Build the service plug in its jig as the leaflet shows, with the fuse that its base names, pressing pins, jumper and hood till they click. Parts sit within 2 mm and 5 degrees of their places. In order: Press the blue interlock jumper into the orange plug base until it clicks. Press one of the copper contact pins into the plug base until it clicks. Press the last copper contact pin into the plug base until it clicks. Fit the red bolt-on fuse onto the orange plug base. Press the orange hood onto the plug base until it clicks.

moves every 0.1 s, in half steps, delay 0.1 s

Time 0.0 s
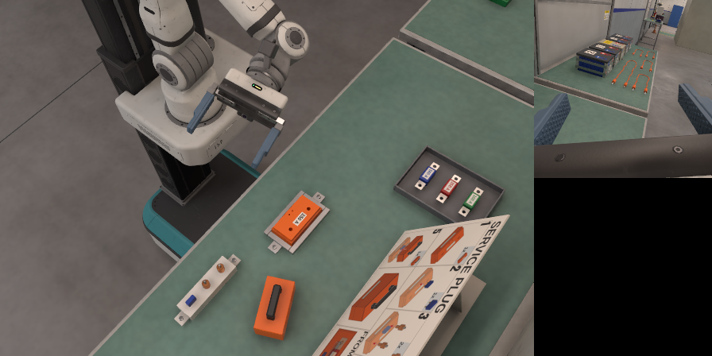C559 R469674367454508412414471542110e432620466

hold
R493510491502502497500
R486528480507504492469
R476552463514508485500
R468574449518510481500
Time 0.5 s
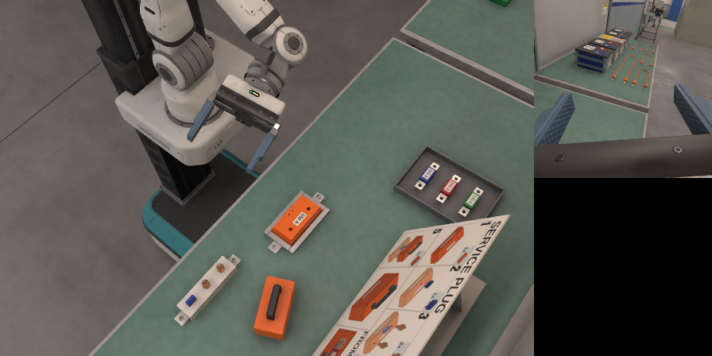C559 R466679364452514413414474543092e434620464

R461586440521512475500
R459594439522514474500
R460596442522514474500
R463600444522514474500
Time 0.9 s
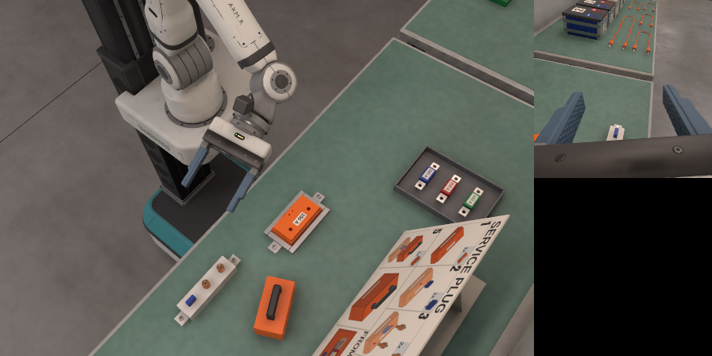C559 R457700350448538423415483549079e442620455

R466602448523514472500
R467602450522514471500
R469604454521514473500
R471606458519514472500
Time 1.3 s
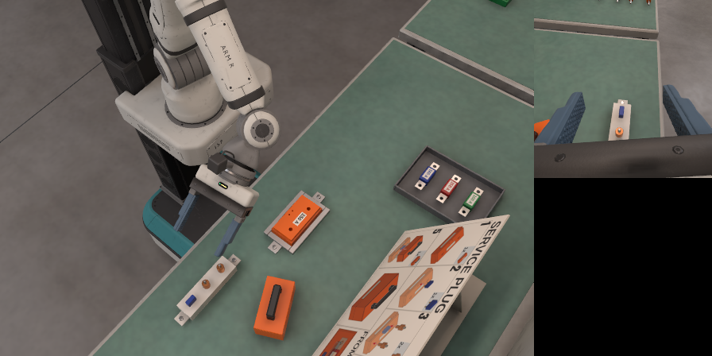C559 R451721340450558436417491556079e447623441

R477606464519512472500
R482600471516512472500
R488582481513510478500
R494558490509506484500
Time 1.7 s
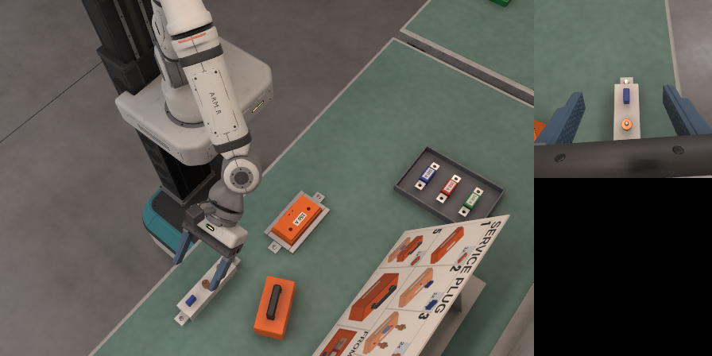C559 R447738335456572445421499561079e450628426

R498530496
R498510499502502497500
hold
R500498500500500500500
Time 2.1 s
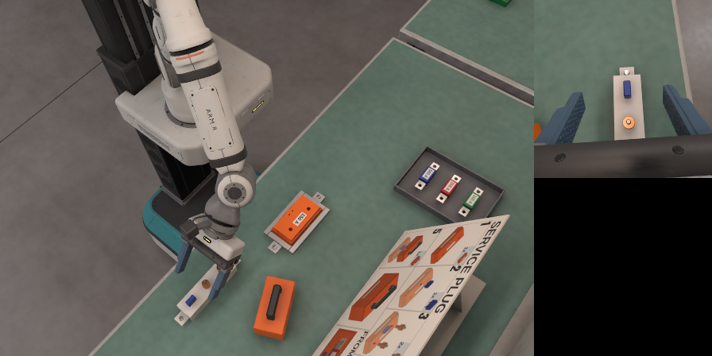C559 R447742334458574448422500563079e450630423

hold
hold
R490518489500500500460
R479536481500502500460
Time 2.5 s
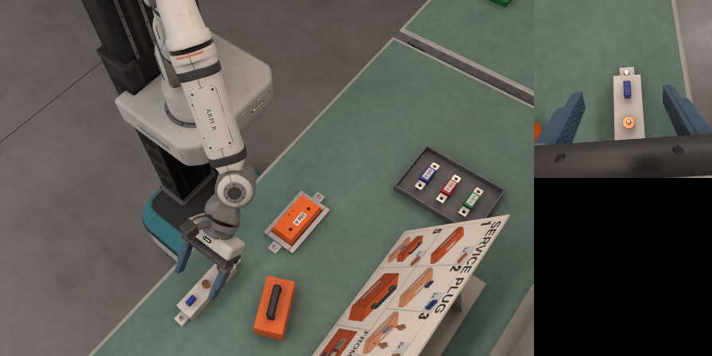C559 R447743334458574447422500563076e450630422

R473552475502504501460
R475550476500504500462
R483542485
R491532492
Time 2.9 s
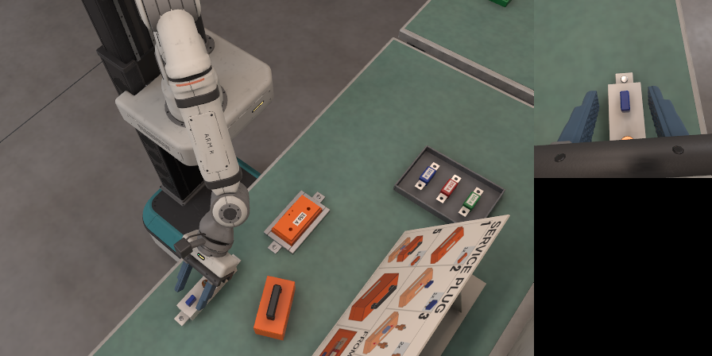C559 R442753329457574449423500564040e450635413

R497518498
hold
hold
R502498501500500500471
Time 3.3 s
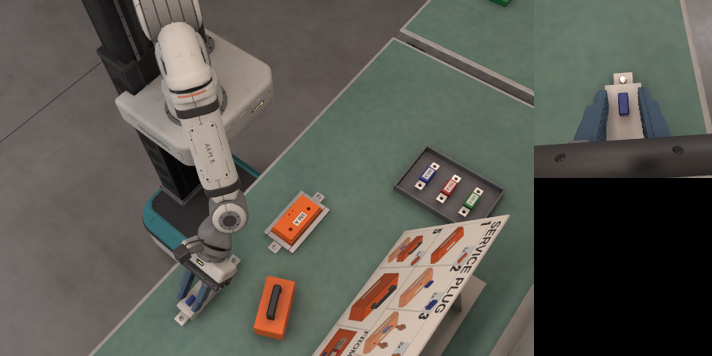C559 R441755329457574449423500564029e451636411

hold
hold
hold
hold
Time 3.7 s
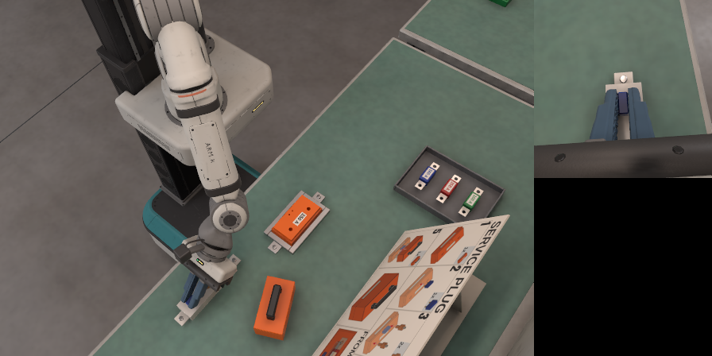C559 R442755329457574449423500564009e451636411

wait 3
R501482503
R506462506
R522442522
R540436539
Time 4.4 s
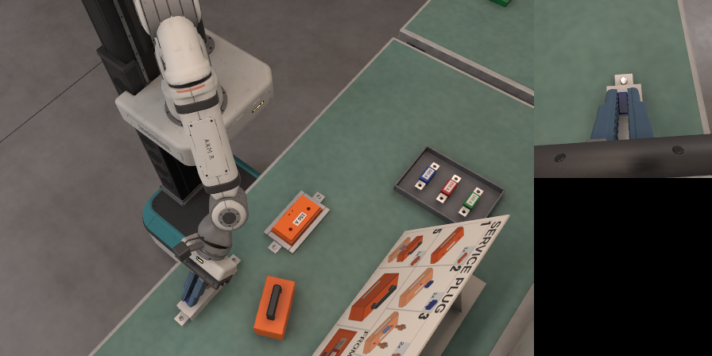C559 R443749330457574449423500564009e450633417

R559444558
R571456569
R578470573
R580480577500498500500
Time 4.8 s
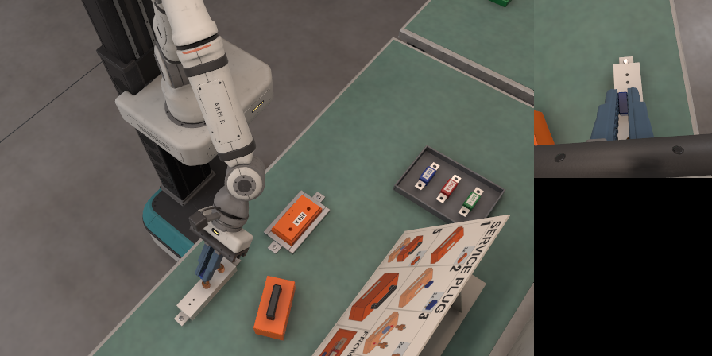C559 R457739344457574448423500564009e452627430

R580488577
R580494577
R582502578
R582510578
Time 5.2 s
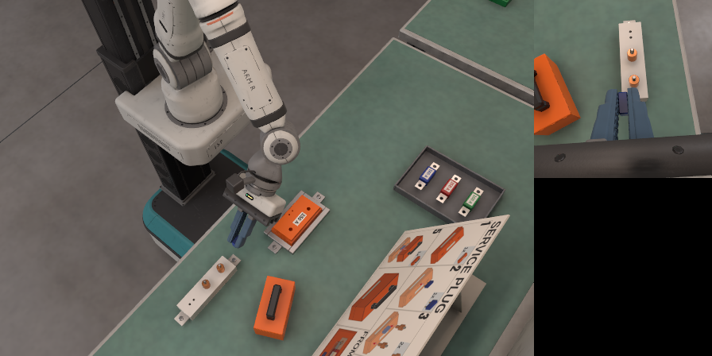C559 R473738359458574448423500563009e457626438

R580518577
R577526575503498499500
R570538567
R558546555
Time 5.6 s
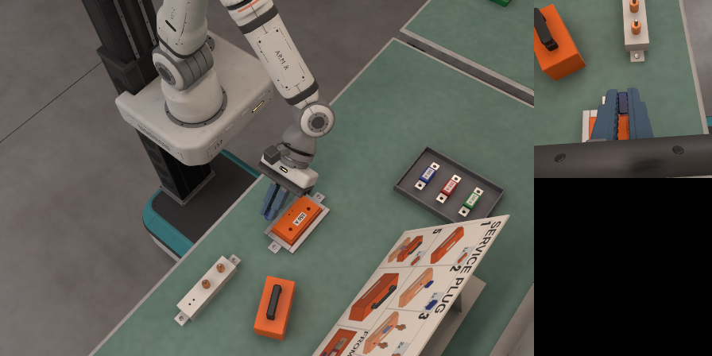C559 R488742375458574448422500562009e465627441

R538546534500500500500
R519536516
R504520505
hold
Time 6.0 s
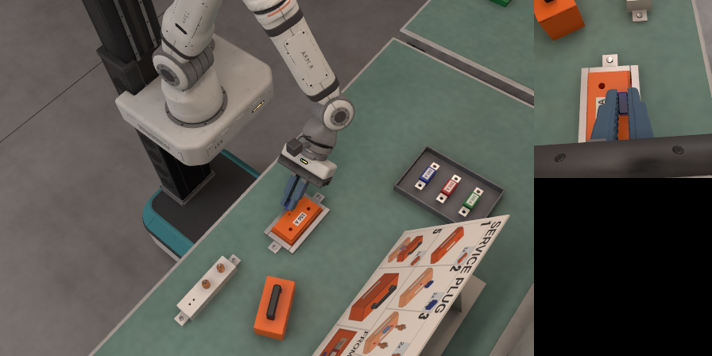C559 R493749379458574448422500563009e472630440

hold
hold
R502504497500504500500
R504508493500506500500
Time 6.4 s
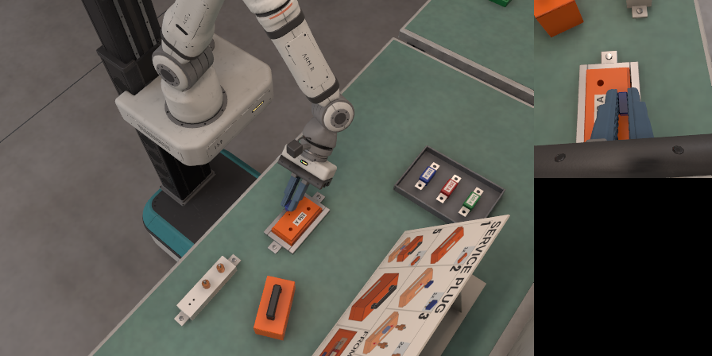C559 R493750379458574448422500563009e473631439

R503512495
R499512497
R500512500
R500514500
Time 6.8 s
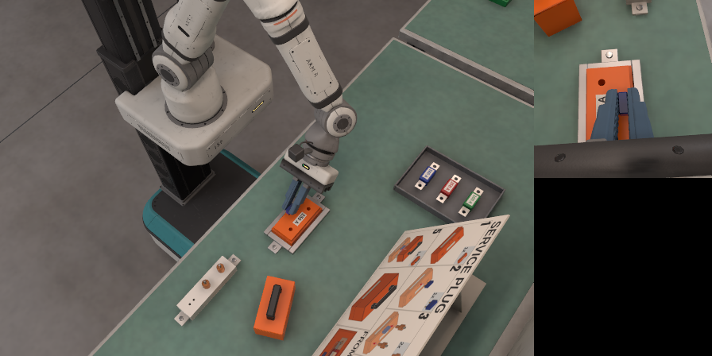C559 R493752378457574449424500565009e475632438

R500514500
R499512502
hold
R500506500
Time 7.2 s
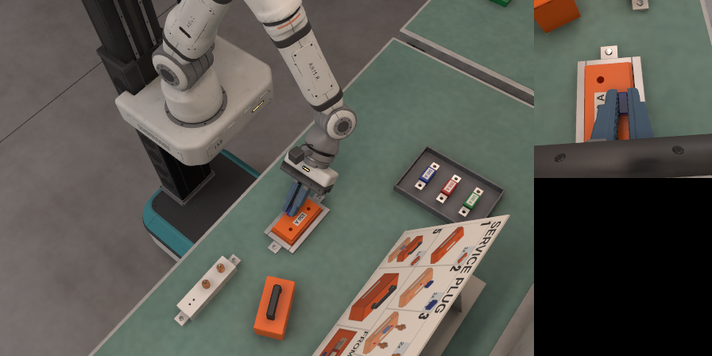C559 R494754378456574449424500565009e476633437

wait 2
R500514500502500497500
R500520500
R500526500505500496500
R500532500
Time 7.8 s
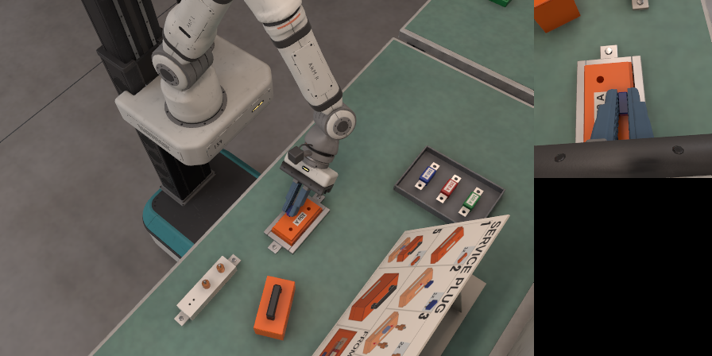C559 R494754378457574448424501565009e477633437

hold
hold
R500522500505500499500
R500510500504500500500
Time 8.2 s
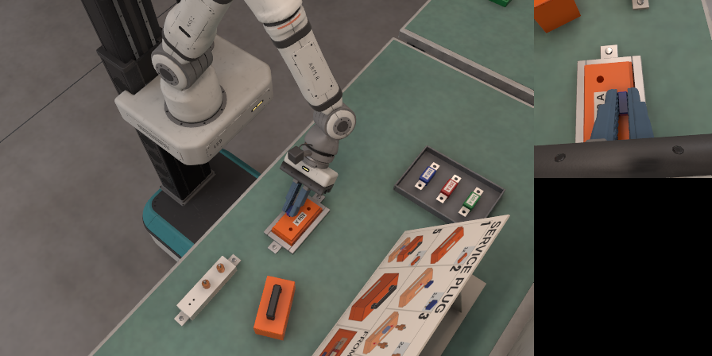C559 R494754378457574448424501565009e477633437

R500500500503502499500
R500492500
R498490499500500500500
hold
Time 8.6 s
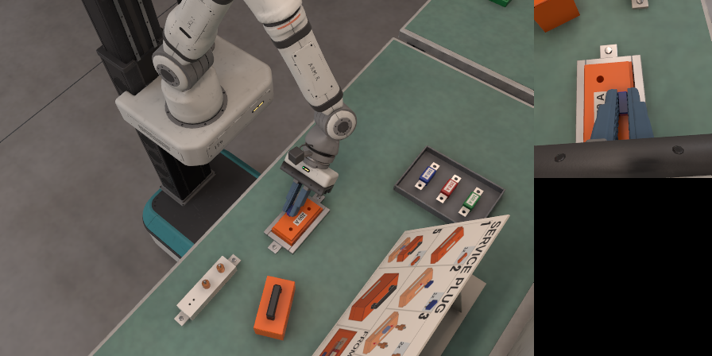C559 R494754378457575449424500565009e475633437

hold
hold
hold
R499504502
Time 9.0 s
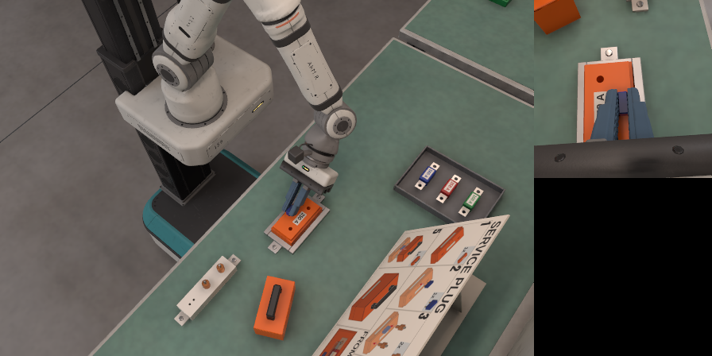C559 R494753378457574449424500565009e475633437

R500508500500500500521
R500508500
hold
hold
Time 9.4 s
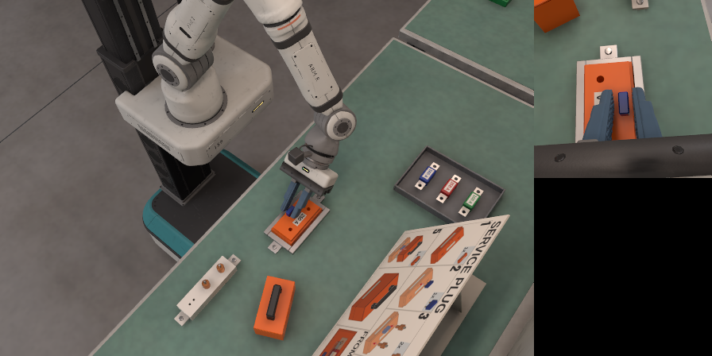C559 R493755378457574449424500565027e476633437

hold
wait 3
R500484500
R497470498
R484462488500498500500
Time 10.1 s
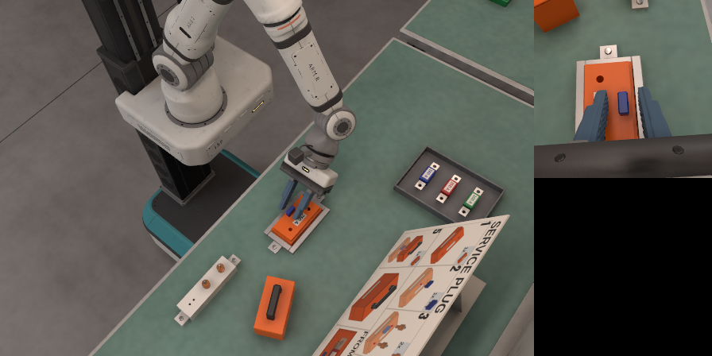C559 R493752378457574449424500565030e474632438

R465466473500496500500
R446474454500492500500
R429480442500488500500
R422486436500486500500
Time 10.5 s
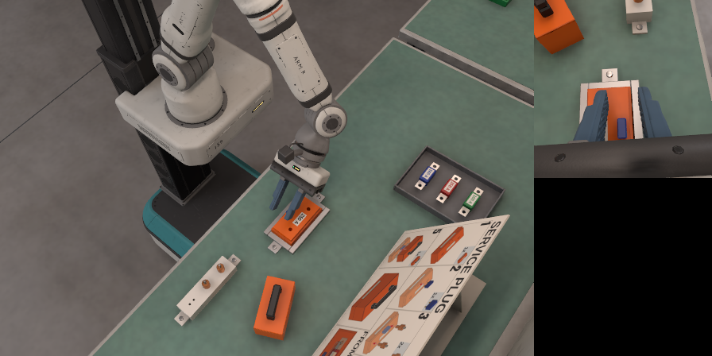C559 R486747372459574447421500562030e465628438

R420492435500486500500
R421498433500486500500
R421502433500486500500
R427506439500488500500
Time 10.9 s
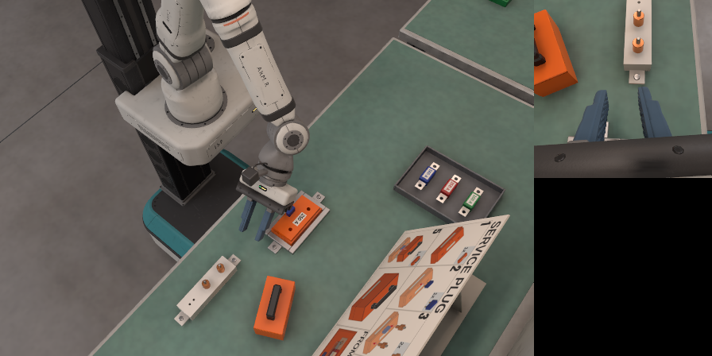C559 R470745358465575444416500554030e456627434

R435510448500490500500
R455512462
R472512477500496500500
R488506488
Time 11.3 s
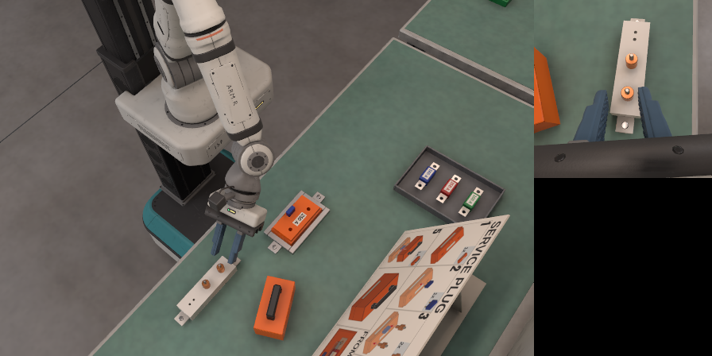C559 R458747348468575442413500549030e452627430

R495502497
hold
hold
hold
R499518495500502500500
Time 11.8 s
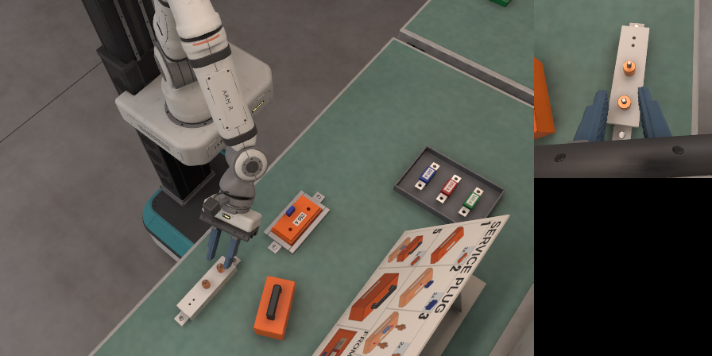C559 R457748347468575442412500548030e452627429

R494536490
R494540490
R496530495
R500516500
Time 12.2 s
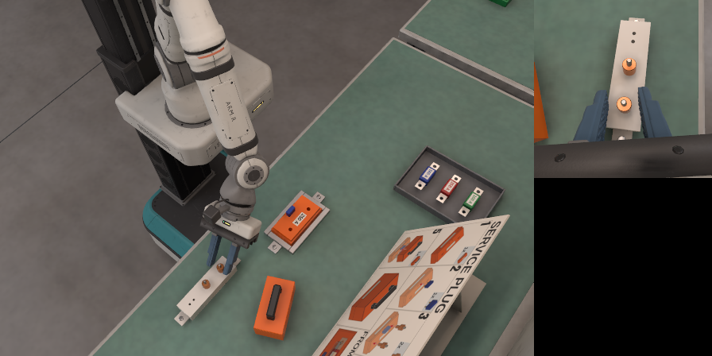C559 R456755346468575442413500549030e454631423

hold
hold
R499500502500500500470
hold
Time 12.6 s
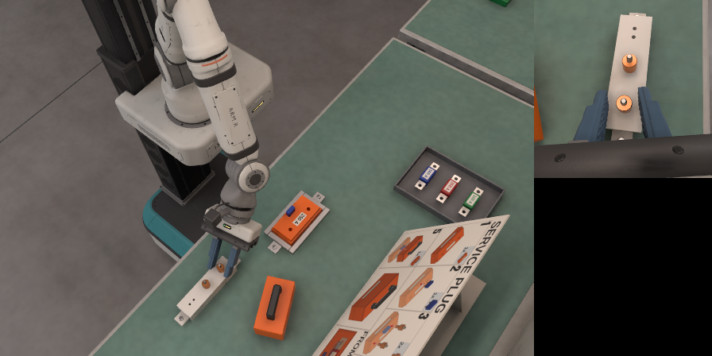C559 R456755346468575442413500549030e455631422

R500500500
hold
hold
hold
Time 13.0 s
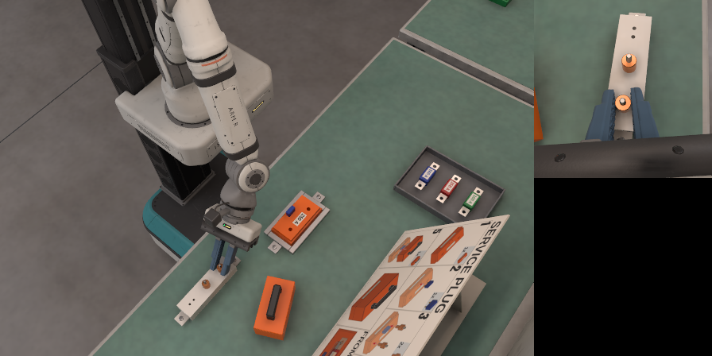C559 R456756346468575442413500549014e455631422

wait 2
R500482500
R502464501
R511454509500498500500
R524456519500496500500
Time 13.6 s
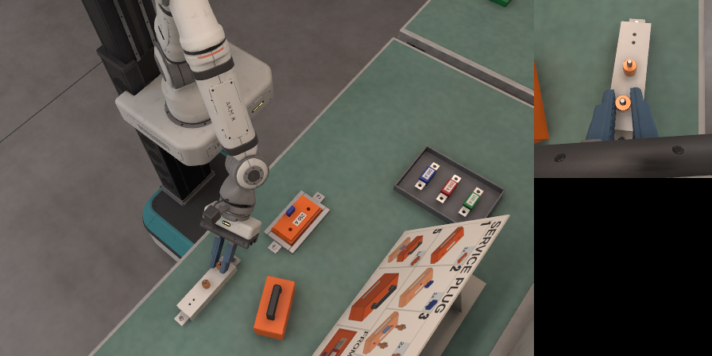C559 R458749347468575442412500548014e453629427

R550460534500488500500
R573466550500482500500
R586476562500478500500
R593486564500478500500
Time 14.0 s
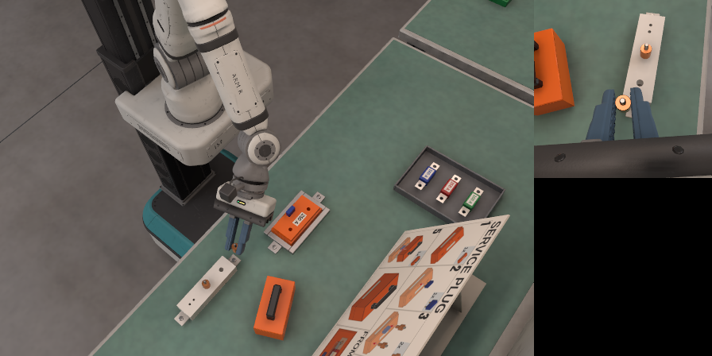C559 R470743356474575439408500539014e453625438

R593494564500478500500
R594498565500476500500
R594504565500476500500
R593510564501476498500
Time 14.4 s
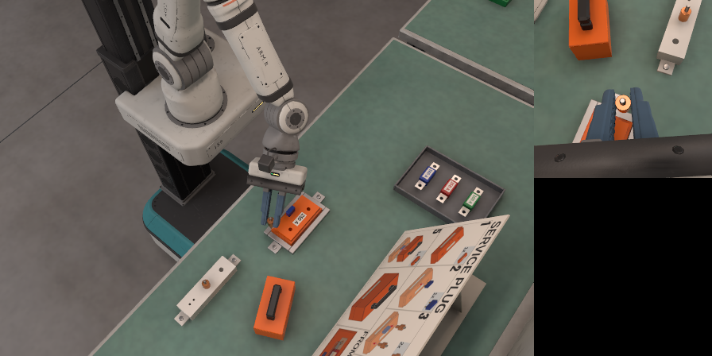C559 R491743370486574435402500521014e456624444

R586518559503480499500
R574522552501482498500
R550524534
R525524517500496500500
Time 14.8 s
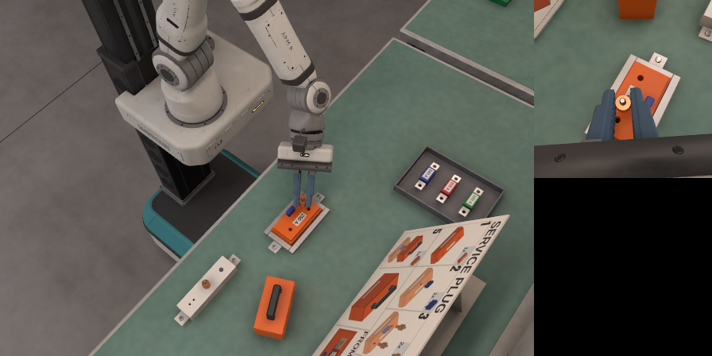C559 R503746379492575434401500512014e463626446

R509516505
hold
hold
hold
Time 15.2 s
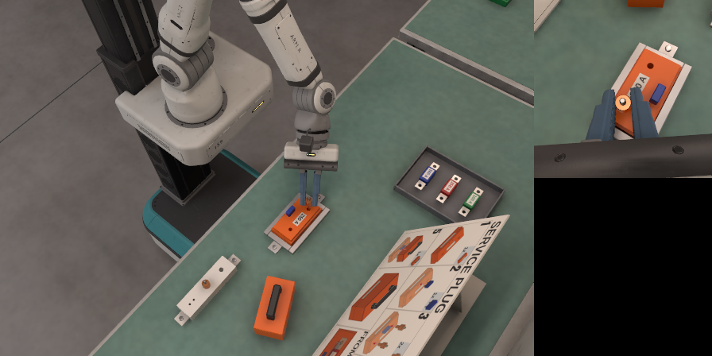C559 R504748380492575434401500511014e466626445

hold
R498502499
R498504499
R498514499
R500520500
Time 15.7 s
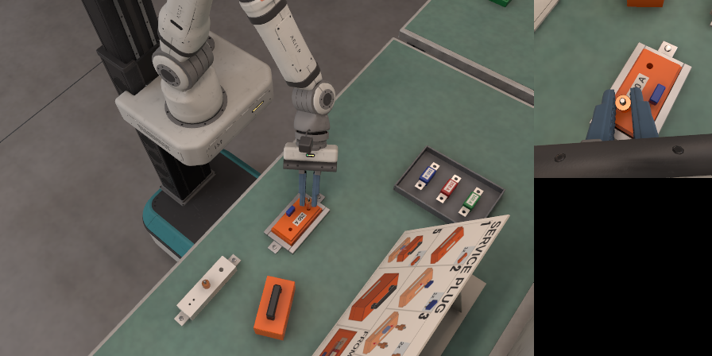C559 R504750380492575434401500512014e466627445

R500516500
hold
hold
R500510500
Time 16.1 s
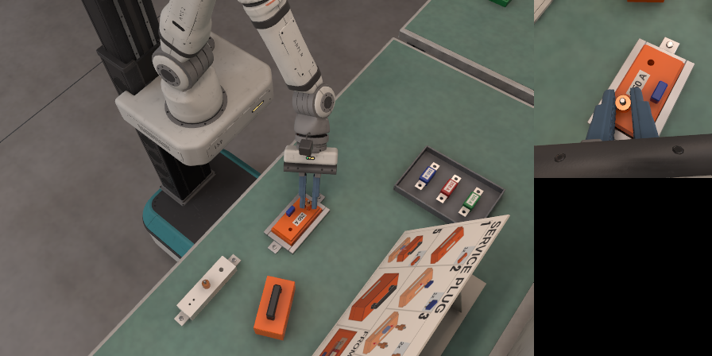C559 R504751380492575434401500512014e468628444

R500518500
R500524500503498499500
R500524500
R500528500505500499500
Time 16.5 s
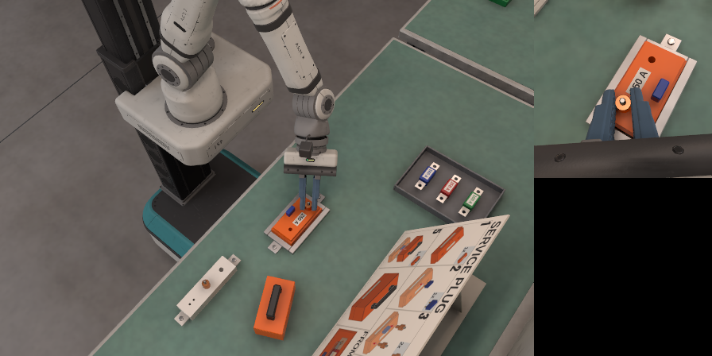C559 R504754380493575434401501511014e470629442

R500534500
hold
hold
R500512500503500502500
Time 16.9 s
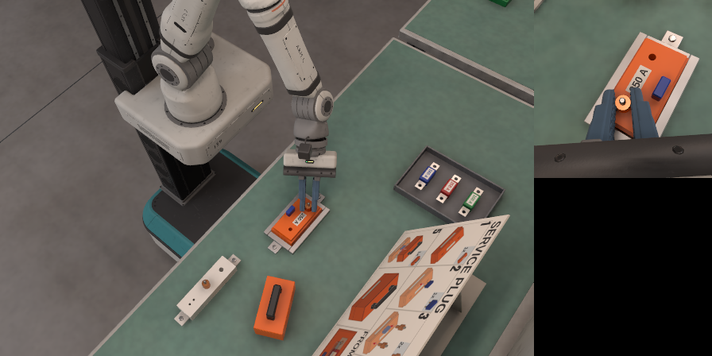C559 R504755380493575434401501511014e471629442

R501500498
R501498498502500501500
hold
hold
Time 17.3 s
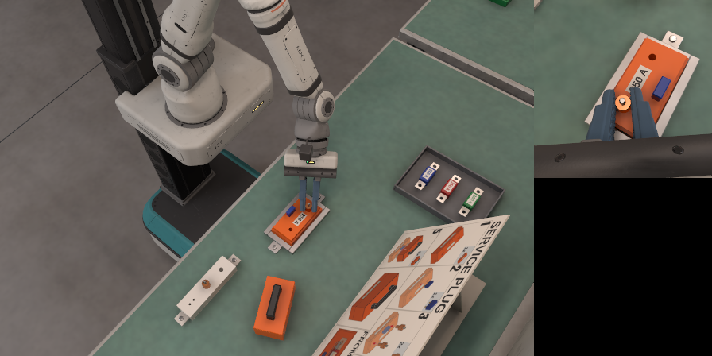C559 R504755380493575435401500511014e470629442

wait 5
R499498502500500500515
hold
hold
R500498500
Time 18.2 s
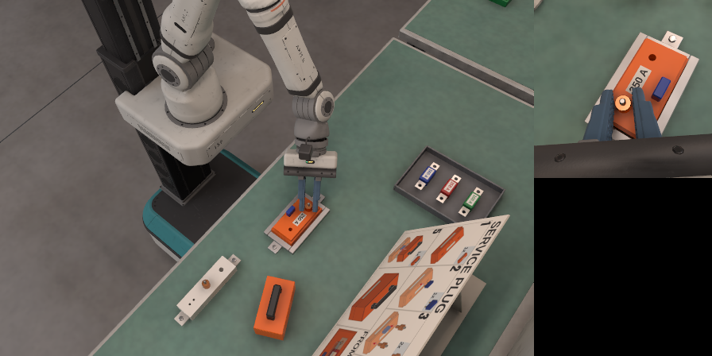C559 R504755380493575435401500511027e470629442

hold
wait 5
R500502500
hold
hold
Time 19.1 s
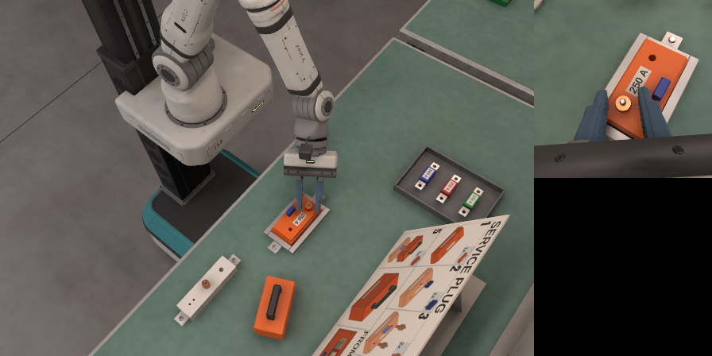C559 R504755380493575435401500511029e470629442

hold
R500484500
R497470494
R486462473
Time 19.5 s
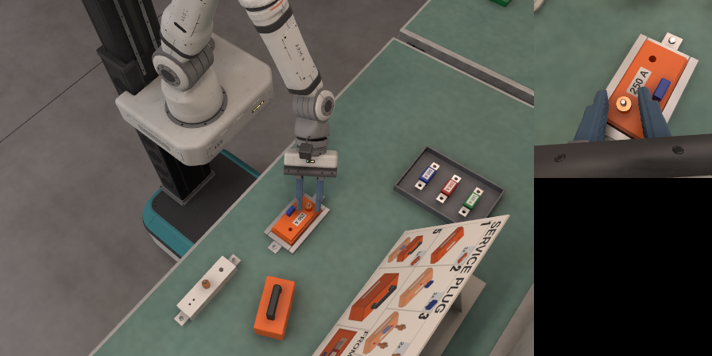C559 R504751379493575435401500511029e468628443

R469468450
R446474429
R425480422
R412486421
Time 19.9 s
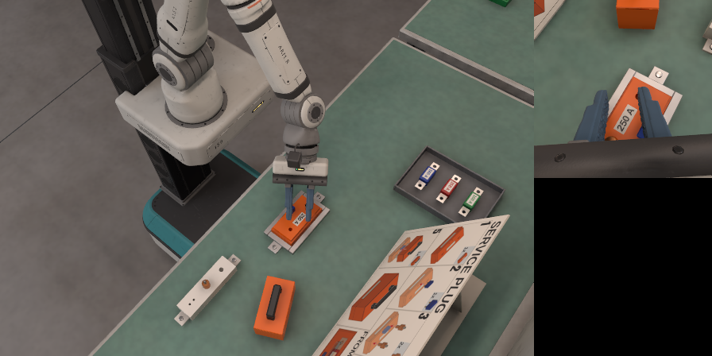C559 R495746367493575435401500511029e460626441

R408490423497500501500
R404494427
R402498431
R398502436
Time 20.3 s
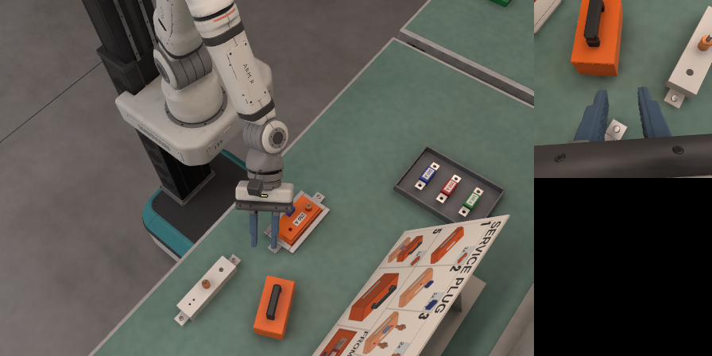C559 R473745350493575434401500511029e452625436

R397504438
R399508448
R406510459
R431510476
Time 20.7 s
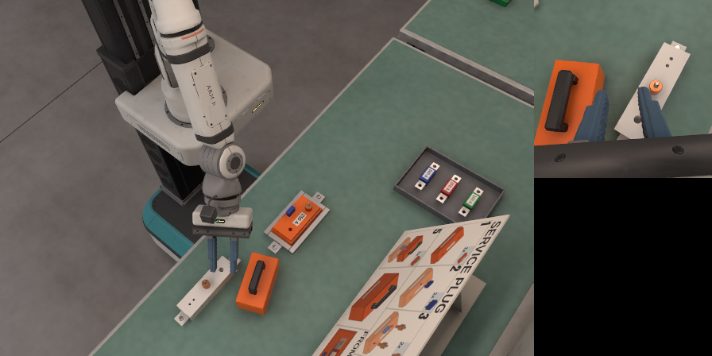C559 R455747340493575434401500511029e445626430

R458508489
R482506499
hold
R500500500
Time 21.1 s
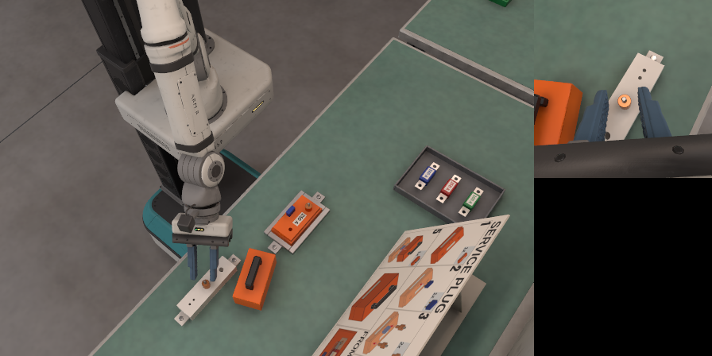C559 R450748339493575434401500511029e443627428

hold
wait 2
R500516493
R499532486
R499538486
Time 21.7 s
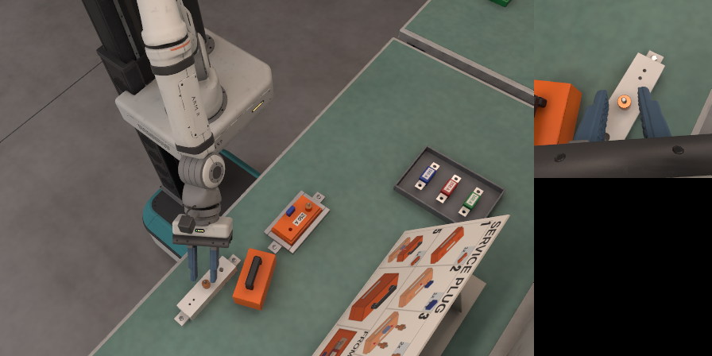C559 R450751338493575434401500511029e443628425

R500528493
R500514500
R499506502
hold
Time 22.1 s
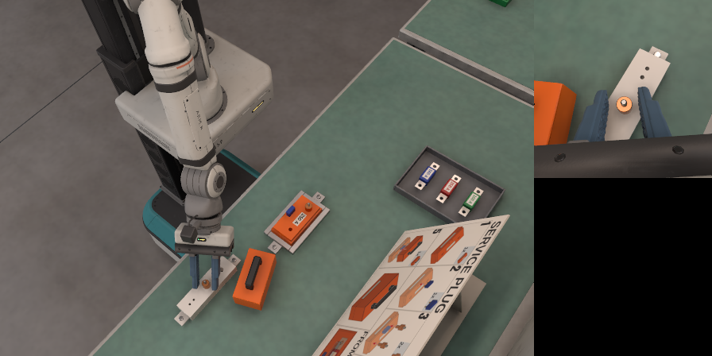C559 R450755337493575434401500511029e444630421

R499500502500500500471
hold
hold
hold
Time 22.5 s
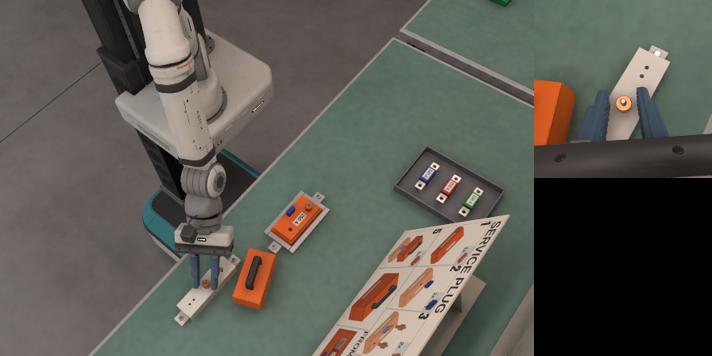C559 R450755337493575434401500511015e444630421

hold
hold
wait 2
R500482500
R502468501
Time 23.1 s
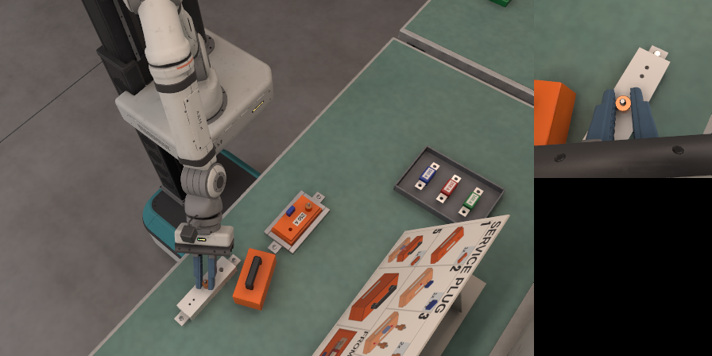C559 R450754337493575434401500511014e444630421

R508460507
R518466513
R542472527
R565476543
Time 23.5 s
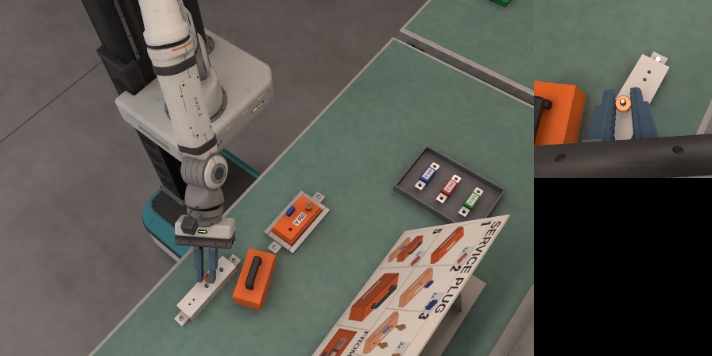C559 R455747341493575434401500511014e444626429

R582482555
R587488558
R588494559500500500500
R590496560
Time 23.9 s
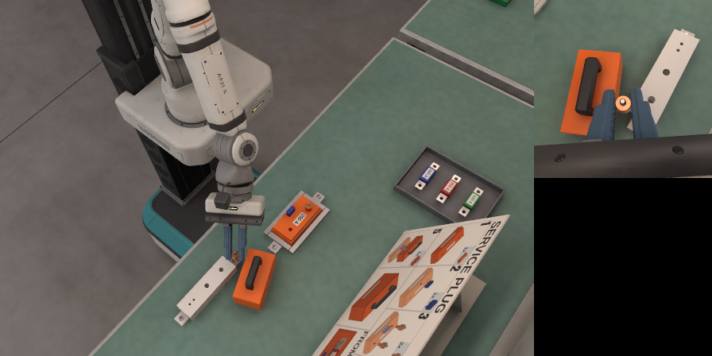C559 R473744353492574434401500512014e449625437

R589500562
R587504558
R578510553
R567512544
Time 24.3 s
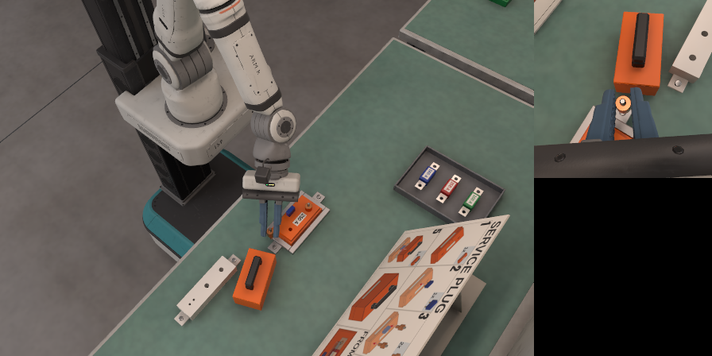C559 R488745363492574434401500512014e456625441

R546516529
R524516514
hold
R501504503
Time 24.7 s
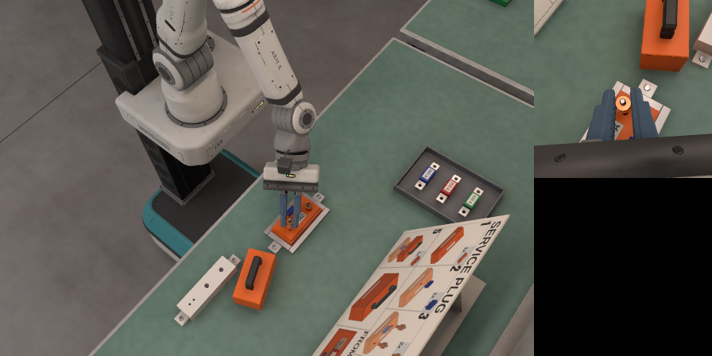C559 R494748367492574434401500511014e461626440

hold
hold
hold
R500502500
R500506500
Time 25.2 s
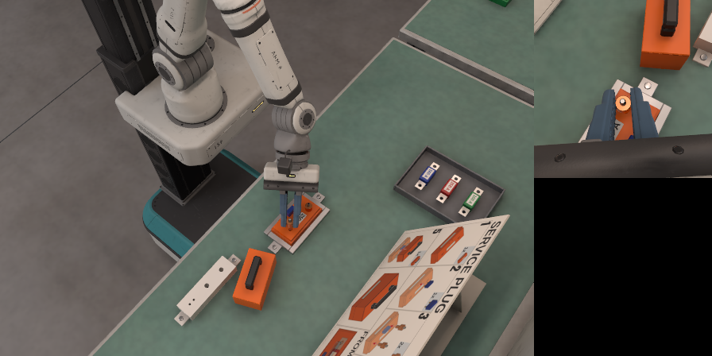C559 R494748367492574434401500511014e461626440

R500516500
R499520502
R500516500
R500506500
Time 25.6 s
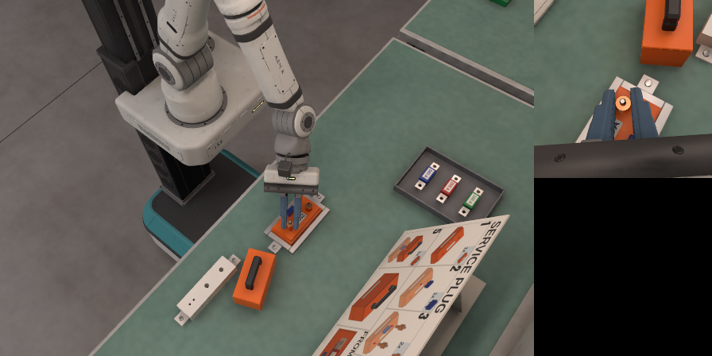C559 R494751367492574433401500511014e463627438

hold
hold
R500512500
R500520500
R500526500503500499500
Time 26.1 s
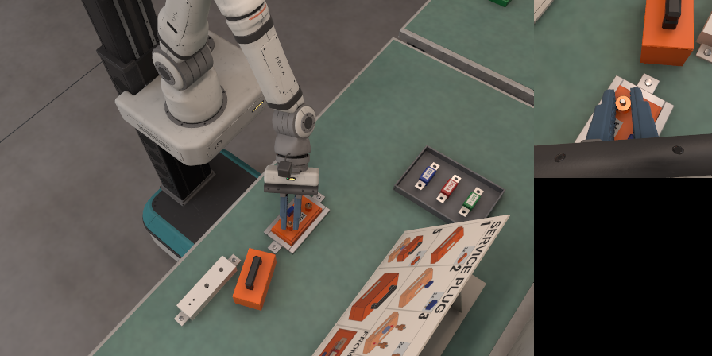C559 R494753368492574433401500511014e465628437

R500524500
R500530500505500499500
R500532500
R502528501507500500500
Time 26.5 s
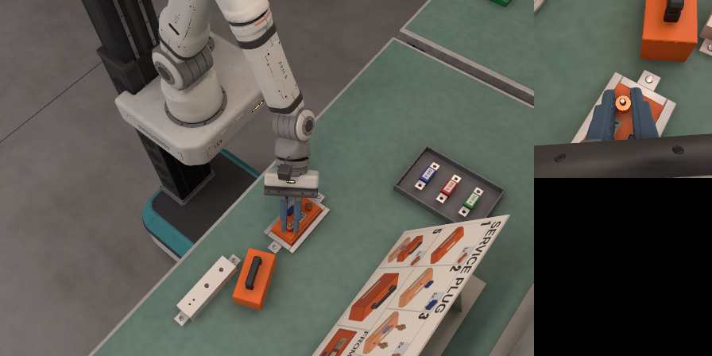C559 R494755368493574433401501512015e466629436

R502526501
R500512500504500500500
R500502500502500501500
R500500500
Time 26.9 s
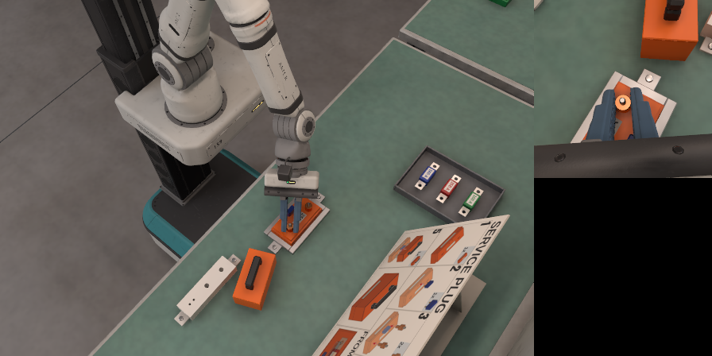C559 R494755368492574434401500512014e466629436

R500498500
hold
hold
hold
hold
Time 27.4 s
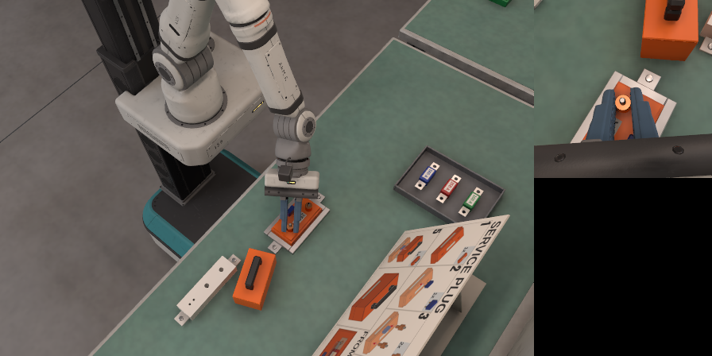C559 R494755368492575434401500512014e466629436

R500500500500500500515
hold
hold
hold
hold
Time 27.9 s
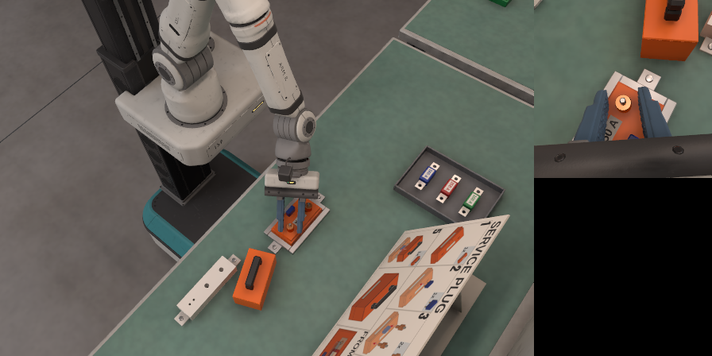C559 R494755368492575434401500512029e466629436

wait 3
R502484501
R504470505
R516462521
R532466537498504499511
R558470548498508499500
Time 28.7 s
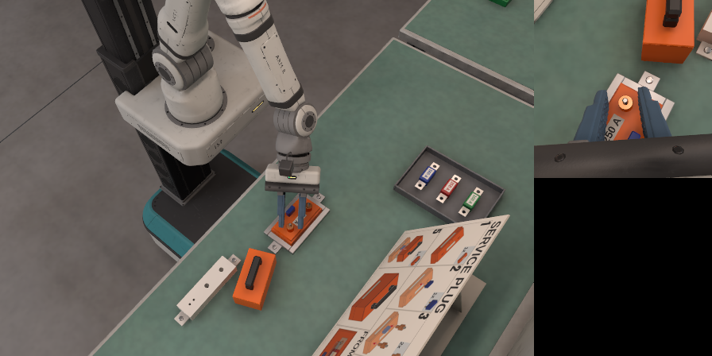C559 R496749370492575434401500512029e463626442

R581474552500510500500
R595480551500512500500
R601486550499514502500
R603490546499514502500
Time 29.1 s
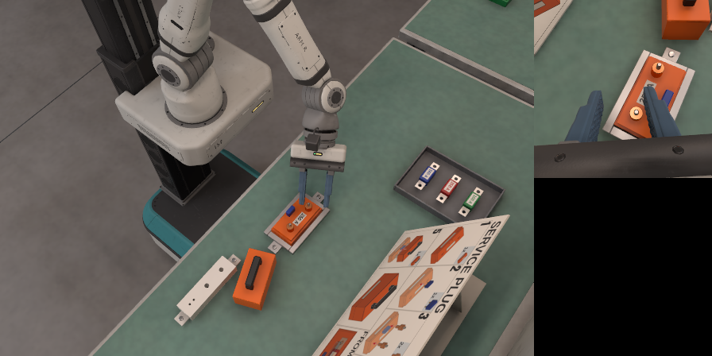C559 R512744381487574434402500520040e471628446

R605494543500514500500
R605496538498514499500
R606498537498514499500
R607500535498514499500
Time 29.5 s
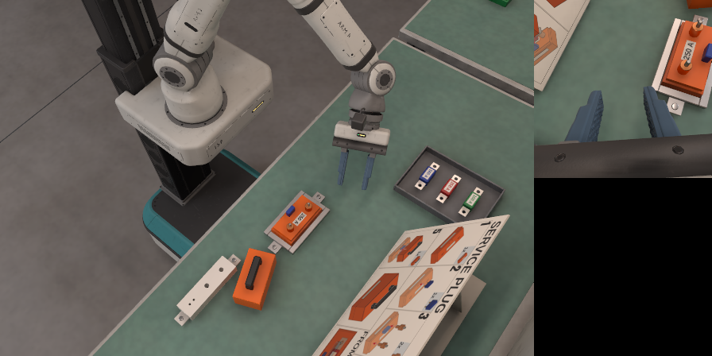C559 R533743389480573435404500529040e485635449

R606502532500514500500
R607504530500514500500
R609506527498514499500
R609508524498514499500
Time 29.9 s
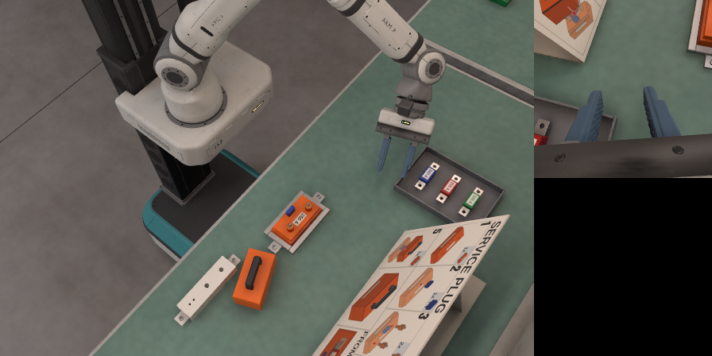C559 R555744396473573438408500539040e501646450

R607512519498514499500
R603516514500512500500
R594520506500508500500
R568518498498504499500
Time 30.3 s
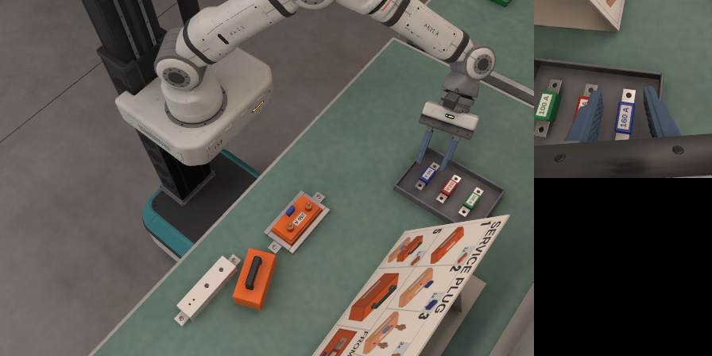C559 R579747400467573440412499548040e516663450

R542514495498502499500
R518506497
hold
hold
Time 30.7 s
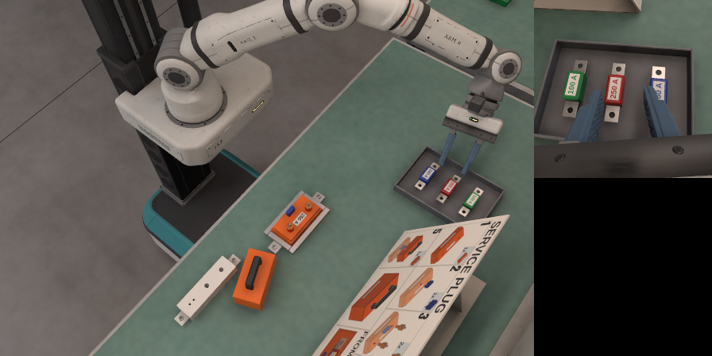C559 R584749400466573440413500549040e520670450

hold
hold
R497510485
R497522470
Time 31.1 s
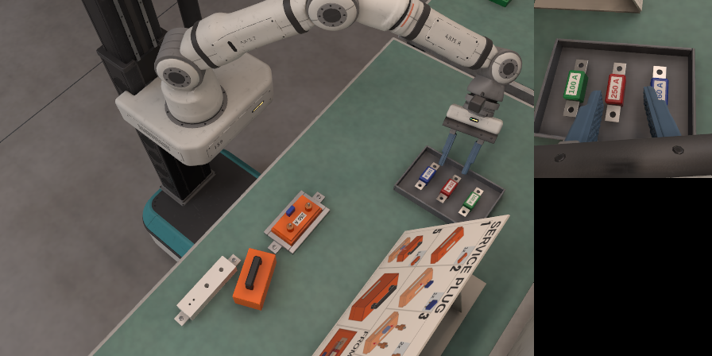C559 R584749399467573440413500549040e520670449

R496532463
R497534470
R497530482
R498524492
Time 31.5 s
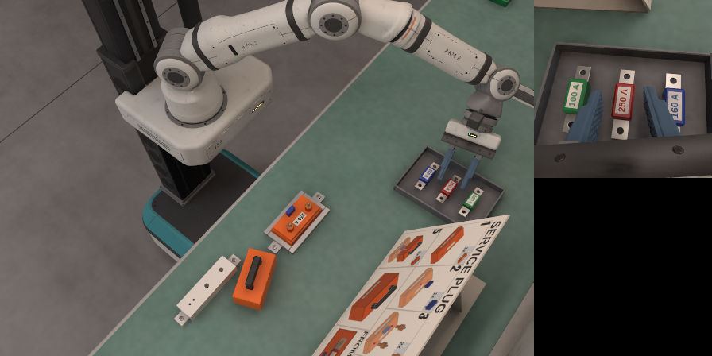C559 R584756393466573440413500549040e521673446

R500514500
hold
hold
R500498500500500500460
hold
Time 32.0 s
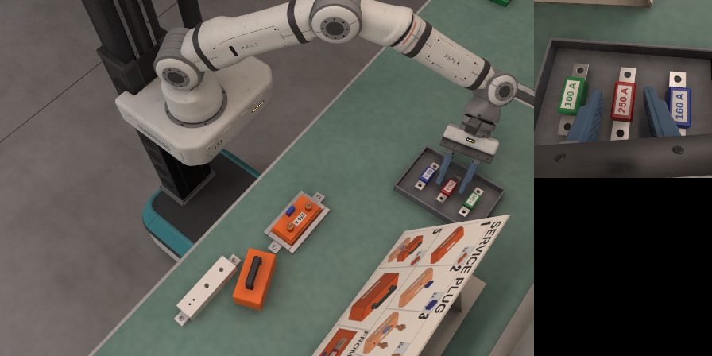C559 R584758393466573440413500549040e522674446

hold
hold
hold
hold
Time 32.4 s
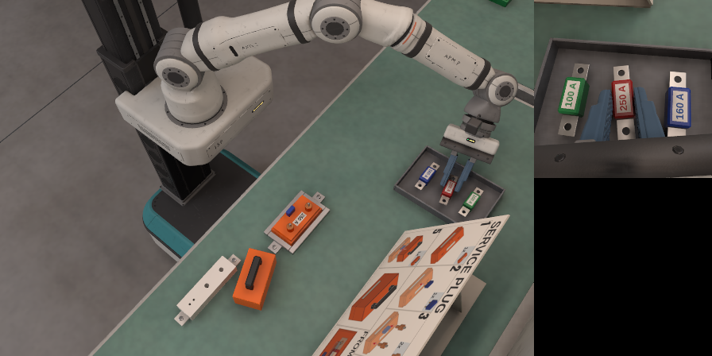C559 R584758393466573440413500549021e522674446

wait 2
R494482499
R486464496
R458448492500502500500
R429448486500504500500
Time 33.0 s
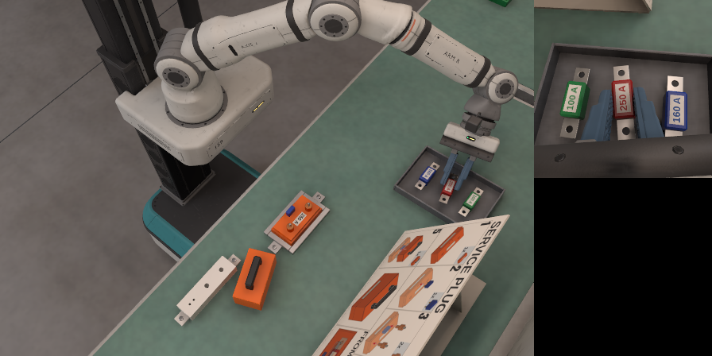C559 R580752392466573440413500549021e518668446

R404454481500508500500
R394464479500510500500
R390474477500510500500
R389480476502508501500
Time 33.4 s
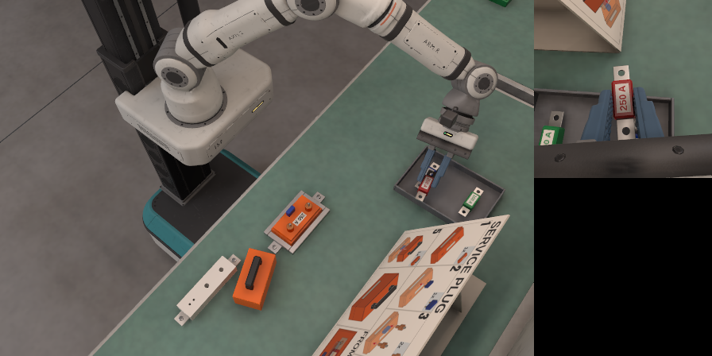C559 R560745388464573442416501554021e506652444

R388484478501510503500
R388486478499510502500
R388490478500510500500
R386492477500510500500
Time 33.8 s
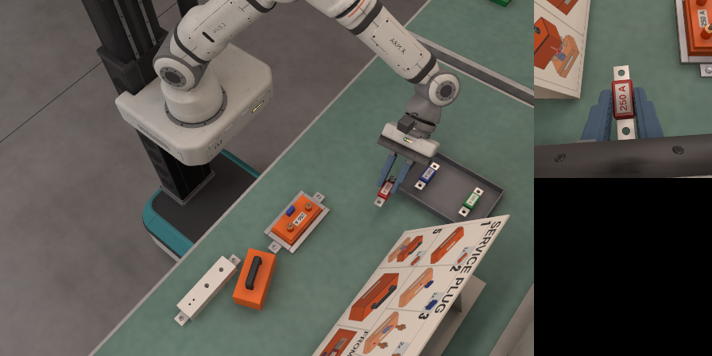C559 R537742383460573444419500559021e493641442

R386496477500510500500
R388498478499510502500
R389500479499508502500
R392504478500508500500
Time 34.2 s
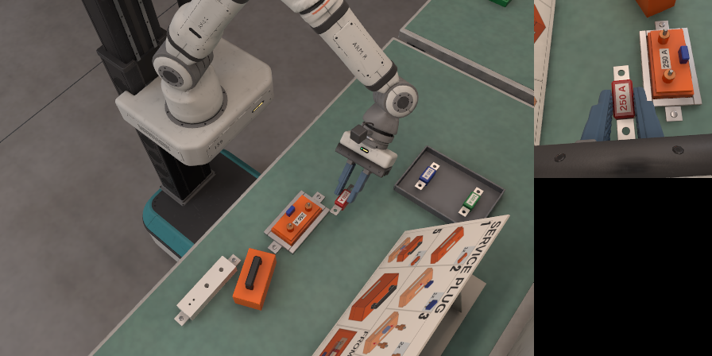C559 R514742378456572447423500564021e481634440

R407508480500506500500
R427512485
R460518493
R483520497
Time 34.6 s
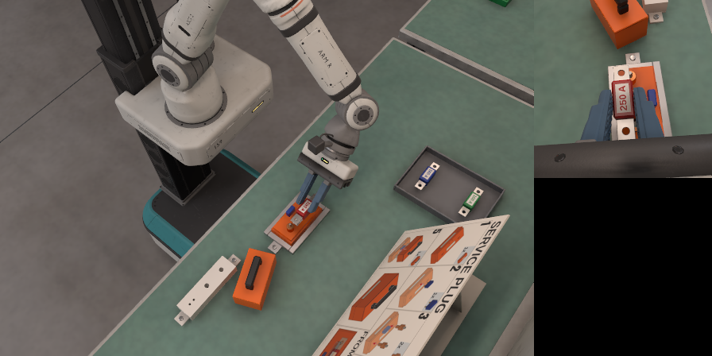C559 R499744375455573448425501566021e474631439

hold
R500504500
hold
hold
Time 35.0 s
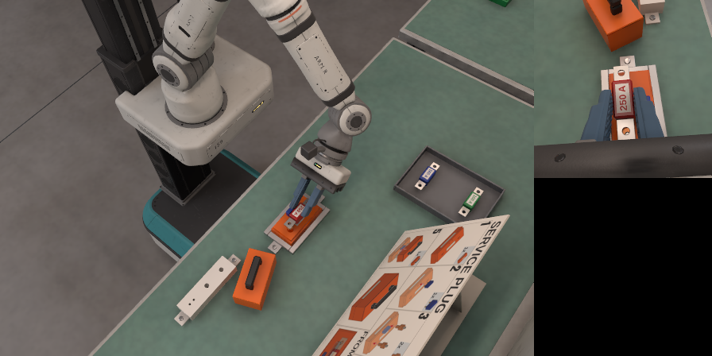C559 R499746375455572448425500566021e475632438

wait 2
R501502503
R502506504
hold
R502506501
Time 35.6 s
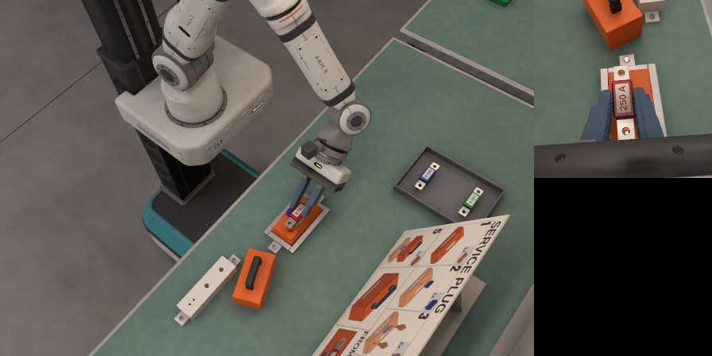C559 R499747375455572448425500566021e476632438

R500508500
R500514500
R500516500
R500514500
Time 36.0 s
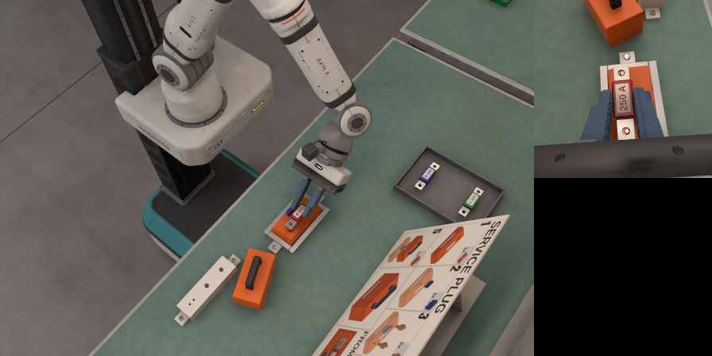C559 R499749375455572448425500566021e477634437

R500508500
hold
hold
R500502500502500501511
hold
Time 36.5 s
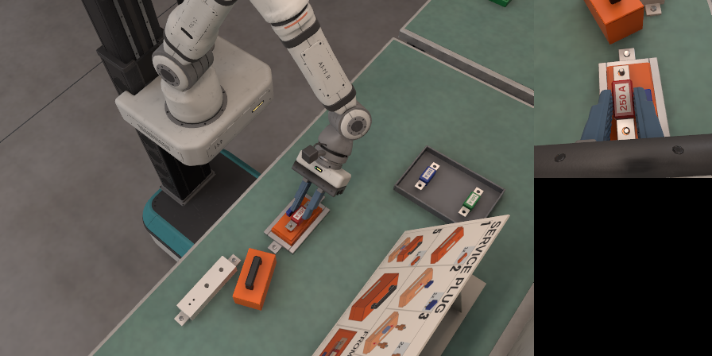C559 R499750375455572448425500566021e478634437

R500502500500500500500
hold
hold
hold
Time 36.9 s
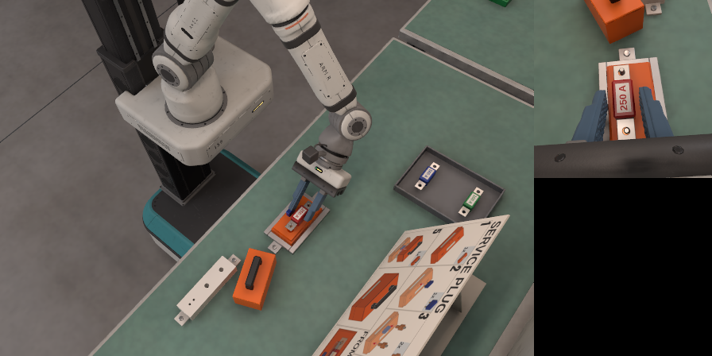C559 R499750375455572448425500566032e478634436

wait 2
R498482499
R495464497500498500500
R483450481500492500500
R468450463501482498512
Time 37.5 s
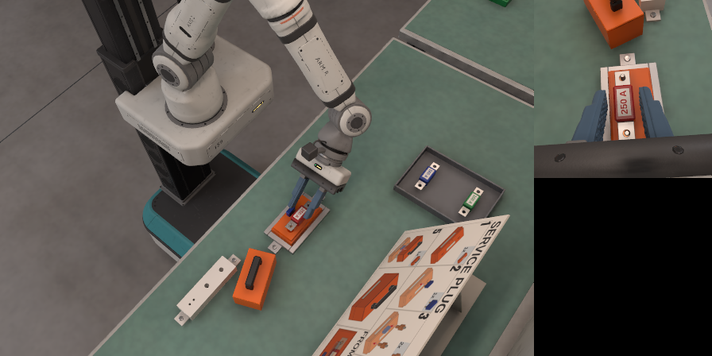C559 R498745374456573447423500564032e474631438

R454458440503474499500
R443468427503468499500
R437482421503464499500
R437492421501464498500
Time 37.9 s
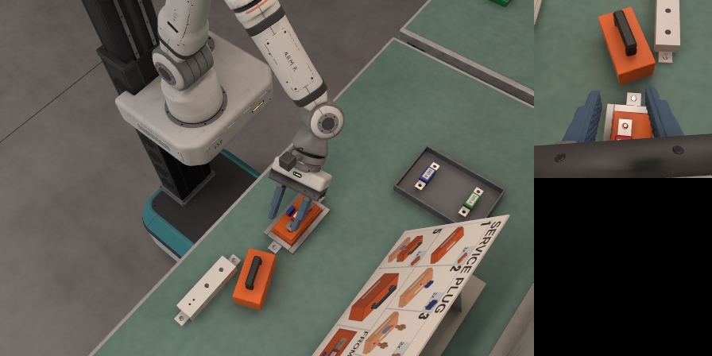C559 R486738358470574440410500544044e461626439

R440500428501468498500
R450508436500472500500
R463510453500482500500
R477510472500492500500
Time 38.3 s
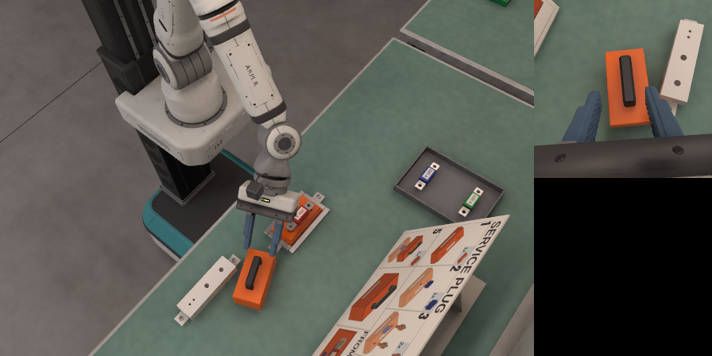C559 R477739346481575436404500529044e454626436

R491506488500498500500
hold
hold
hold
R495514488
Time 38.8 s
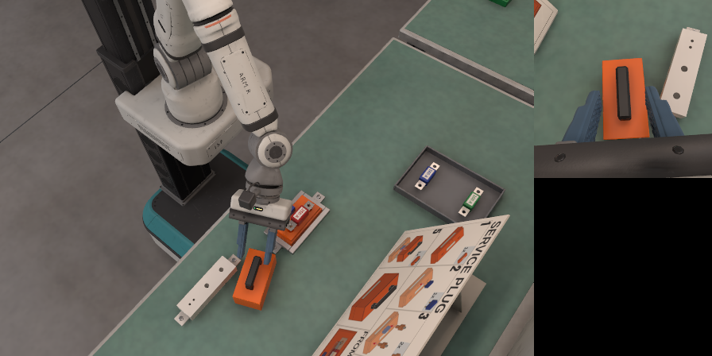C559 R476740345481575436404500528044e454626435

R494530475
R493542468500502500500
R493540473
R496534484
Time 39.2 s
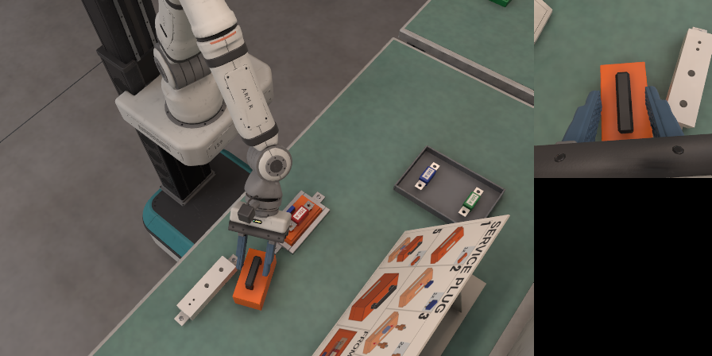C559 R475747340481575436404500529044e457630427

R498526492
R499514497
hold
hold
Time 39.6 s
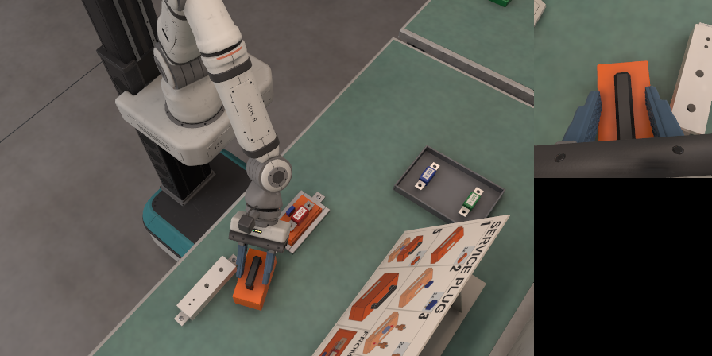C559 R474750339481575436404500529044e458631424

R500500500500500500460
R500500500500500500460
R500500500500500500460
R500500500500500500467
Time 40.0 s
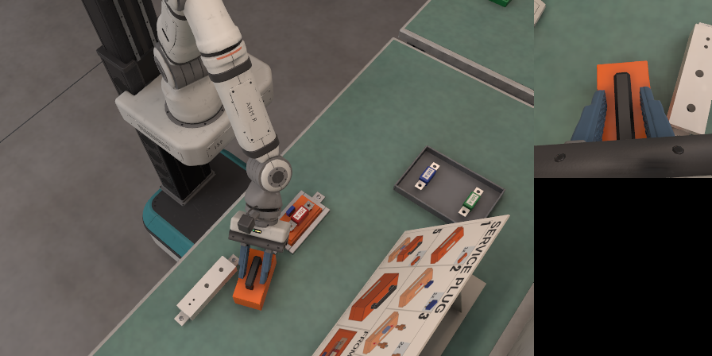C559 R474750339481575436404500529020e458631424

hold
hold
hold
hold
R502478504500502500500
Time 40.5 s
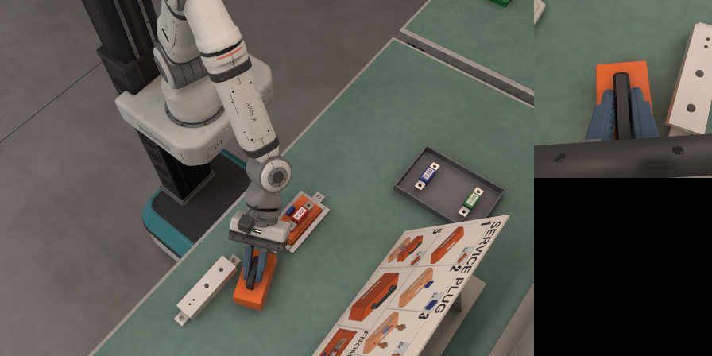C559 R474750339481575436404500529015e458631424

R506454510500506500500
R516432528500514500500
R528426551500522500500
R544436572500528500500
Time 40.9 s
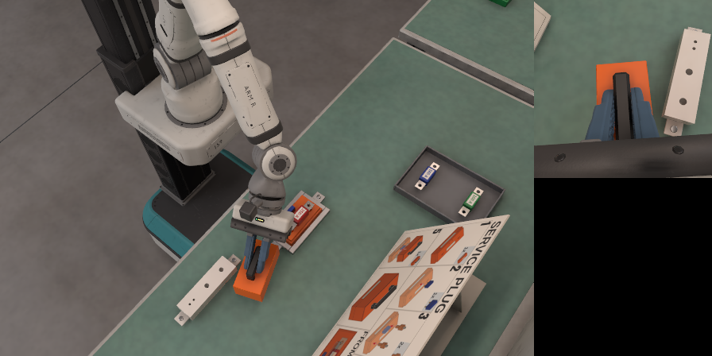C559 R479737346474575439408500540015e456627433

R552450586500530500500
R558468592500532500500
R559480593500532500500
R557496589500528500500
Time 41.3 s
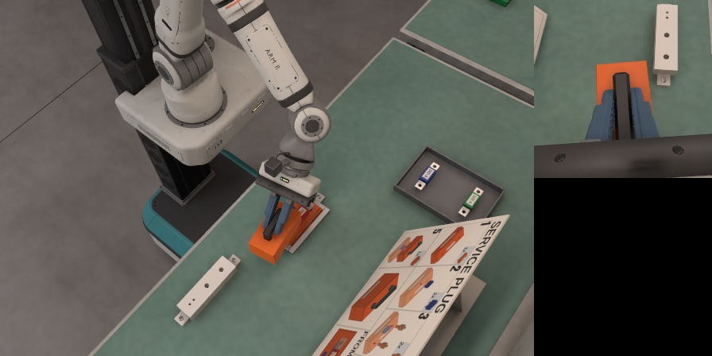C559 R490731365461575446419500558015e459625442

R550506578500522500500
R533516554500514500500
R516518528
R506514510
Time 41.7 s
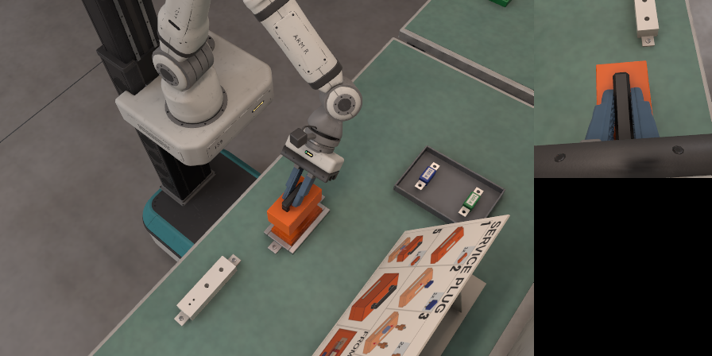C559 R496734374457575449424500565015e465627443

hold
R500500500
hold
hold
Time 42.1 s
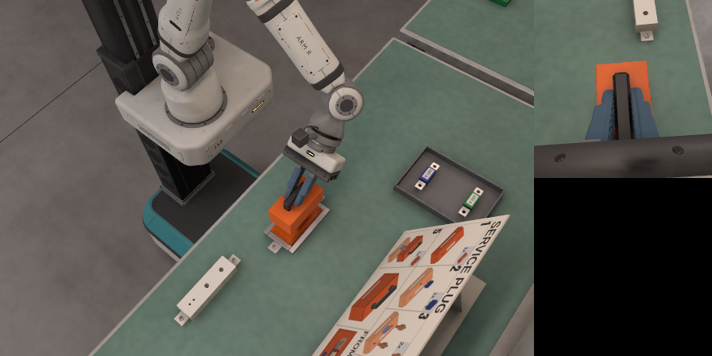C559 R496734375457575449424500565015e465627443

hold
R500506500
R500514500
R500522500
R500528500
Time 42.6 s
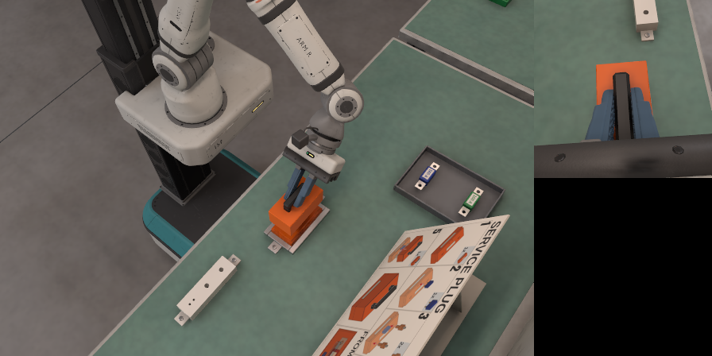C559 R496737374457575449424500565015e467628442

R500530500
R500530500
R500524500
R500520500
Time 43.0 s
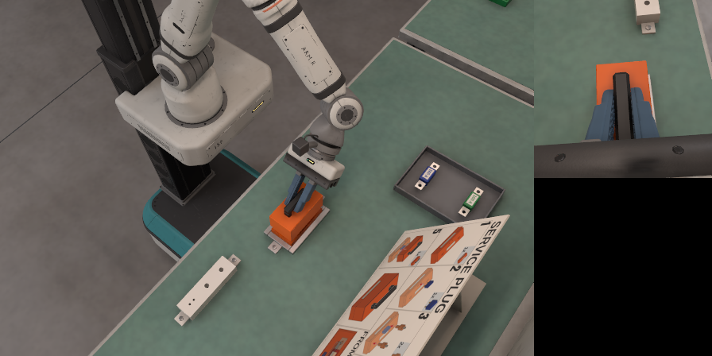C559 R496743374457574449424500565015e470630440

R500516500
R500516500
hold
hold
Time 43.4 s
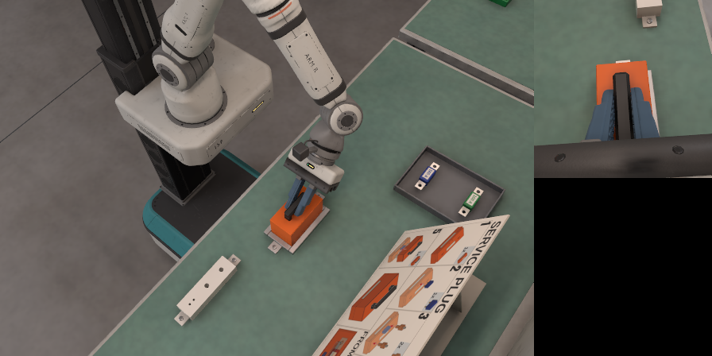C559 R496745374457574449424500565015e472630439

R500512500503500499500
R501520503504502498500
R501528503
R502536501505500496500
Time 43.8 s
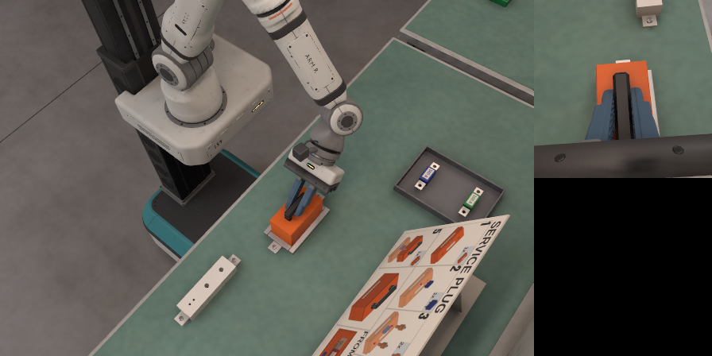C559 R496746374457575449424501565015e472631438

R502536501
R502532501
R500516500503500499500
R500502500502500501500
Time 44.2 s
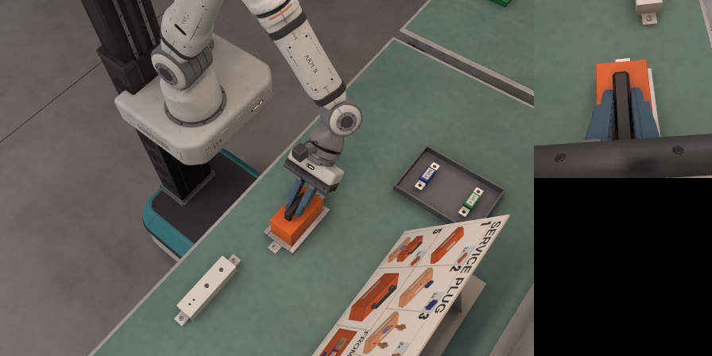C559 R496746375457575450424501565015e472631438

R500500500
R500500500499500502500
hold
hold
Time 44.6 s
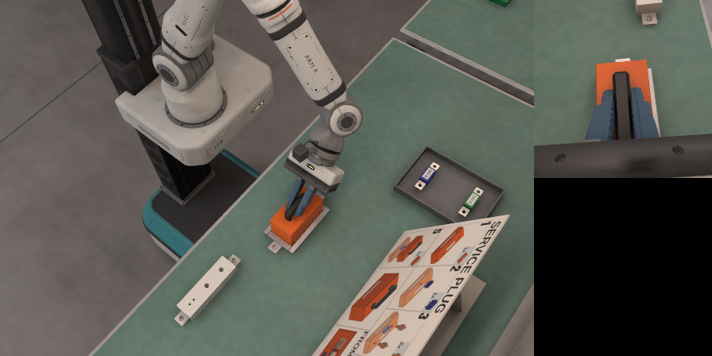C559 R496746375457575450424501565015e472631438

R500500500499500502517
hold
hold
hold
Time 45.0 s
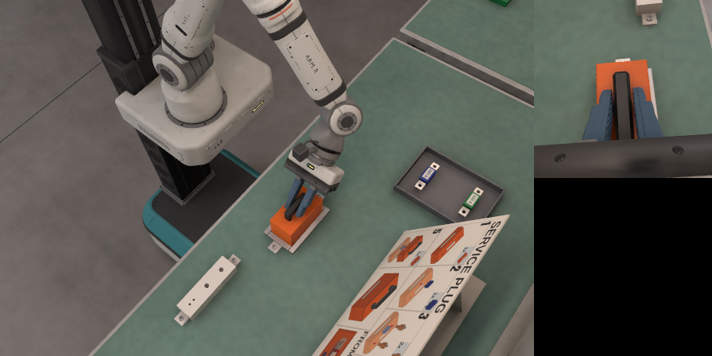C559 R496746375457575449424501565028e472631438

hold
hold
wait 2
R498482499
R500462500
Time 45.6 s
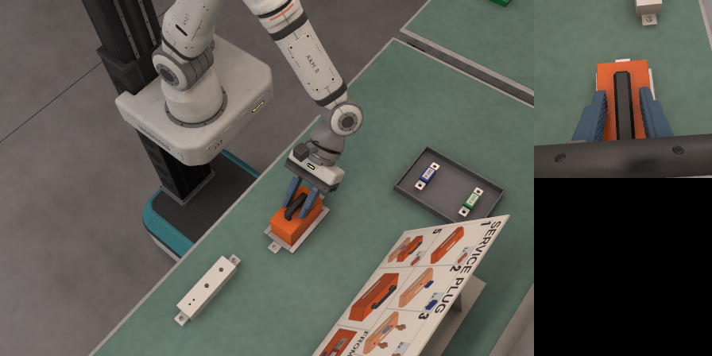C559 R496745375457574449424500565032e472630439

R505444507
R513436517
R527432532
R540434547
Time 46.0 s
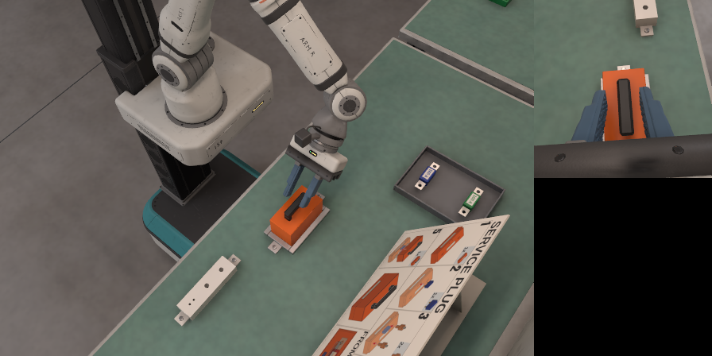C559 R499733378457575449424500565032e465627445

R543440549
R537450543
R527464530
R518478520
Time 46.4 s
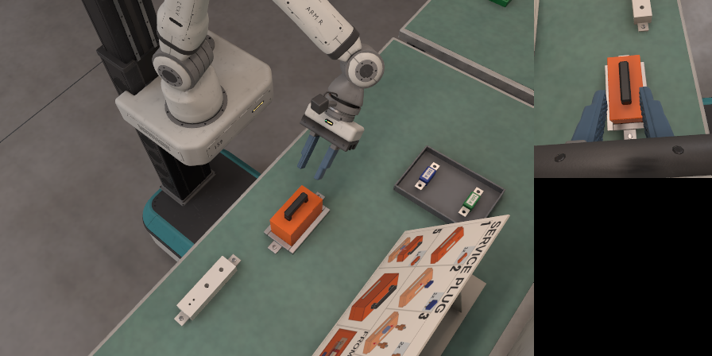C559 R506722387457575449424501565032e463625450

R508490510
hold
hold
hold
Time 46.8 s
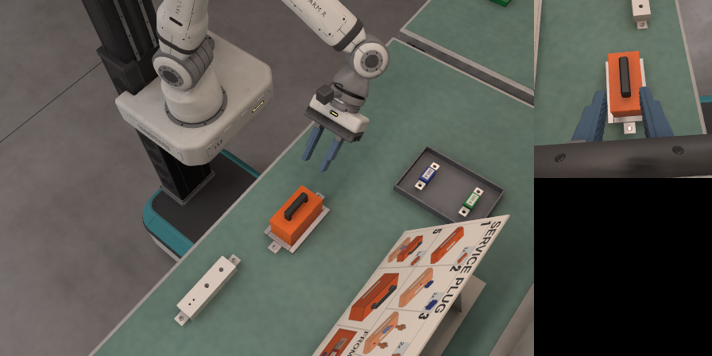C559 R507721388457575449424500565032e463625451

hold
hold
hold
hold
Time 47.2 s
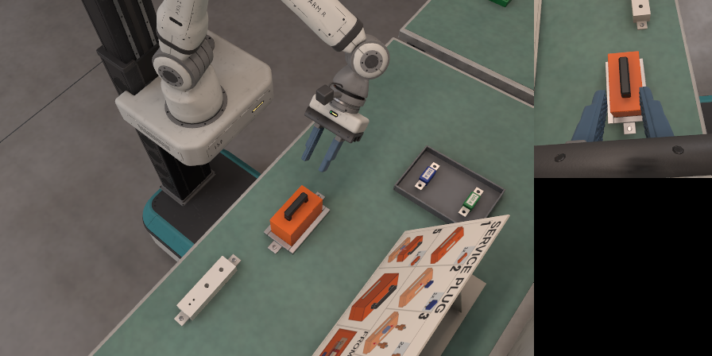C559 R507721388457575449424500565032e463625451

hold
hold
hold
hold
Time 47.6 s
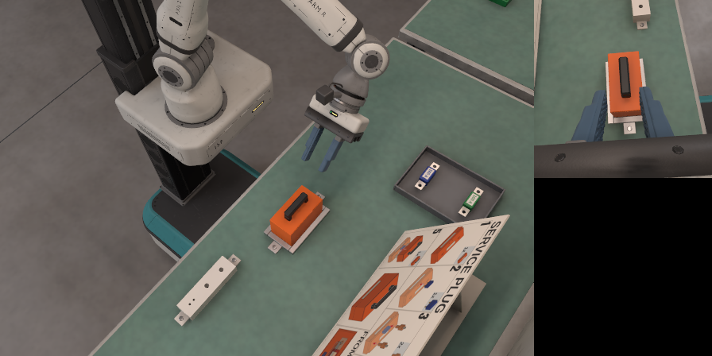C559 R507721388457575449424500565032e463625451

done
